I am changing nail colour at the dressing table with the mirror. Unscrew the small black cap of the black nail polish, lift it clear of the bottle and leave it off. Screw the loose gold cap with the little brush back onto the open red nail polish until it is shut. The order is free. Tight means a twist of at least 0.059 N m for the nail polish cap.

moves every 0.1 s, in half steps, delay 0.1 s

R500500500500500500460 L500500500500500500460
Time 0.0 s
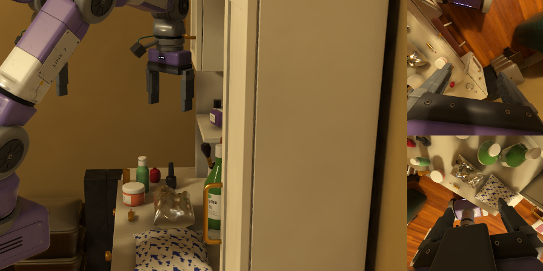C517 R477596632500600500577500436094e441525568 L397599677500600500423500564094e338519637

R499506502501498498460 L502504501498498499460
R495514503503496500460 L506508505494494498460
R486530507507490498500 L514518509491486495500
R480546512511484496460 L521528512485478493460
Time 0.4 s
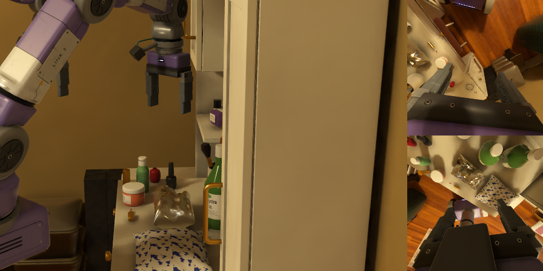C517 R476599633501600502578501438083e441525567 L398601678501600497421503561083e338519638

R474556512513482498460 L525532516482472490472
R473560514514480496500 L529536519481472489500
R471562515515478494500 L529536519481472489500
R471562515514478496500 L529536519479470490500
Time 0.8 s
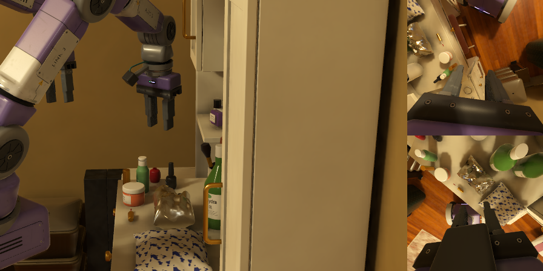C517 R471611636503599512587503450036e441524565 L404608681510598485411516543048e343524644

R473562514514480496500 L529536519478470489500
R473564514514480496500 L529536519479470488500
R470562514514478496500 L529534519481470489500
R470560514514478496500 L530534520481470489500
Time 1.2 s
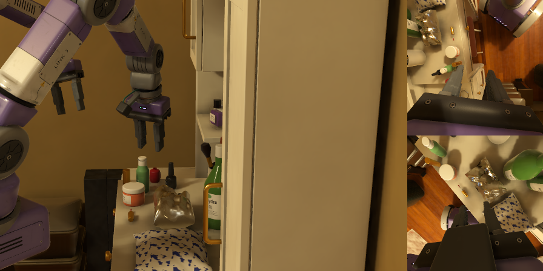C517 R464625639503597522594505465036e442526566 L410616685523594473406528518048e347531652

R473562514515480494500 L530536520481470489500
R471562515515480494500 L530534520481472489500
R470562514514480496500 L530534520481472489500
R474562512514480496500 L530534523481470489500
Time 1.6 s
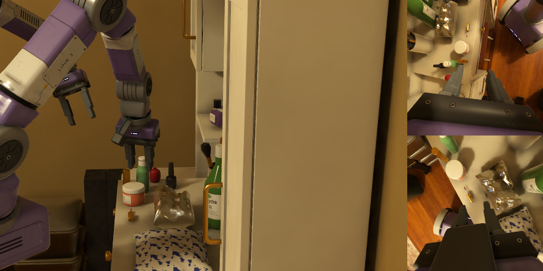C517 R458639642502594533598504481036e445529571 L417623690537586466407537492048e349539659

R478562510514478496500 L530534523479470488500
R481564510514478496500 L529534522479470488500
R485564508514480496500 L529534522481470489500
R488564505514482496500 L530532523481470489500
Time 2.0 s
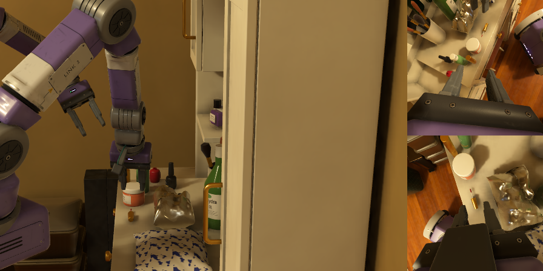C517 R453653644499590543600502498036e448536578 L423631695552577463416541465048e350549666

R490552505513484498500 L530534523481470489500
R495534503507488498500 L529534525481470489500
R496516502504494498500 L529532525481470489500
R498506499 L529532525479470490500
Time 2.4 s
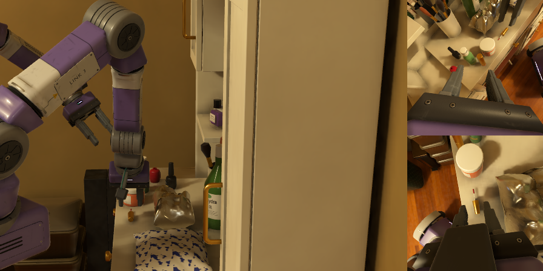C517 R451663645496587549600500509036e452544583 L430638700566567466429540442048e350559670

L529534525481470489500
L529534525481470489500
L528534526481470489500
L526534528481470489500
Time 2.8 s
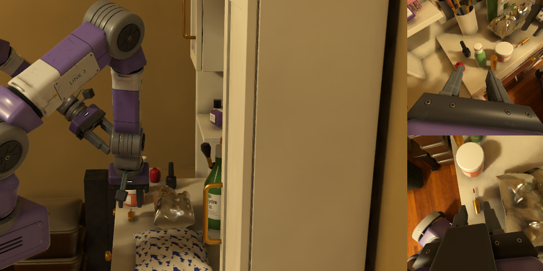C517 R451663645496587550600500509036e452545584 L436645706578556473448534422048e350569674

L528532526479470488500
L528532526479470488500
L529534522481470489500
L528536516479470490500
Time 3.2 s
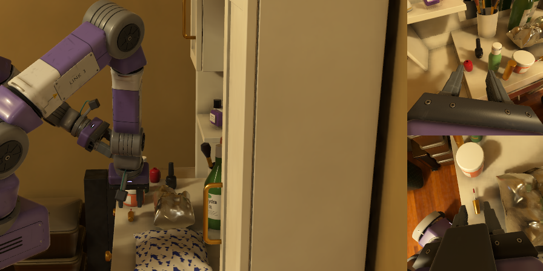C517 R451663645496587550600500509036e452545584 L442653711588545483470524408048e350581676

L530536507479470490500
L530536502481470489500
L531534497481472489500
L529534496482472490500
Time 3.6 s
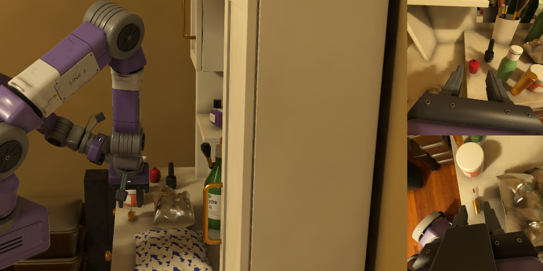C517 R451663645496587550600500509036e452545584 L449661713593537497493510401048e350591677

L524528497485478493500
L514520499490484494500
L507510501495490496500
L501504498
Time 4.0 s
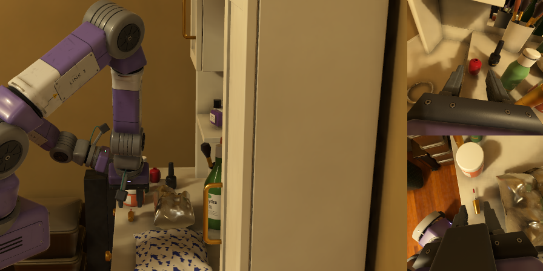C517 R451663645496587550600500509036e452545584 L454666712595532508508500400048e348600677

L500500500500500500500
hold
hold
R500504503 L506500500
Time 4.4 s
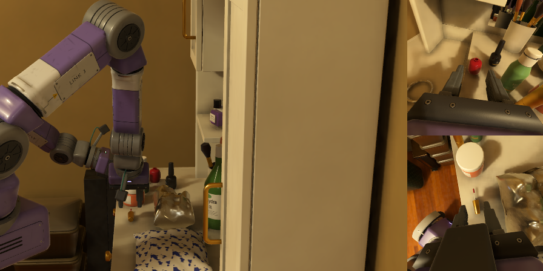C517 R451663645496587550600500509036e452545584 L454666712594532508509500400048e348601676

R500510503 L513502500
R500520503 L524508499
R502528504 L533510502
R500532506 L537512503
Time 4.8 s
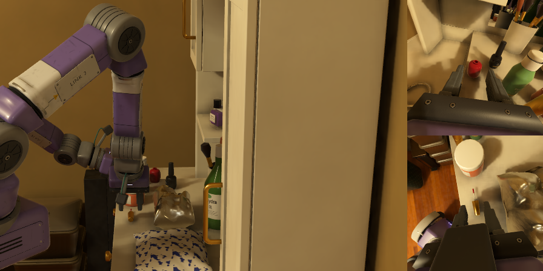C517 R451666646496587550600500508036e452546585 L457667712595532508509500400048e351602676

R500528503 L533510504
R499520502 L524508502
R499512502 L516506503
R500506500 L509502502
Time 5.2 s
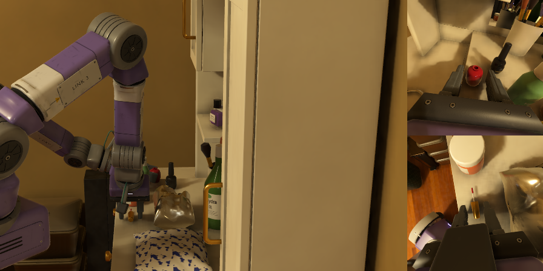C517 R451672646496587550600500509036e452551589 L464669713594532508509500400048e359606673

L503502500
hold
R500500500500500500464 L500500500500500500460
L500500500500500500460
L500500500500500500460
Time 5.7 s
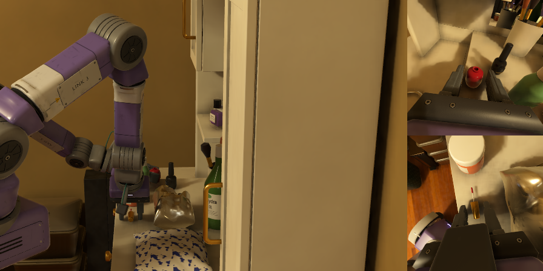C517 R451672646496587550600500508036e452552590 L465670713595532508509500400048e361607672

hold
hold
L500500500500500500465
hold
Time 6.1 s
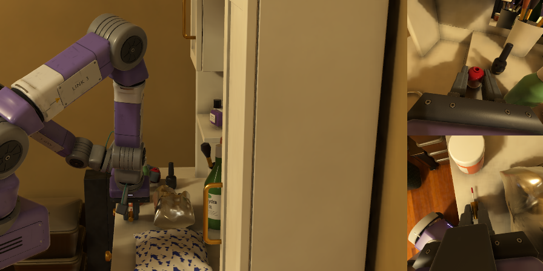C517 R451672646496587550600500508014e452552590 L464670713595532508509500400031e361607672

R500496500 L500496500
R500488500 L500490500
R503474503501500498500 L493474499
R509458511505500497500 L483456499
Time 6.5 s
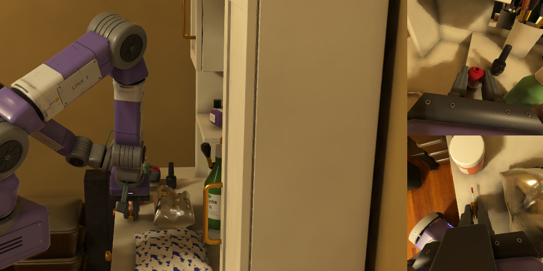C517 R451670647496587550600500508014e452551589 L464668713594532508509500400030e360606672

R523442522511500493500 L470444493500504500500
R538432535518498491500 L459440484500510500500
R545426543523498488500 L451440477500514500500
R543424542524500487500 L446442470500516500500
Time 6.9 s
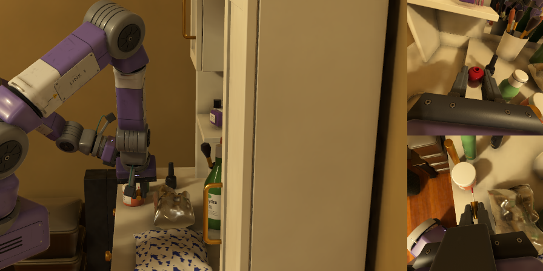C517 R458657652500581558599494509014e452545583 L457656711595532505505500400030e351595676

R517422533526500485500 L442444467500518500500
R484424515527500486500 L443444465498518499500
R459430499524500487500 L454456458498518499500
R444434489524500487500 L469474447500518500500
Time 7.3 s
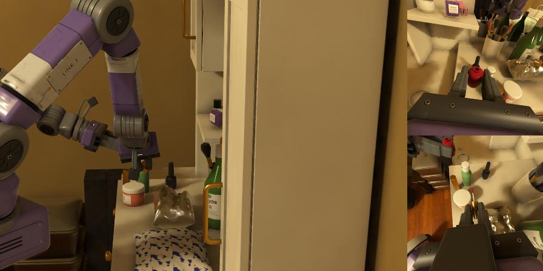C517 R458640658508568573598482507014e447536580 L445644703595531493493500400030e340580678

R448446487520500488500 L489492433500520500500
R462464489512500492500 L505508420500520500500
R480482496504484474500 L513518414500518500500
R493494499494460445500 L516522414500518500500
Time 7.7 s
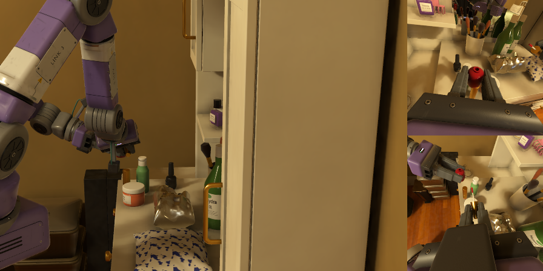C517 R449630655512558581596472505014e437528578 L443643688593532480479500402030e337575677

R497500500490446426500 L514520415500518500500
R499500502489444420500 L516520414500518500500
R500500500488444419500 L514520415499516502500
R500500500488444419500e453498531 L513518419500516500500
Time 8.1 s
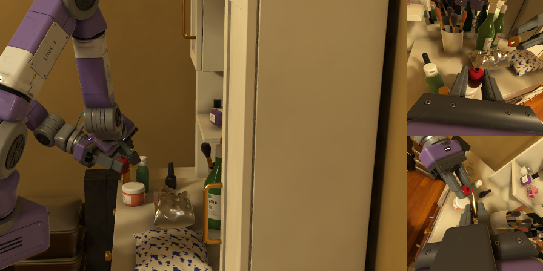C517 R448630655512557582558429541014e431527582 L447648669589532468466500406030e340578678

R500500500488444419500 L509514434500514500500
R500500500488444419500 L506510455500510500500
R500500500488444419500 L504506477
R500502500489444420500
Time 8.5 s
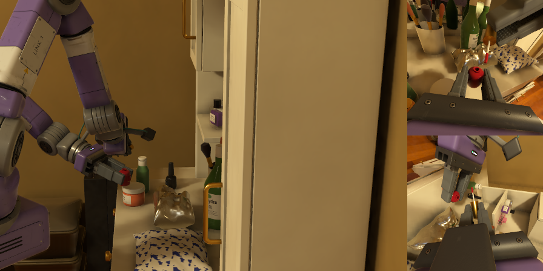C517 R448630655512557581486420558014e421527588 L449651656586532460458500409030e343581678

R500500500489444420500 L498500499
R500500500488444419500
R500500500488444419500e435526539
R502500501489444420500
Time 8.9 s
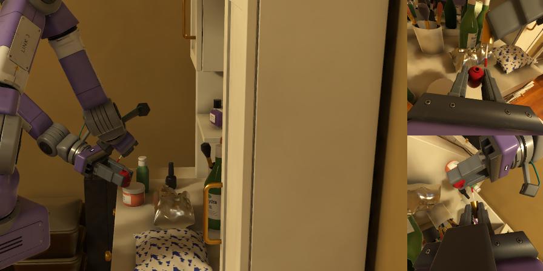C517 R448630655512557581422454543014e409529596 L449651656586532460458500409030e343581678

R500500503492458438500
R500500503499480467500
R499500504504492483500
R496500505507492482500
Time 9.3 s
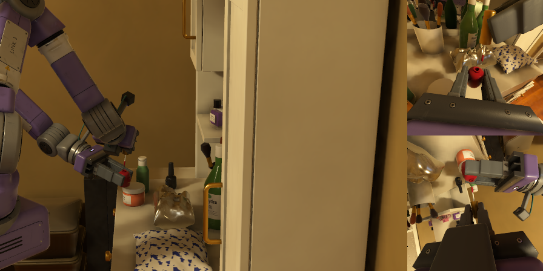C517 R448630656513555582403490522014e399535602 L449651656586532460458500409030e343581678

R496504505507494482500
R499510504505496488500
R500512503502498494500
R500510500
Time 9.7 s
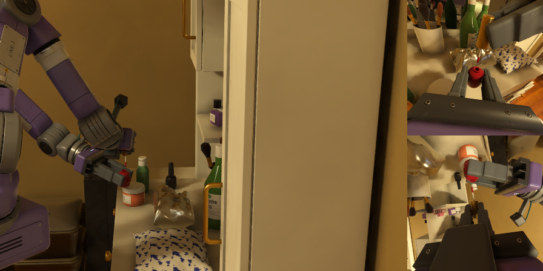C517 R448631657515550585402500517014e396539606 L449651656586532460458500409030e343581678

R500508500
hold
R500500500
hold
hold
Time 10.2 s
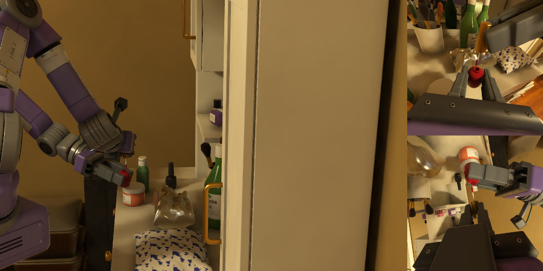C517 R448632657515550585402500517014e396541607 L449651656586532460458500409030e343581678

hold
R497500500
R494500500
R492502501
R494506500
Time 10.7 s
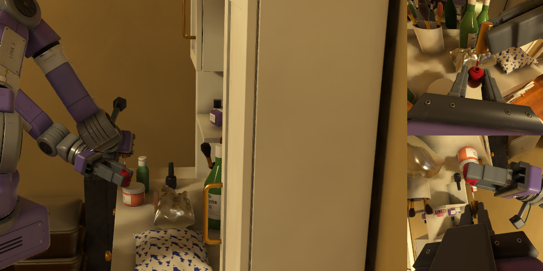C517 R447632657515550585402500518014e396541607 L449651656586532460458500409030e343581678

R497510500
R498518499
R500524500
R500526500
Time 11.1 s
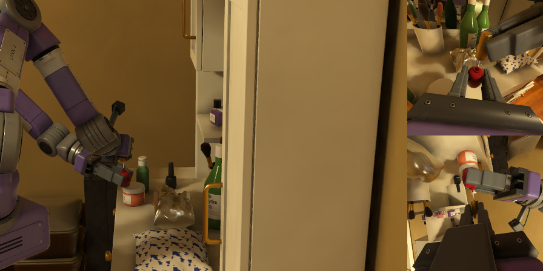C517 R446635657515550585402500518014e395543608 L449651656586532460458500409030e343581678

R500526500
R500520500
R500512500
hold
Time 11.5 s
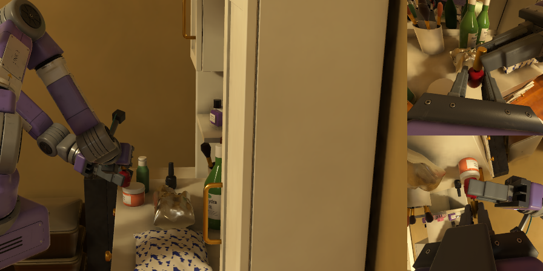C517 R446640657515550585402500517014e396548611 L449651656586532460458500409030e343581678

hold
R500500500500500500514
hold
hold
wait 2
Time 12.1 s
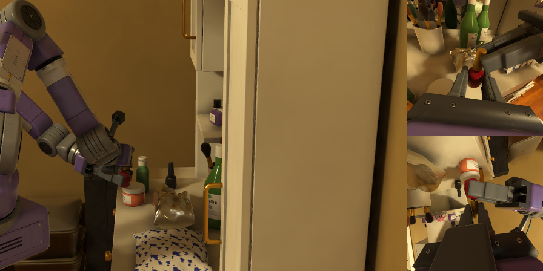C517 R446640657515550585402500517023e397548612 L449651656586532460458500409030e343581678

hold
hold
R500500500497500500500
R500500500492500501500
R499500502483500504500
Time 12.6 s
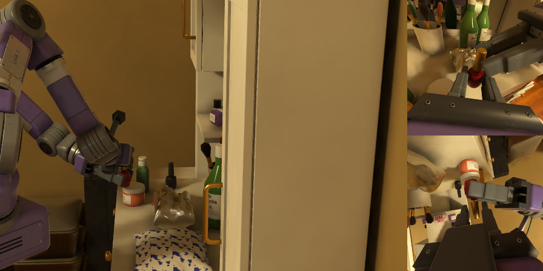C517 R446640657515552584402500517028e396548612 L449651656586532460458500409030e343581678

R499502502474500506500
R500502500468500507500
R498502499464500506500
R498502499464500506500
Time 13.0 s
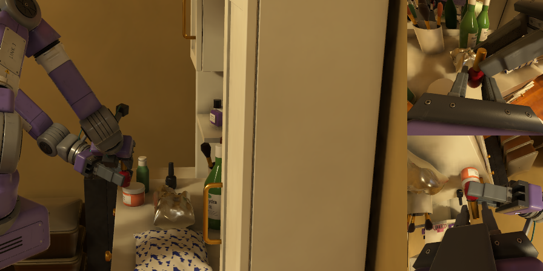C517 R446641657512568572402499517028e396541607 L449651656586532460458500409030e343581678

R498502499464500506500
R501502498464500506500e531474476
R503500500465498507500e512492492
R502500501466498506500
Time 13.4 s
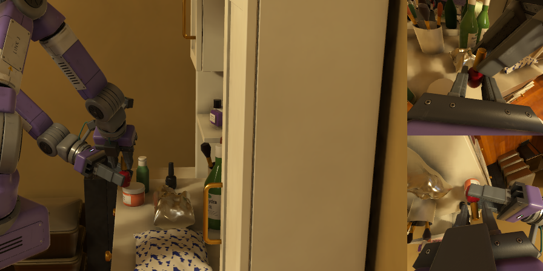C517 R446641657508585551401499517028e400534601 L449651656586532460458500409030e343581678

R502502501465500504500
R500502500464500506500
R500502497462502507500
R500502497462502507500
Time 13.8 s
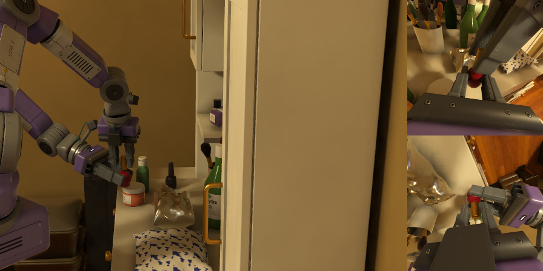C517 R446641657504596527401500516028e395539605 L449651656586532460458500409030e343581678

R500502497464500506500
R500502497471500504500
R501502498481500504500
R501502498489476501500
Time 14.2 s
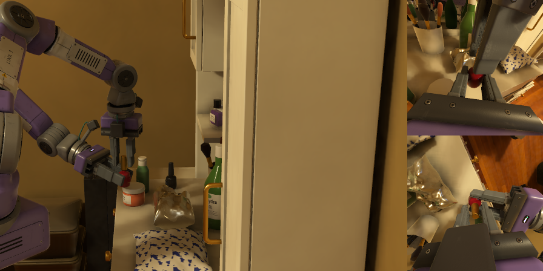C517 R446641657501600503401500517028e393549612 L449651656586532460458500409030e343581678

R500500500496434499500
R497500500500406500500
R500500500502396501500
R500500500500394500500
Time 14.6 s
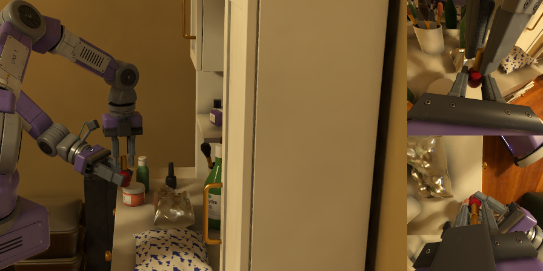C517 R446642657500600500406500465028e396549612 L449651656586532460458500409030e343581678

R500500500500394500500
R499498502500396500500e521488491
R500498500500396500500e510496498
R500500500500418500500e503500500
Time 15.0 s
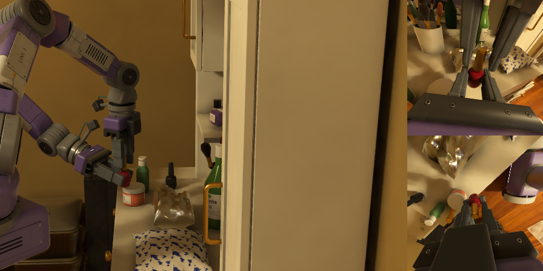C517 R446641657500600500460500409028e402545609 L449651656586532460458500409030e343581678

R500500500500460500500
hold
hold
R500500500500502500483
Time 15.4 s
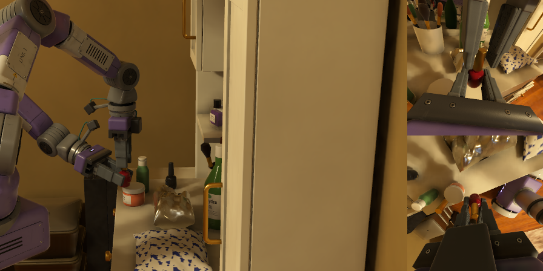C517 R446641657500600500486500401028e402544609 L449651656586532460458500409030e343581678

hold
hold
hold
hold
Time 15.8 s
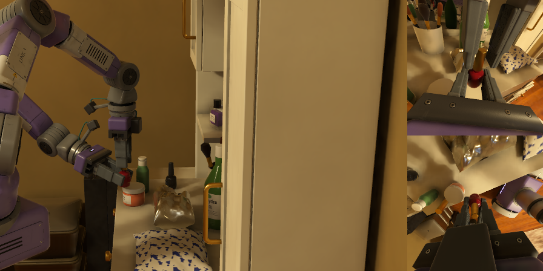C517 R446641657500600500486500401023e402545609 L449651656586532460458500409030e343581678

L502500501
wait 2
R498502499499524502495
R498502499499568502504
R498502499500598500500
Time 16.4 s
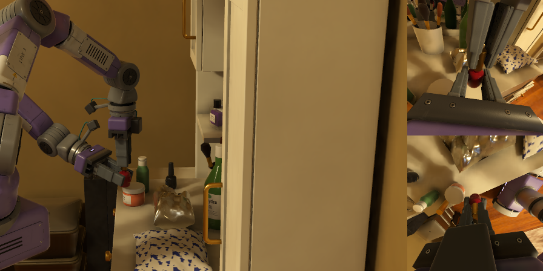C517 R446641657500600500479500402015e402545610 L449651656586532460458500409030e343581678

R498500499500606500500
R498500499499608502500
R498502499499610502500
R498502499500610500500
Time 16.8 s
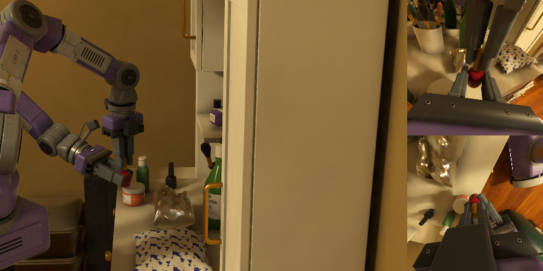C517 R446642657500600500417500445015e397549612 L449651656586532460458500409030e343581678

R498502499500608500500e470528514
R498502499500608500500
R498502499497608500500
R498502499499608502500
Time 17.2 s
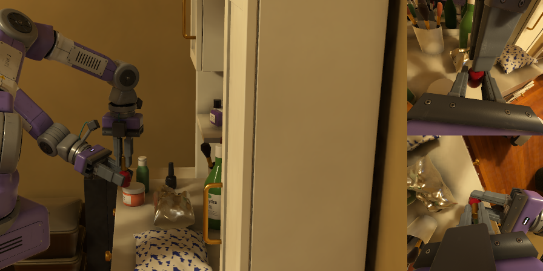C517 R446642657500600501403500523015e391554615 L449651656586532460458500409030e343581678

R498502499500608500500
R498502499500610500500
R498502499499610502500
R500502497499608502500e485530508
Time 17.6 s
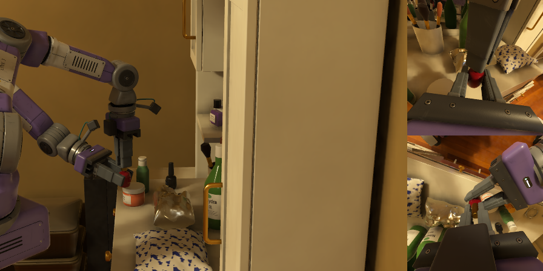C517 R446642657500600501450499587015e388559616 L449651656586532460458500409030e343581678

R500502497497608500500
R498502499497608500500
R498502499500608500500
R498502499500608500500
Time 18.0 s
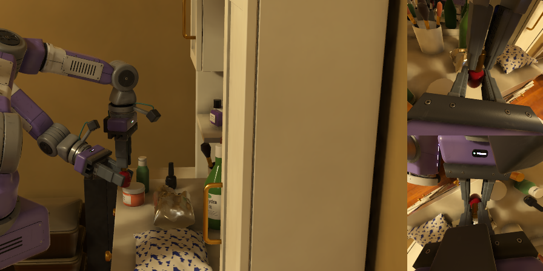C517 R446642657500600500530500596015e385565618 L449651656586532460458500409030e343581678

R500502497499608502500
R498502499499608502500e493522505
R498502499499608502500
R498502499499602502500
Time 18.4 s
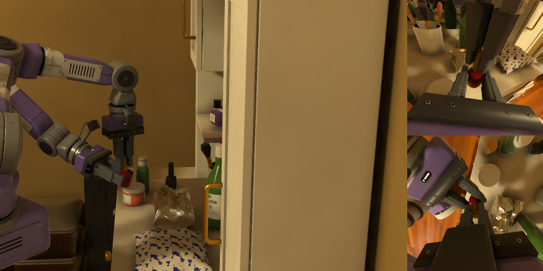C517 R446642657500600500590500544015e383569619 L449651656586532460458500409030e343581678

R500502497499590502500
R500502497500582500500e495518503
R498502499500580500500
R498502499499580502500
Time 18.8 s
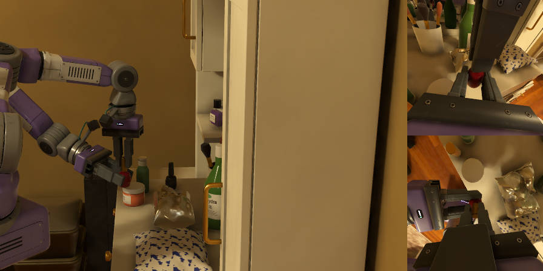C517 R446642657500600501597500476015e382572619 L449651656586532460458500409030e344581678

R500500500499580502500
R500502500500562500500
R500502500500530500500
R500500500500510500500
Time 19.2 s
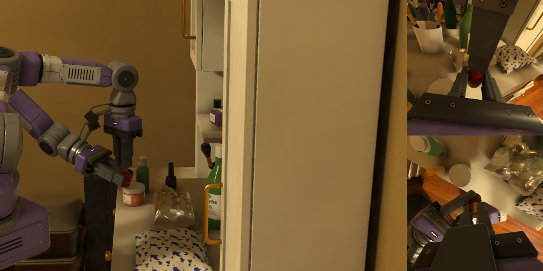C517 R446642657500600500570500429015e382574620 L449651656586532460458500409030e344581678

hold
hold
R500502500500500500519
hold
hold
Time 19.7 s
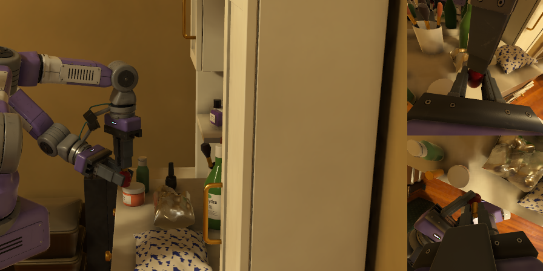C517 R446642657500600500567500426015e382574620 L449651656586532460458500409030e344581678

hold
hold
hold
R500492500
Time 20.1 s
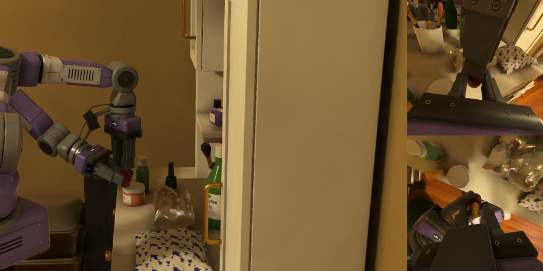C517 R446643657500600500567500426034e382574620 L449651656586532460458500409030e343581678

R500480500
R500460500e495488496 L499498507
R502436501 L496496520500496500500
R506434508503496497508 L494490542500492500500
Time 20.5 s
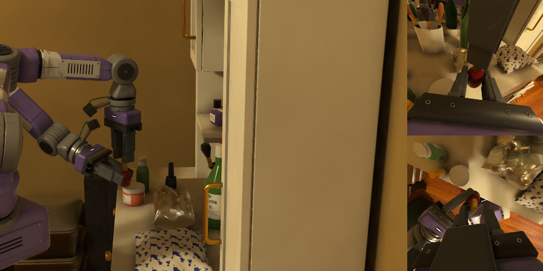C517 R446636657500600500567500426034e382572619 L449651657586532461458500409030e343581678

R514452517505492497500 L490486568500486500500
R523480532510486495500 L486482585500484500500
R535508545515480492500 L486480593500482500500
R539524554518476491500 L487480596500480500500
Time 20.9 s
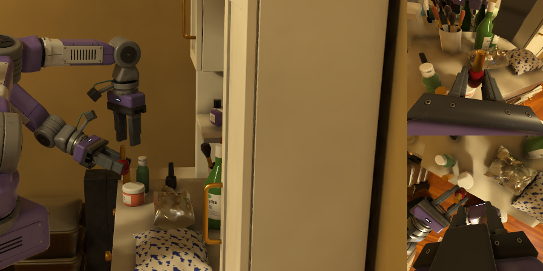C517 R450628662503600506573502432042e384567619 L446647673590532470468500405030e340578678

R541530553519476490500 L485480595500480500500
R543530555519476490500 L486482593500480500500
R542530556519474490500 L492486590500480500500
R540532555519474490500 L507502579500482500500
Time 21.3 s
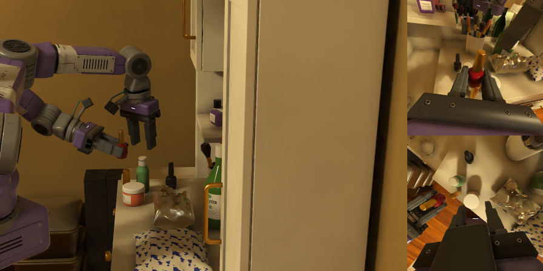C517 R459634674507598520585504447042e391570620 L443643693593532483483500402030e338575677

R539532554519476490500e538530508 L528524563500482500500
R539536554519476490500 L545544549500480500500
R535540551520474488500 L557556541501480498500
R531544544519476490500 L561562533501480498500
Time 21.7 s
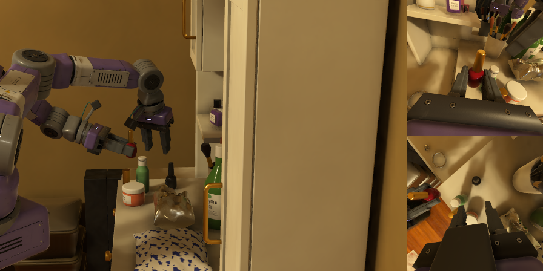C517 R467641686509593535594504465042e400576622 L450649707595532496496500400030e343582678

R529546540519476490500 L560562528500482500500
R524540533515480492500 L550560521500486500500
R517528523511486493500 L538554514500492500500
R508516512507492495500 L526546506500494500500
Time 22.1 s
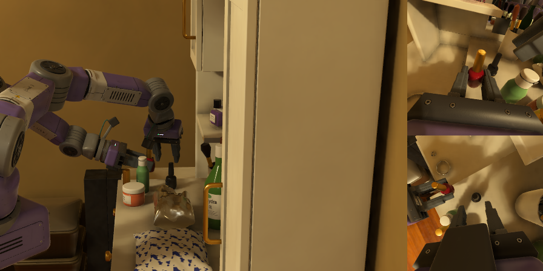C517 R473650694509588547598501481042e409582622 L461662712595531507507500400030e354598675

R502506504 L516536500
L508524499
L503514500
R500500500 L500506500500500500518
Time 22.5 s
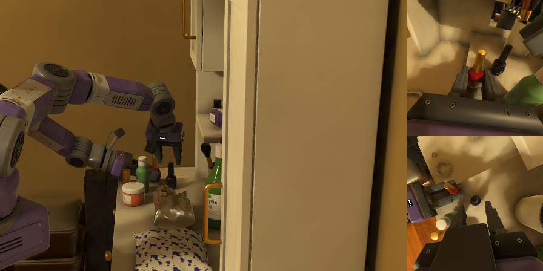C517 R474652695509587549599500483042e410583622 L465669713595531509509500400030e360606672

hold
hold
hold
hold
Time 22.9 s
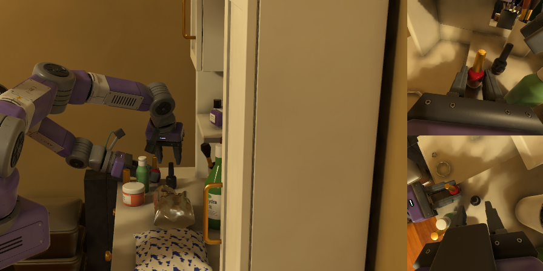C517 R474652695509587549599500483042e410583622 L464670713595531509509500400040e360607672

hold
L497498500
L491496498
L480494499
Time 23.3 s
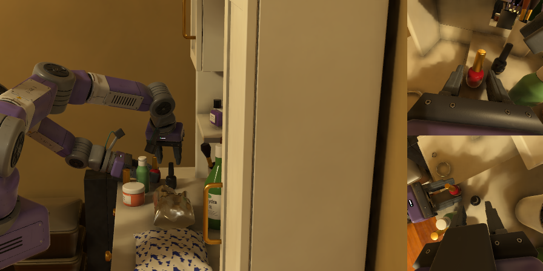C517 R474652695509587549599500483042e410584622 L464669713595531509509500400048e360607672

L470490498
L463486497
L461486496
L466490497
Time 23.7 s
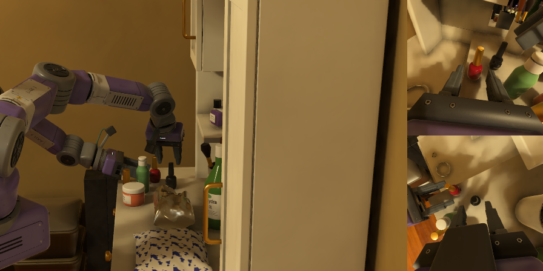C517 R474652695509587549599500483042e410584622 L457667712595531509509500400048e353603675

L476492498
L488496498
L496498499
hold
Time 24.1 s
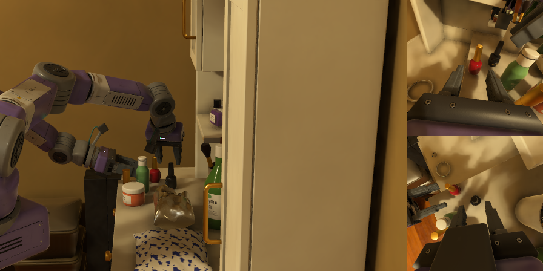C517 R474652695509587549599500483042e410583622 L453666712595531509509500400048e347601677

hold
hold
R500506503 L487498497501502498507
R501514508 L472496492501504496500
R501522514 L453492478499508492500
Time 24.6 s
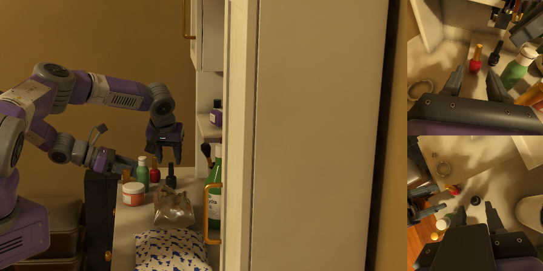C517 R474652695509587549599500483042e411584622 L452666712595531508509500400048e345600677

R503528515 L443486459498510487500
R504528514 L444482439499512486500
R503524515 L452480423500514484500
R502518510 L457478414499514483500
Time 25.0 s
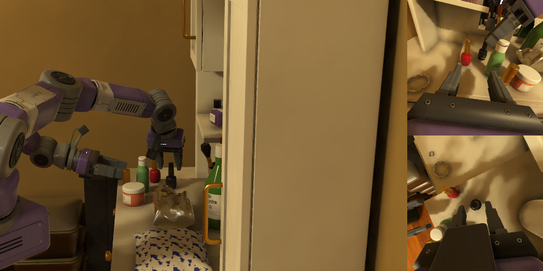C517 R474657698509587549599500483042e414588622 L440663703597523502502499400055e333599678

R502510504502500501460 L461478410499514483500
R500504503502500501460 L467478406500514484500
R500500503500500500460 L475480406500512484500
R500500500500500500466 L482482406499512483500
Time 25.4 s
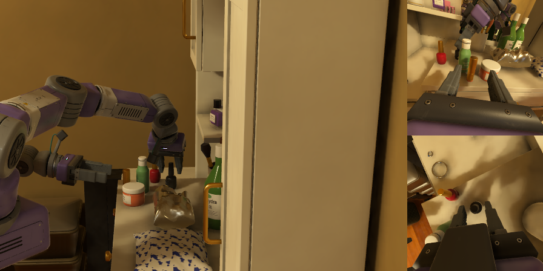C517 R474660700508587549599500483033e417591621 L432658684599512492492499400055e319601677

L486482412499512486500
L492486433499510489500
L495492459498506493500
L498496480500504497500
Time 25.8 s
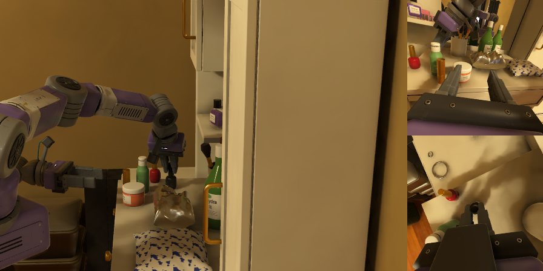C517 R474660700508587549599500483014e417591621 L429654666599501485485500401055e313605675

R500500500
R500494500
R500484497
R495464490
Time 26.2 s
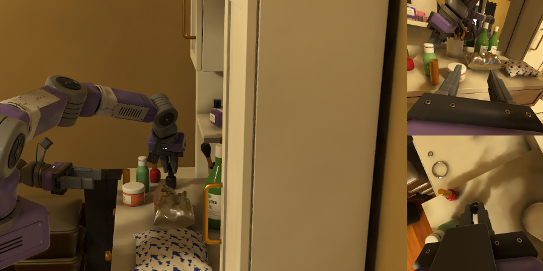C517 R474660700508587549599501483014e416591621 L428654663599500483483500401055e313606675

R490450478
R477446459e440452506 L498500499
R463446442
R452448430498500499500
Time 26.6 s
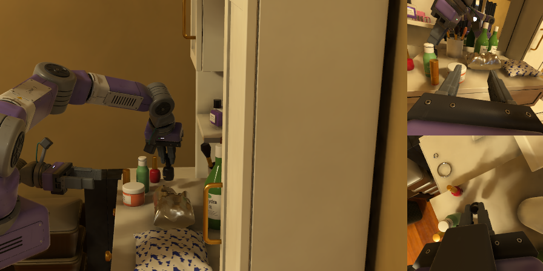C517 R472650695508586550599501483014e408582622 L428654663599500483483500401055e313606675

R444454424
R437458426e412452483
R430462431
R424464435
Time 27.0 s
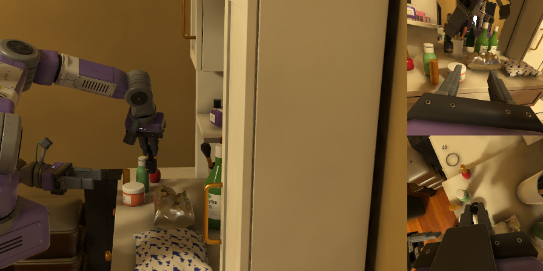C517 R460640679509586550599500483014e389570620 L428654663599500483483500401055e313606675

R418468439e410462463
R415476446e415476462
R416486460e417484459
R422504481e430498465
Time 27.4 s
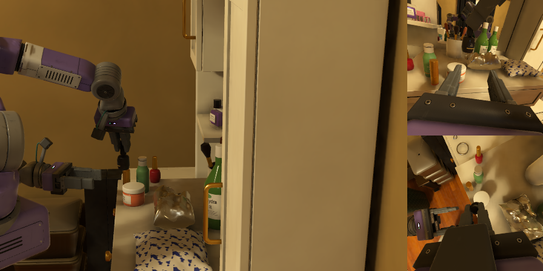C517 R443633666509586549599500483014e370562612 L428654663599500483483500401055e313606675

R429520497e442510472
R448530506e460518485
R466532506
R481526504
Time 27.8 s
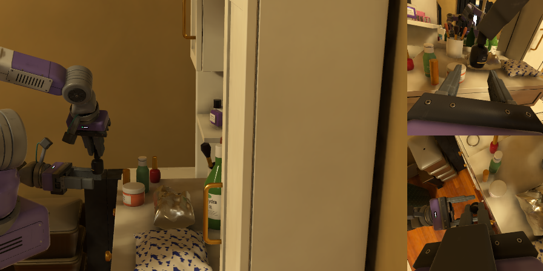C517 R428636664509587549599500483014e357563606 L428654663599500483483500401055e313606675

R490516502e500496497
R494506500
hold
R500500500
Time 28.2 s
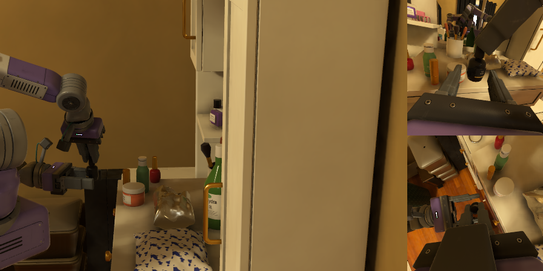C517 R425640664508587549599500483014e356563606 L428654663599500483483500401055e313606675

hold
L500500500500500500460
L500500500500500500460
L500500500500500500460
hold
L500500500500500500460
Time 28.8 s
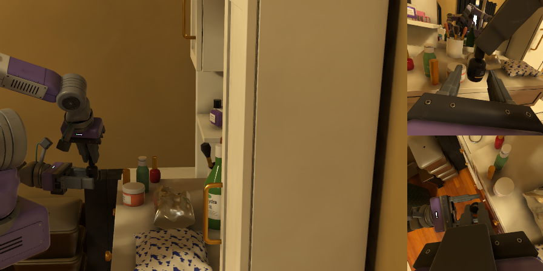C517 R425640664509587549599500483014e356563606 L428654663599500483483500401046e313606675

L500500500500500500462
hold
hold
R500500500500500500513
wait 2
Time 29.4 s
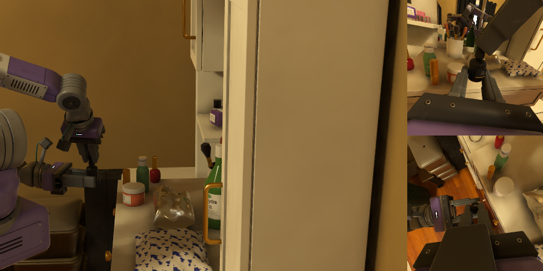C517 R425640664508587549599500483014e356563606 L428654663599500483483500401031e313606675

hold
hold
R500500500497500500500
R499500502492500501500
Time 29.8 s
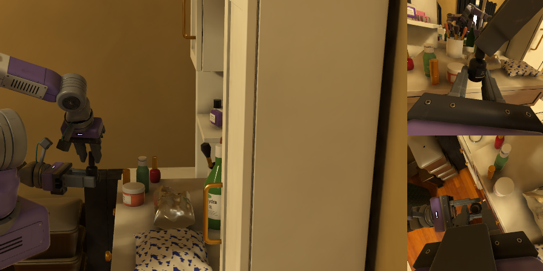C517 R425640664508587549599500483027e356563606 L428654663599500483483500401031e313606675

R499500502483500504500
R500502500475500505500
R503502500472500505500
R500502500472500505500
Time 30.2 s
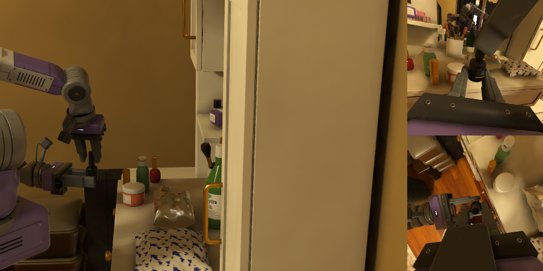C517 R424641664506593535599500483027e359563607 L428654663599500483483500401031e313606675

R500502500469500505500
R498502499469500505500
R501502498472500505500
R501502498473500504500
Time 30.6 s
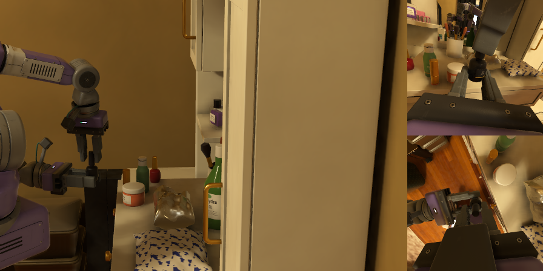C517 R424641664502599514599500483027e365565611 L428654663599500483483500401031e313606675

R500500500479500503500
R500500500487500502500
hold
hold
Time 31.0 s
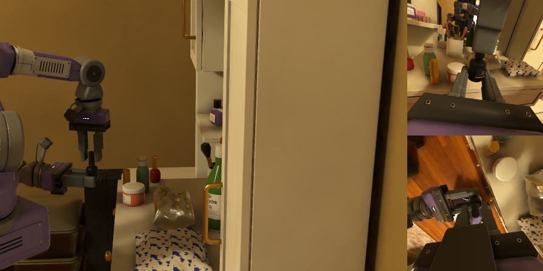C517 R425641664500600500599500483027e370567614 L428654663599500483483500401031e313606675

R500500500500500500500
R500500500500500500472
hold
hold
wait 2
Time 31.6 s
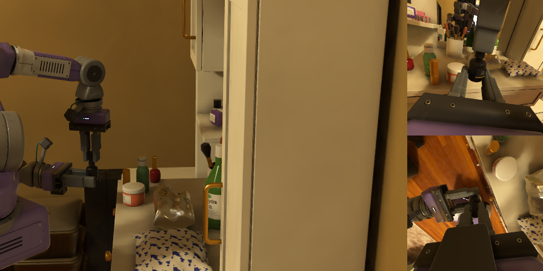C517 R425641664500600500599500483015e370567615 L428654663599500483483500401031e313606675

hold
R500500500500486500500
R500500500500458500500
R500500500500438500500e503496500
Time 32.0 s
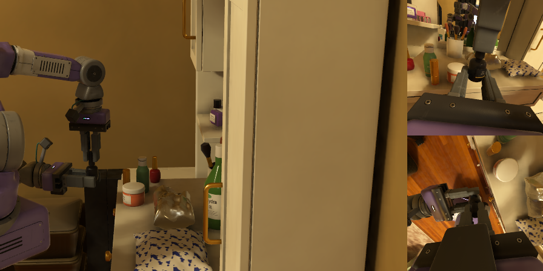C517 R425641664500600500600500491015e370567614 L428654663599500483483500401031e313606675

R500500500500434500500
R500500500500424500500
R500500500500408500500
R500500500500398500500
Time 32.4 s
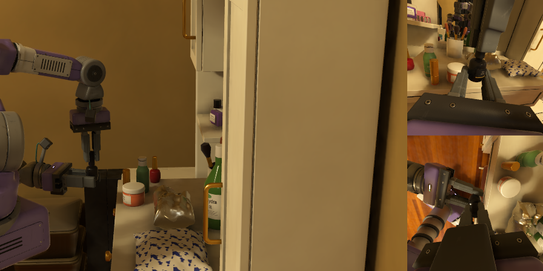C517 R425641664500600500589500545015e371565614 L428654663599500483483500401031e313606675

R500500500498396499500
R498500499500396500500
R498500499500394500500e508482496
R500500500500394500500
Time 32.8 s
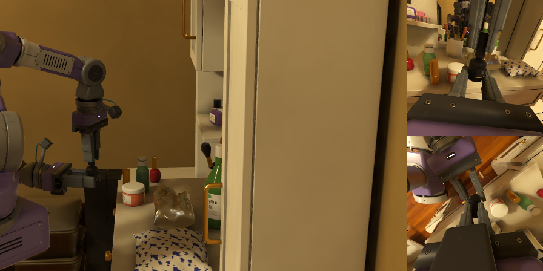C517 R425641664500600500531500595014e374560613 L428654663599500483483500401031e313606675

R500500500500394500500
R500500500500394500500
R498500499500396500500
R498500499500396500500
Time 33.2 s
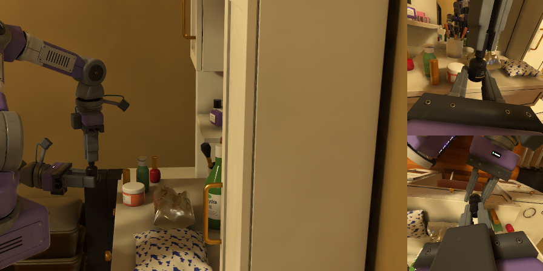C517 R425641664500600500453500588014e377555612 L428654663599500483483500401031e313606675

R500500500500394500500
R500500500500394500500
R500500500500394500500
R500500500502396501500
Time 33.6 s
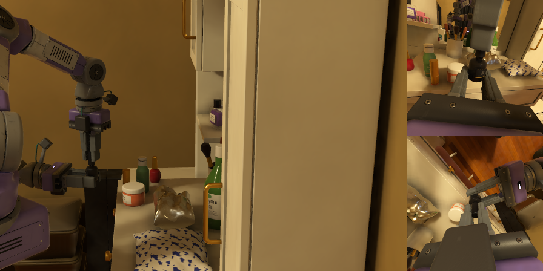C517 R425640664500600499404500528014e382550611 L428654663599500483483501401031e313606675

R500500500502396501500
R501500498500394500500
R500500500500394500500e522486492
R500500500502396501500e511492496
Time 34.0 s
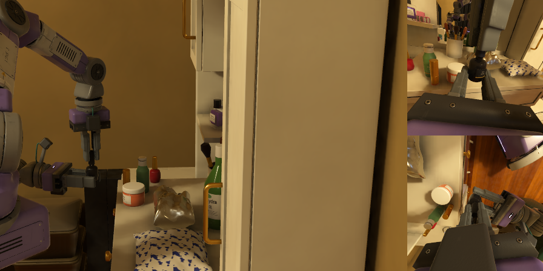C517 R425640664500600500413500451014e388545609 L428654663599500483483501401031e313606675

R500500500502396501500e501498498
R500500500500394500500e501498498
R498500499500394500500e504498498
R500500500500398500500e501498498
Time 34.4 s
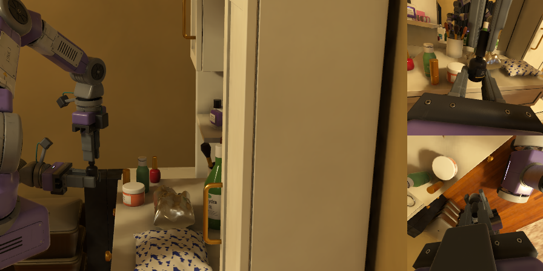C517 R425640664500600500475500403014e390545609 L428654663599500483483500401031e313606675

R500500500500402500500
R500498500500406500500
R500498500499408502500e526488494
R500498500499428502500
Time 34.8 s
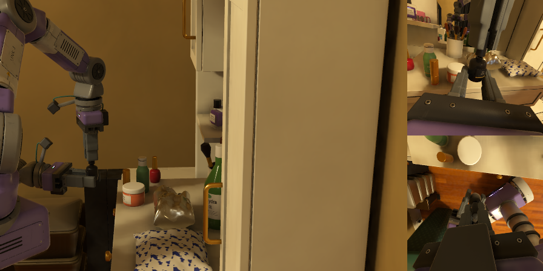C517 R425640664500600500546500411014e393543608 L428654663599500483483500401031e313606675

R500498500500466500500
hold
hold
hold
hold
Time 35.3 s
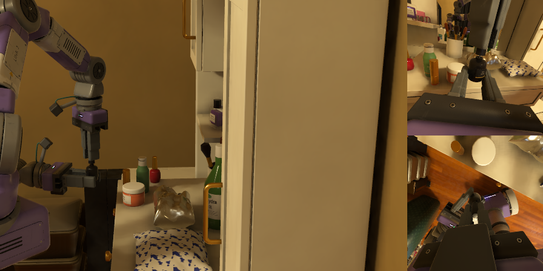C517 R425640664500600500566500425014e395542607 L428654663599500483483500401031e313606675

R500502500
hold
R500502500500500500513
R500502500
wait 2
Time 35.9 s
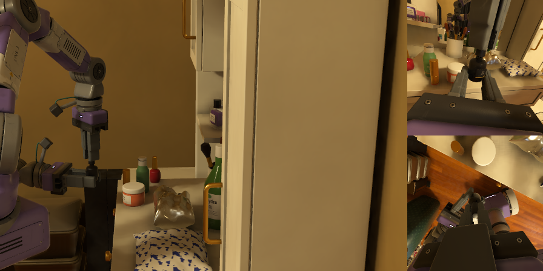C517 R425640664500600500566500425014e395542607 L428654663599500483483500401031e313606675

hold
hold
R500500500500506500500
R500500500500536500500
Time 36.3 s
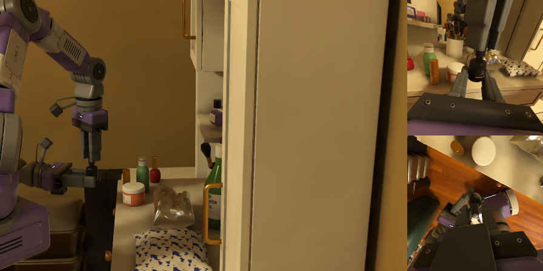C517 R425640664500600500565500424027e395542607 L428654663599500483483500401031e313606675

R499500502500566500500
R499500502500580500500
R500500500500584500500
R500500500500584500500
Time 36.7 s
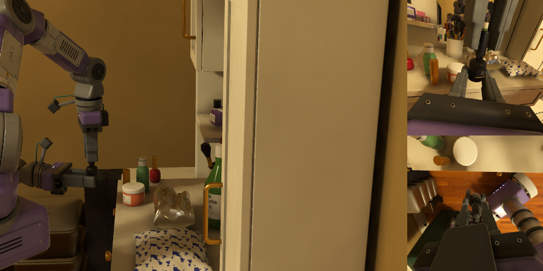C517 R424640664500600500521500402027e392544608 L428654663599500483483500401031e313606675

R500500500500584500500
R500500500500584500500
R501500498500578500500e474516506
R500500500503548503500
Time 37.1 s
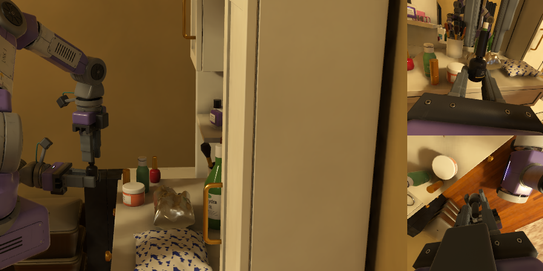C517 R425640664500600500459499409027e387547610 L428654663599500483483500401031e313606675

R500500500508520506500
R501500498514510514500
R501500498519508518500
R500500500522508521500
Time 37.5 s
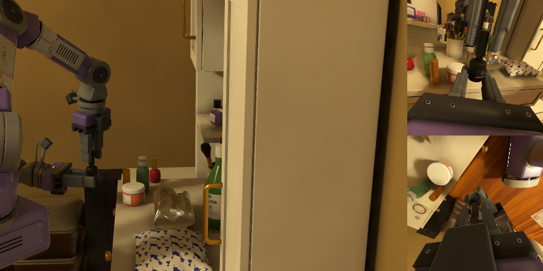C517 R425640664492599508443502418027e387545609 L428654663599500483483500401031e313606675

R500498500522510524500
R500500500522510524500
R500500500522510524500
R500500500523512525500
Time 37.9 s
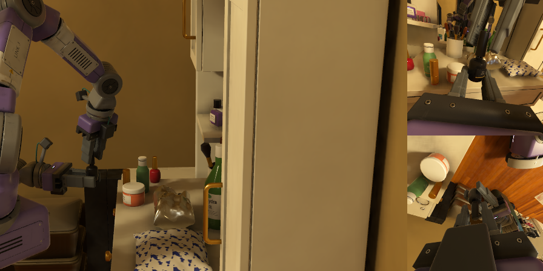C517 R425640664477594525437505423027e398539606 L428654663599500483483500401031e313606675

R501498498523512525500
R501498498522510524500
R500498500522510524500e554500486
R500500500522512524500
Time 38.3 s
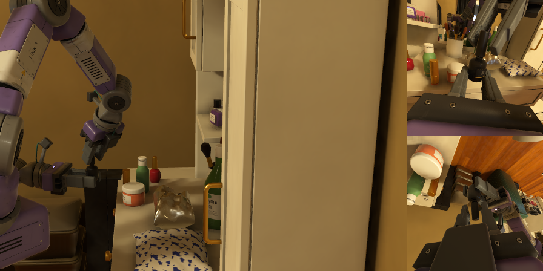C517 R425640664463583542430505429027e412536601 L428654663599500483483500401031e313606675

R498500499522512524500
R500498500522510524500
R500498500523510522500
R500498500523512522500
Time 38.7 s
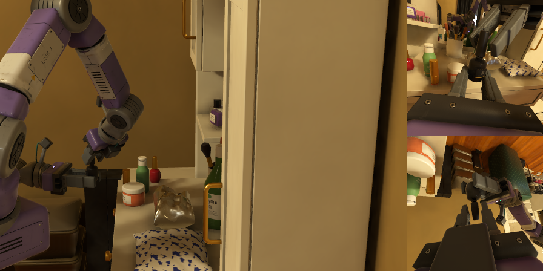C517 R425640664454567559423503436027e424537599 L428654663599500483483500401031e313606675

R500498500520510522500
R500500500515506516500
R500500500509504511500
hold
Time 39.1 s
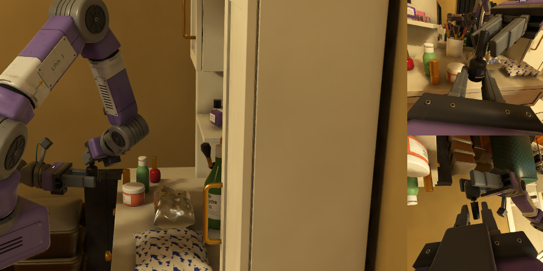C517 R425640664450552570419501442027e432542598 L428654663599500483483500401031e313606675

R500500500502502501500
hold
R500500500500500500472
hold
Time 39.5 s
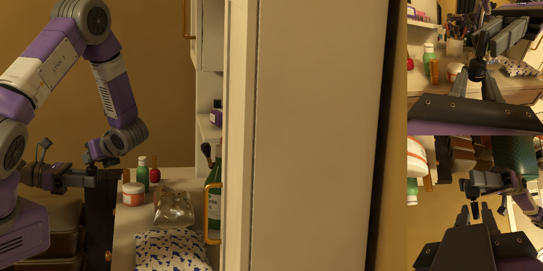C517 R425640664450550571418500443027e433542598 L428654663599500483483500401031e313606675

hold
hold
hold
hold
hold
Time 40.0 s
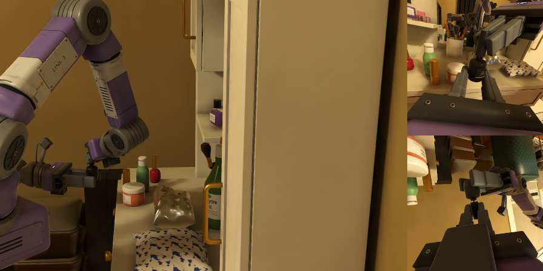C517 R425640664450550571418500442015e433542598 L428654663599500483483500401031e313606675

hold
R500496500
R500490500
R500478500
R500464500
R503452497497504500500
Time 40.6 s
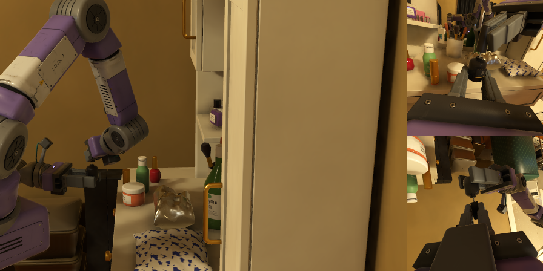C517 R425637664450550571418500443015e433540597 L428654663599500483483500401031e313606675

R507450495492508501500
R511466493486512501500
R516488493485518503500
R516506493487516502500e484490497
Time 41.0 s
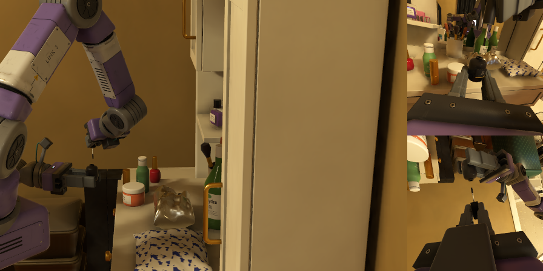C517 R426628663454554571415497447015e430532590 L428654663599500483483500401031e313606675

R511514493486514507500e490498505
R504512498476530532500e500500503
R500504500464552558500e505500497
R500500500458562572500
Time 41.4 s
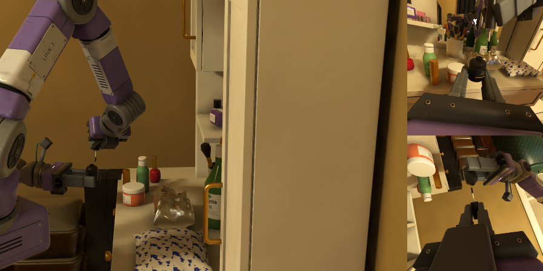C517 R429629662459559570409480464015e428531590 L428654663599500483483500401031e313606675

R500500500458562574500
R500500500458562574500
R500500500458562574500
R500500500458562574500e501500498
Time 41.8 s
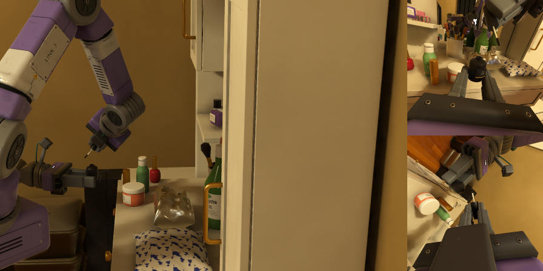C517 R429630662460559570431430518015e430531589 L428654663599500483483500401031e313606675

R500500500458564574500
R500500500457564576500
R500498500457562576500
R500498500458562574500
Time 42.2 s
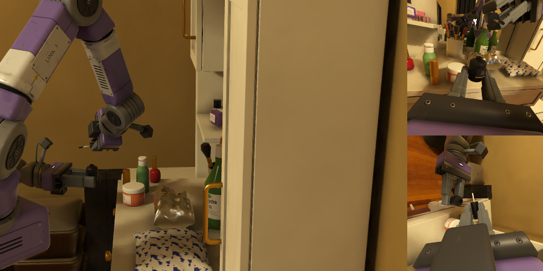C517 R428630662460559570496422562015e431531588 L428654663599500483483500401031e313606675

R500500500456562573500e501500498
R500500500455562575500
R500500500457562576500
R500500500458564574500
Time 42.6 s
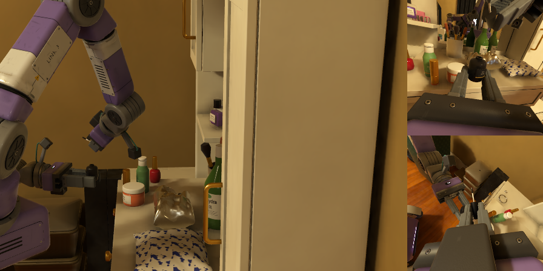C517 R428629662460559570562462568015e432531587 L428654663599500483483500401031e313606675

R500500500458564574500
R500500500457562576500e502500501
R501502498459558570500
R505510497474540541500
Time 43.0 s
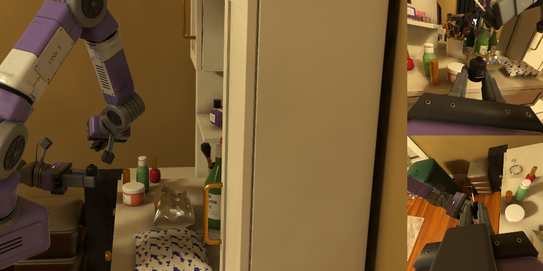C517 R429629662460559570591526531015e433531586 L428654663599500483483500401031e313606675

R511518493487520510500
R520534488489516491500
R529548485485518484500
R534554482481520482500
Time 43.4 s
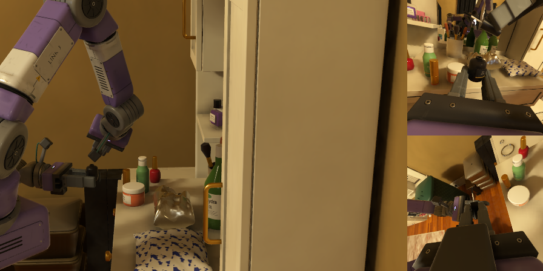C517 R431634660466563570591542506015e433531587 L428654663599500483483500401031e313606675

R538556480481522479500
R537558479481522479500
R538556477483522480500e459518542
R537556479483522480500
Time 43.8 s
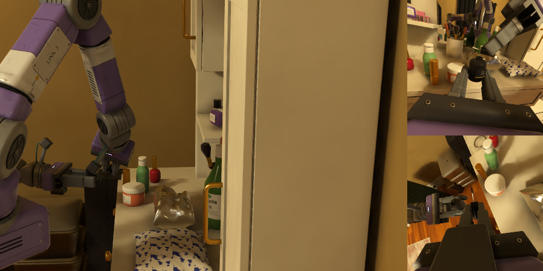C517 R439646656487576564595528486015e429534592 L428654663599500483483500401031e313606675

R535556477481524479500
R535554477481524479500
R534554479483520480500
R527552484489516485500
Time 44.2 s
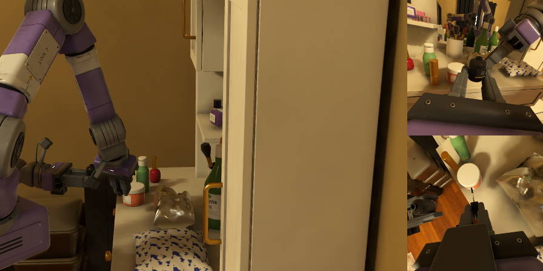C517 R447658651509584553594510467015e418540603 L428654663599500483483500401031e313606675

R519550490492512491500
R510542495495506493500
R503532497
R498520499500500500500
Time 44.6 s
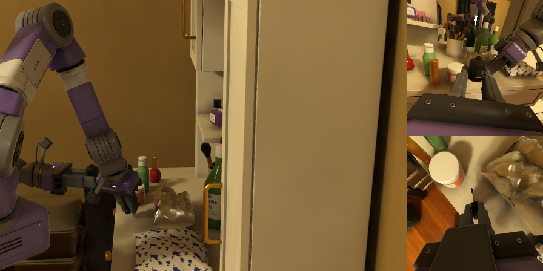C517 R451669649521587546591500458015e411550611 L428654663599500483483500401031e313606675

R500512500499500502515
R500504500
hold
hold
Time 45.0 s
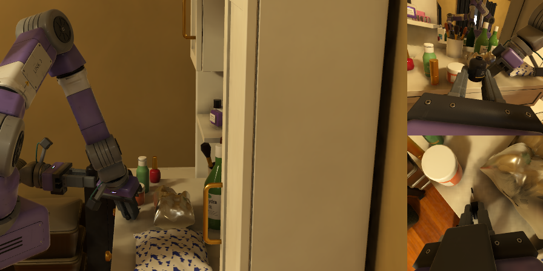C517 R451672648521587545591500458017e411552613 L428654663599500483483500401031e313606675

hold
hold
hold
R500494500
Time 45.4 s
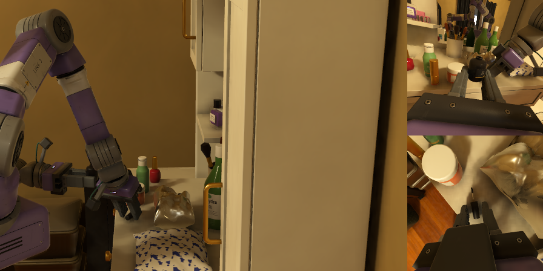C517 R451672648521587545591500458030e411552613 L428654663599500483483500401031e313606675

R500486500
R500474500e493480489
R500468500e494474485
R500472500e500476484
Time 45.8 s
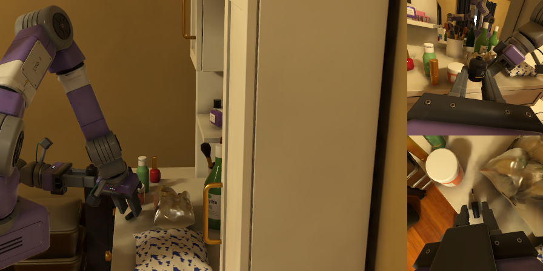C517 R451669648521587545591500458030e411549611 L428654663599500483483500401031e313606675

R500482500e503482490
R500492500
R500498500
hold
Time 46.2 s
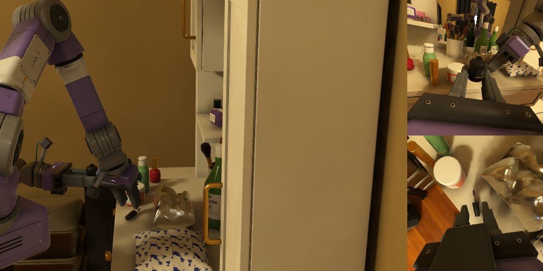C517 R451665648521587545591500458030e411545609 L428654663599500483483500401031e313606675

hold
R492488501500498500522
R480474499503496500500
R466456497503490500500
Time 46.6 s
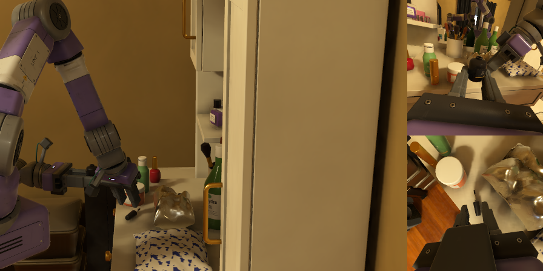C517 R450663648520587546591500459030e411544608 L428654663599500483483500401031e313606675

R454440498501486498500
R446430499501486498500
R442430503503484500500
R442444519502484501500
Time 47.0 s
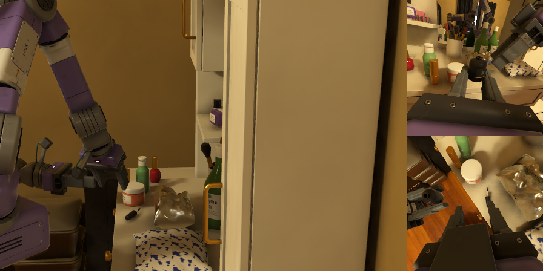C517 R440649648516586549595500468052e406533600 L428654663599500483483500401031e313606675

R442460535500484500500
R445478550501484498500
R452494556503488500500
R470510548502492501500
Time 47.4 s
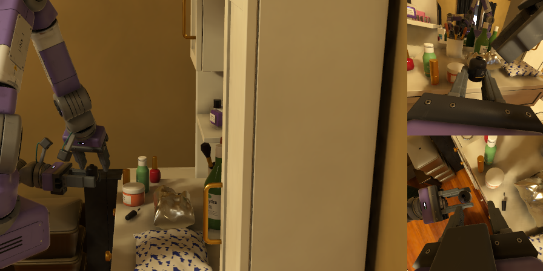C517 R427642656511585552598500480052e403527593 L428654663599500483483500401031e313606675

R487522534500496500500
R498528524
R502528520e492528528
R503522515e493522520
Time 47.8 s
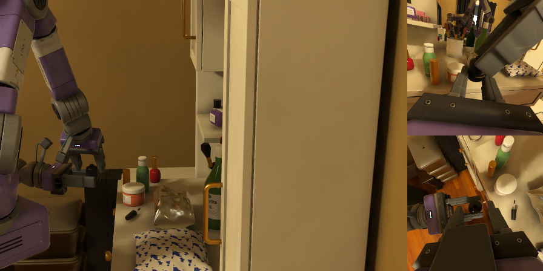C517 R424647664509585552598500483052e402531599 L428654663599500483483500401031e313606675

R502514510e497514513
Re499506504
hold
hold
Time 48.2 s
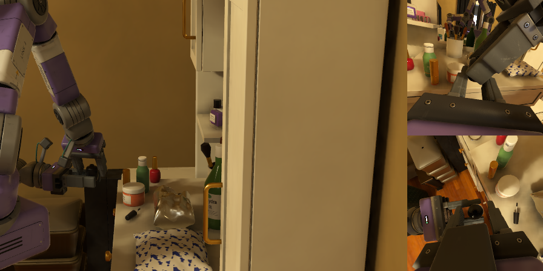C517 R425649665509585552598500483052e402535602 L428654663599500483483500401031e313606675

R500500500500500500460
R500500500500500500460
R500500500500500500460
R500500500500500500460
R500500500500500500468
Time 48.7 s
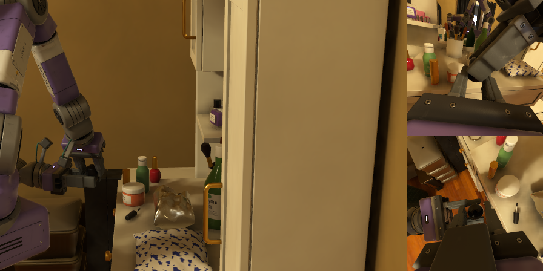C517 R425649665509585552598500483032e401535602 L428654663599500483483500401031e313606675

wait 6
L500500500500500500524
hold
hold
hold
hold
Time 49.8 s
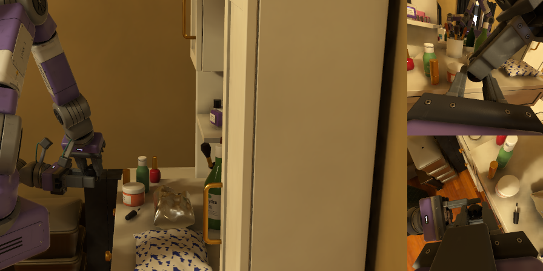C517 R425649665509585552598500483029e401535602 L428654663599500483483500401042e313606675

hold
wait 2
R503494500
R507486498
R521478497
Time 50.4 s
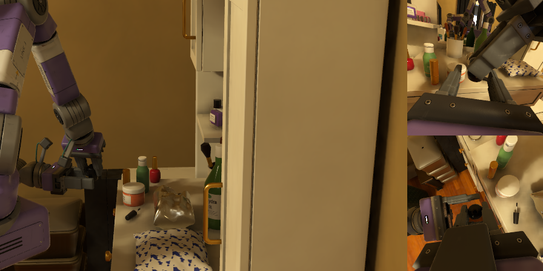C517 R425649665509585552598500483029e402534601 L428654663599500483483500401055e313606675

R541472498
R564474502
R583488507
R591504522
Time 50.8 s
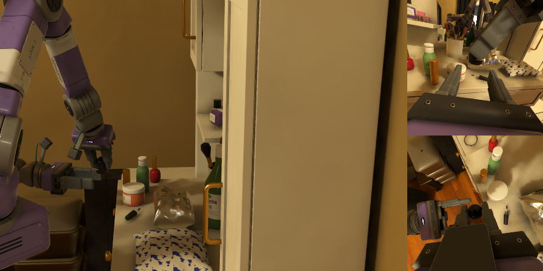C517 R433644665510585552598500483029e413531596 L428654663599500483483500401055e313606675

R588518538
R584530550 L493500502
R581536559 L479500503
R579540564 L457500508
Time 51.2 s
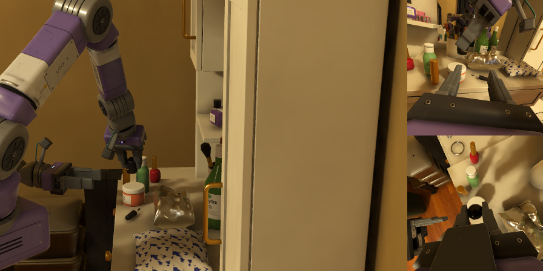C517 R452647673509585552598500483029e438541593 L428654663599500483483500401055e312606675

R578542566 L432500513
R572542564 L429500513
R566542561 L445500509
R554544554 L469500505
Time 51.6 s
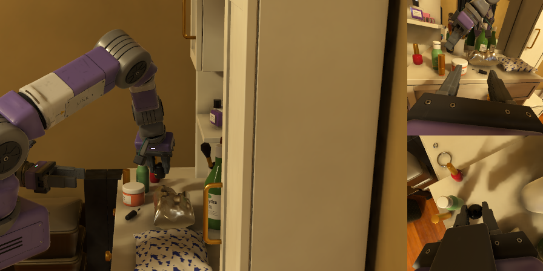C517 R470656687509585552598500482029e455564595 L415654666599500483483500401055e305600673

R535546543
R515544531 L497500500
R503538521
R497528513
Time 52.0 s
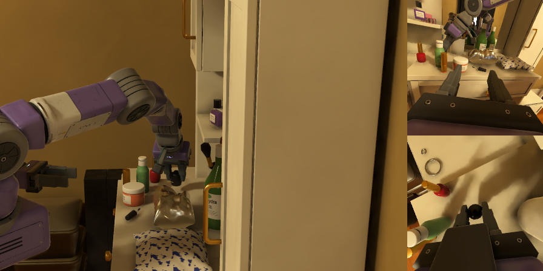C517 R479665696509585552598500482029e455584600 L411654666599500483483500401055e303599673

R498516506
R499506502500498500521
R499502502
hold
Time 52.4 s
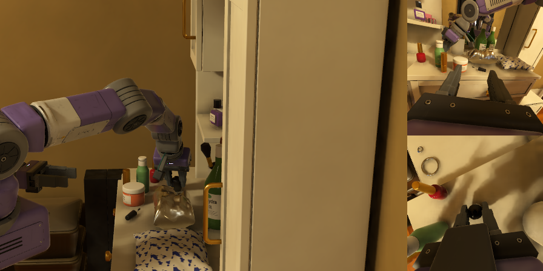C517 R479669698509585552599500483029e454588602 L411654666599500483483500401055e303599673

hold
hold
hold
R500496497
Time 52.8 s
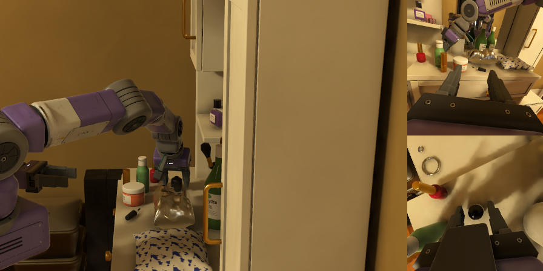C517 R479669698509585552599500483050e454589602 L411654666599500483483500401055e303599673

R499488492
R497474485
R494460474
R485448461e520424464
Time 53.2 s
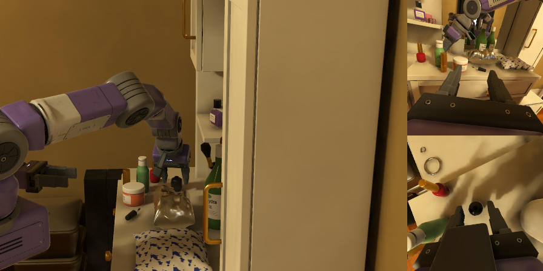C517 R478665695509585552599500483050e455584600 L411654666599500483483500401055e303599673

R479438451
R474434444
R470434443
R472446450
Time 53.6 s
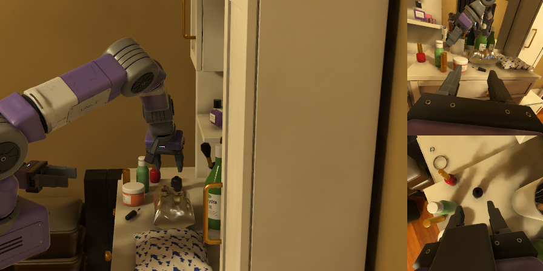C517 R473652684509585552599500483050e458565592 L411654666599500483483500401055e303599673

R480462465
R490478481
hold
hold
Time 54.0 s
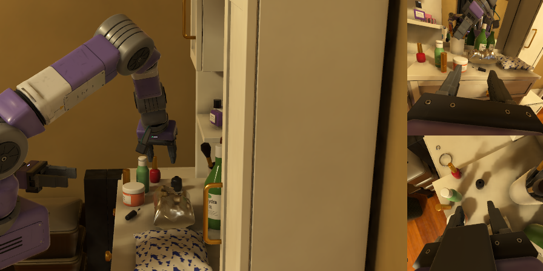C517 R470644677509585552599500483050e456553586 L411654666599500483483500401055e303599673

hold
hold
hold
hold
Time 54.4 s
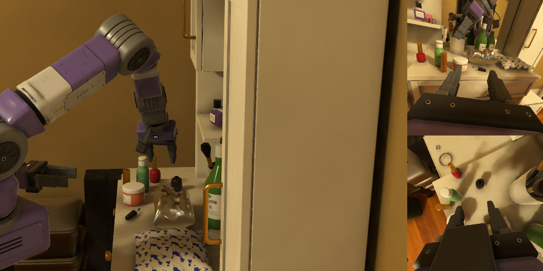C517 R470644678509585552599500483050e456553585 L411654666599500483483500401055e303599673

hold
hold
hold
hold
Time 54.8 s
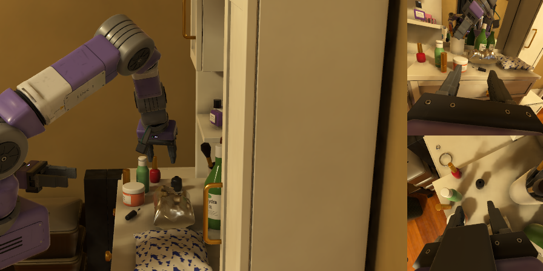C517 R470644678509585552599500483050e456553585 L411654666599500483483500401055e303599673

done
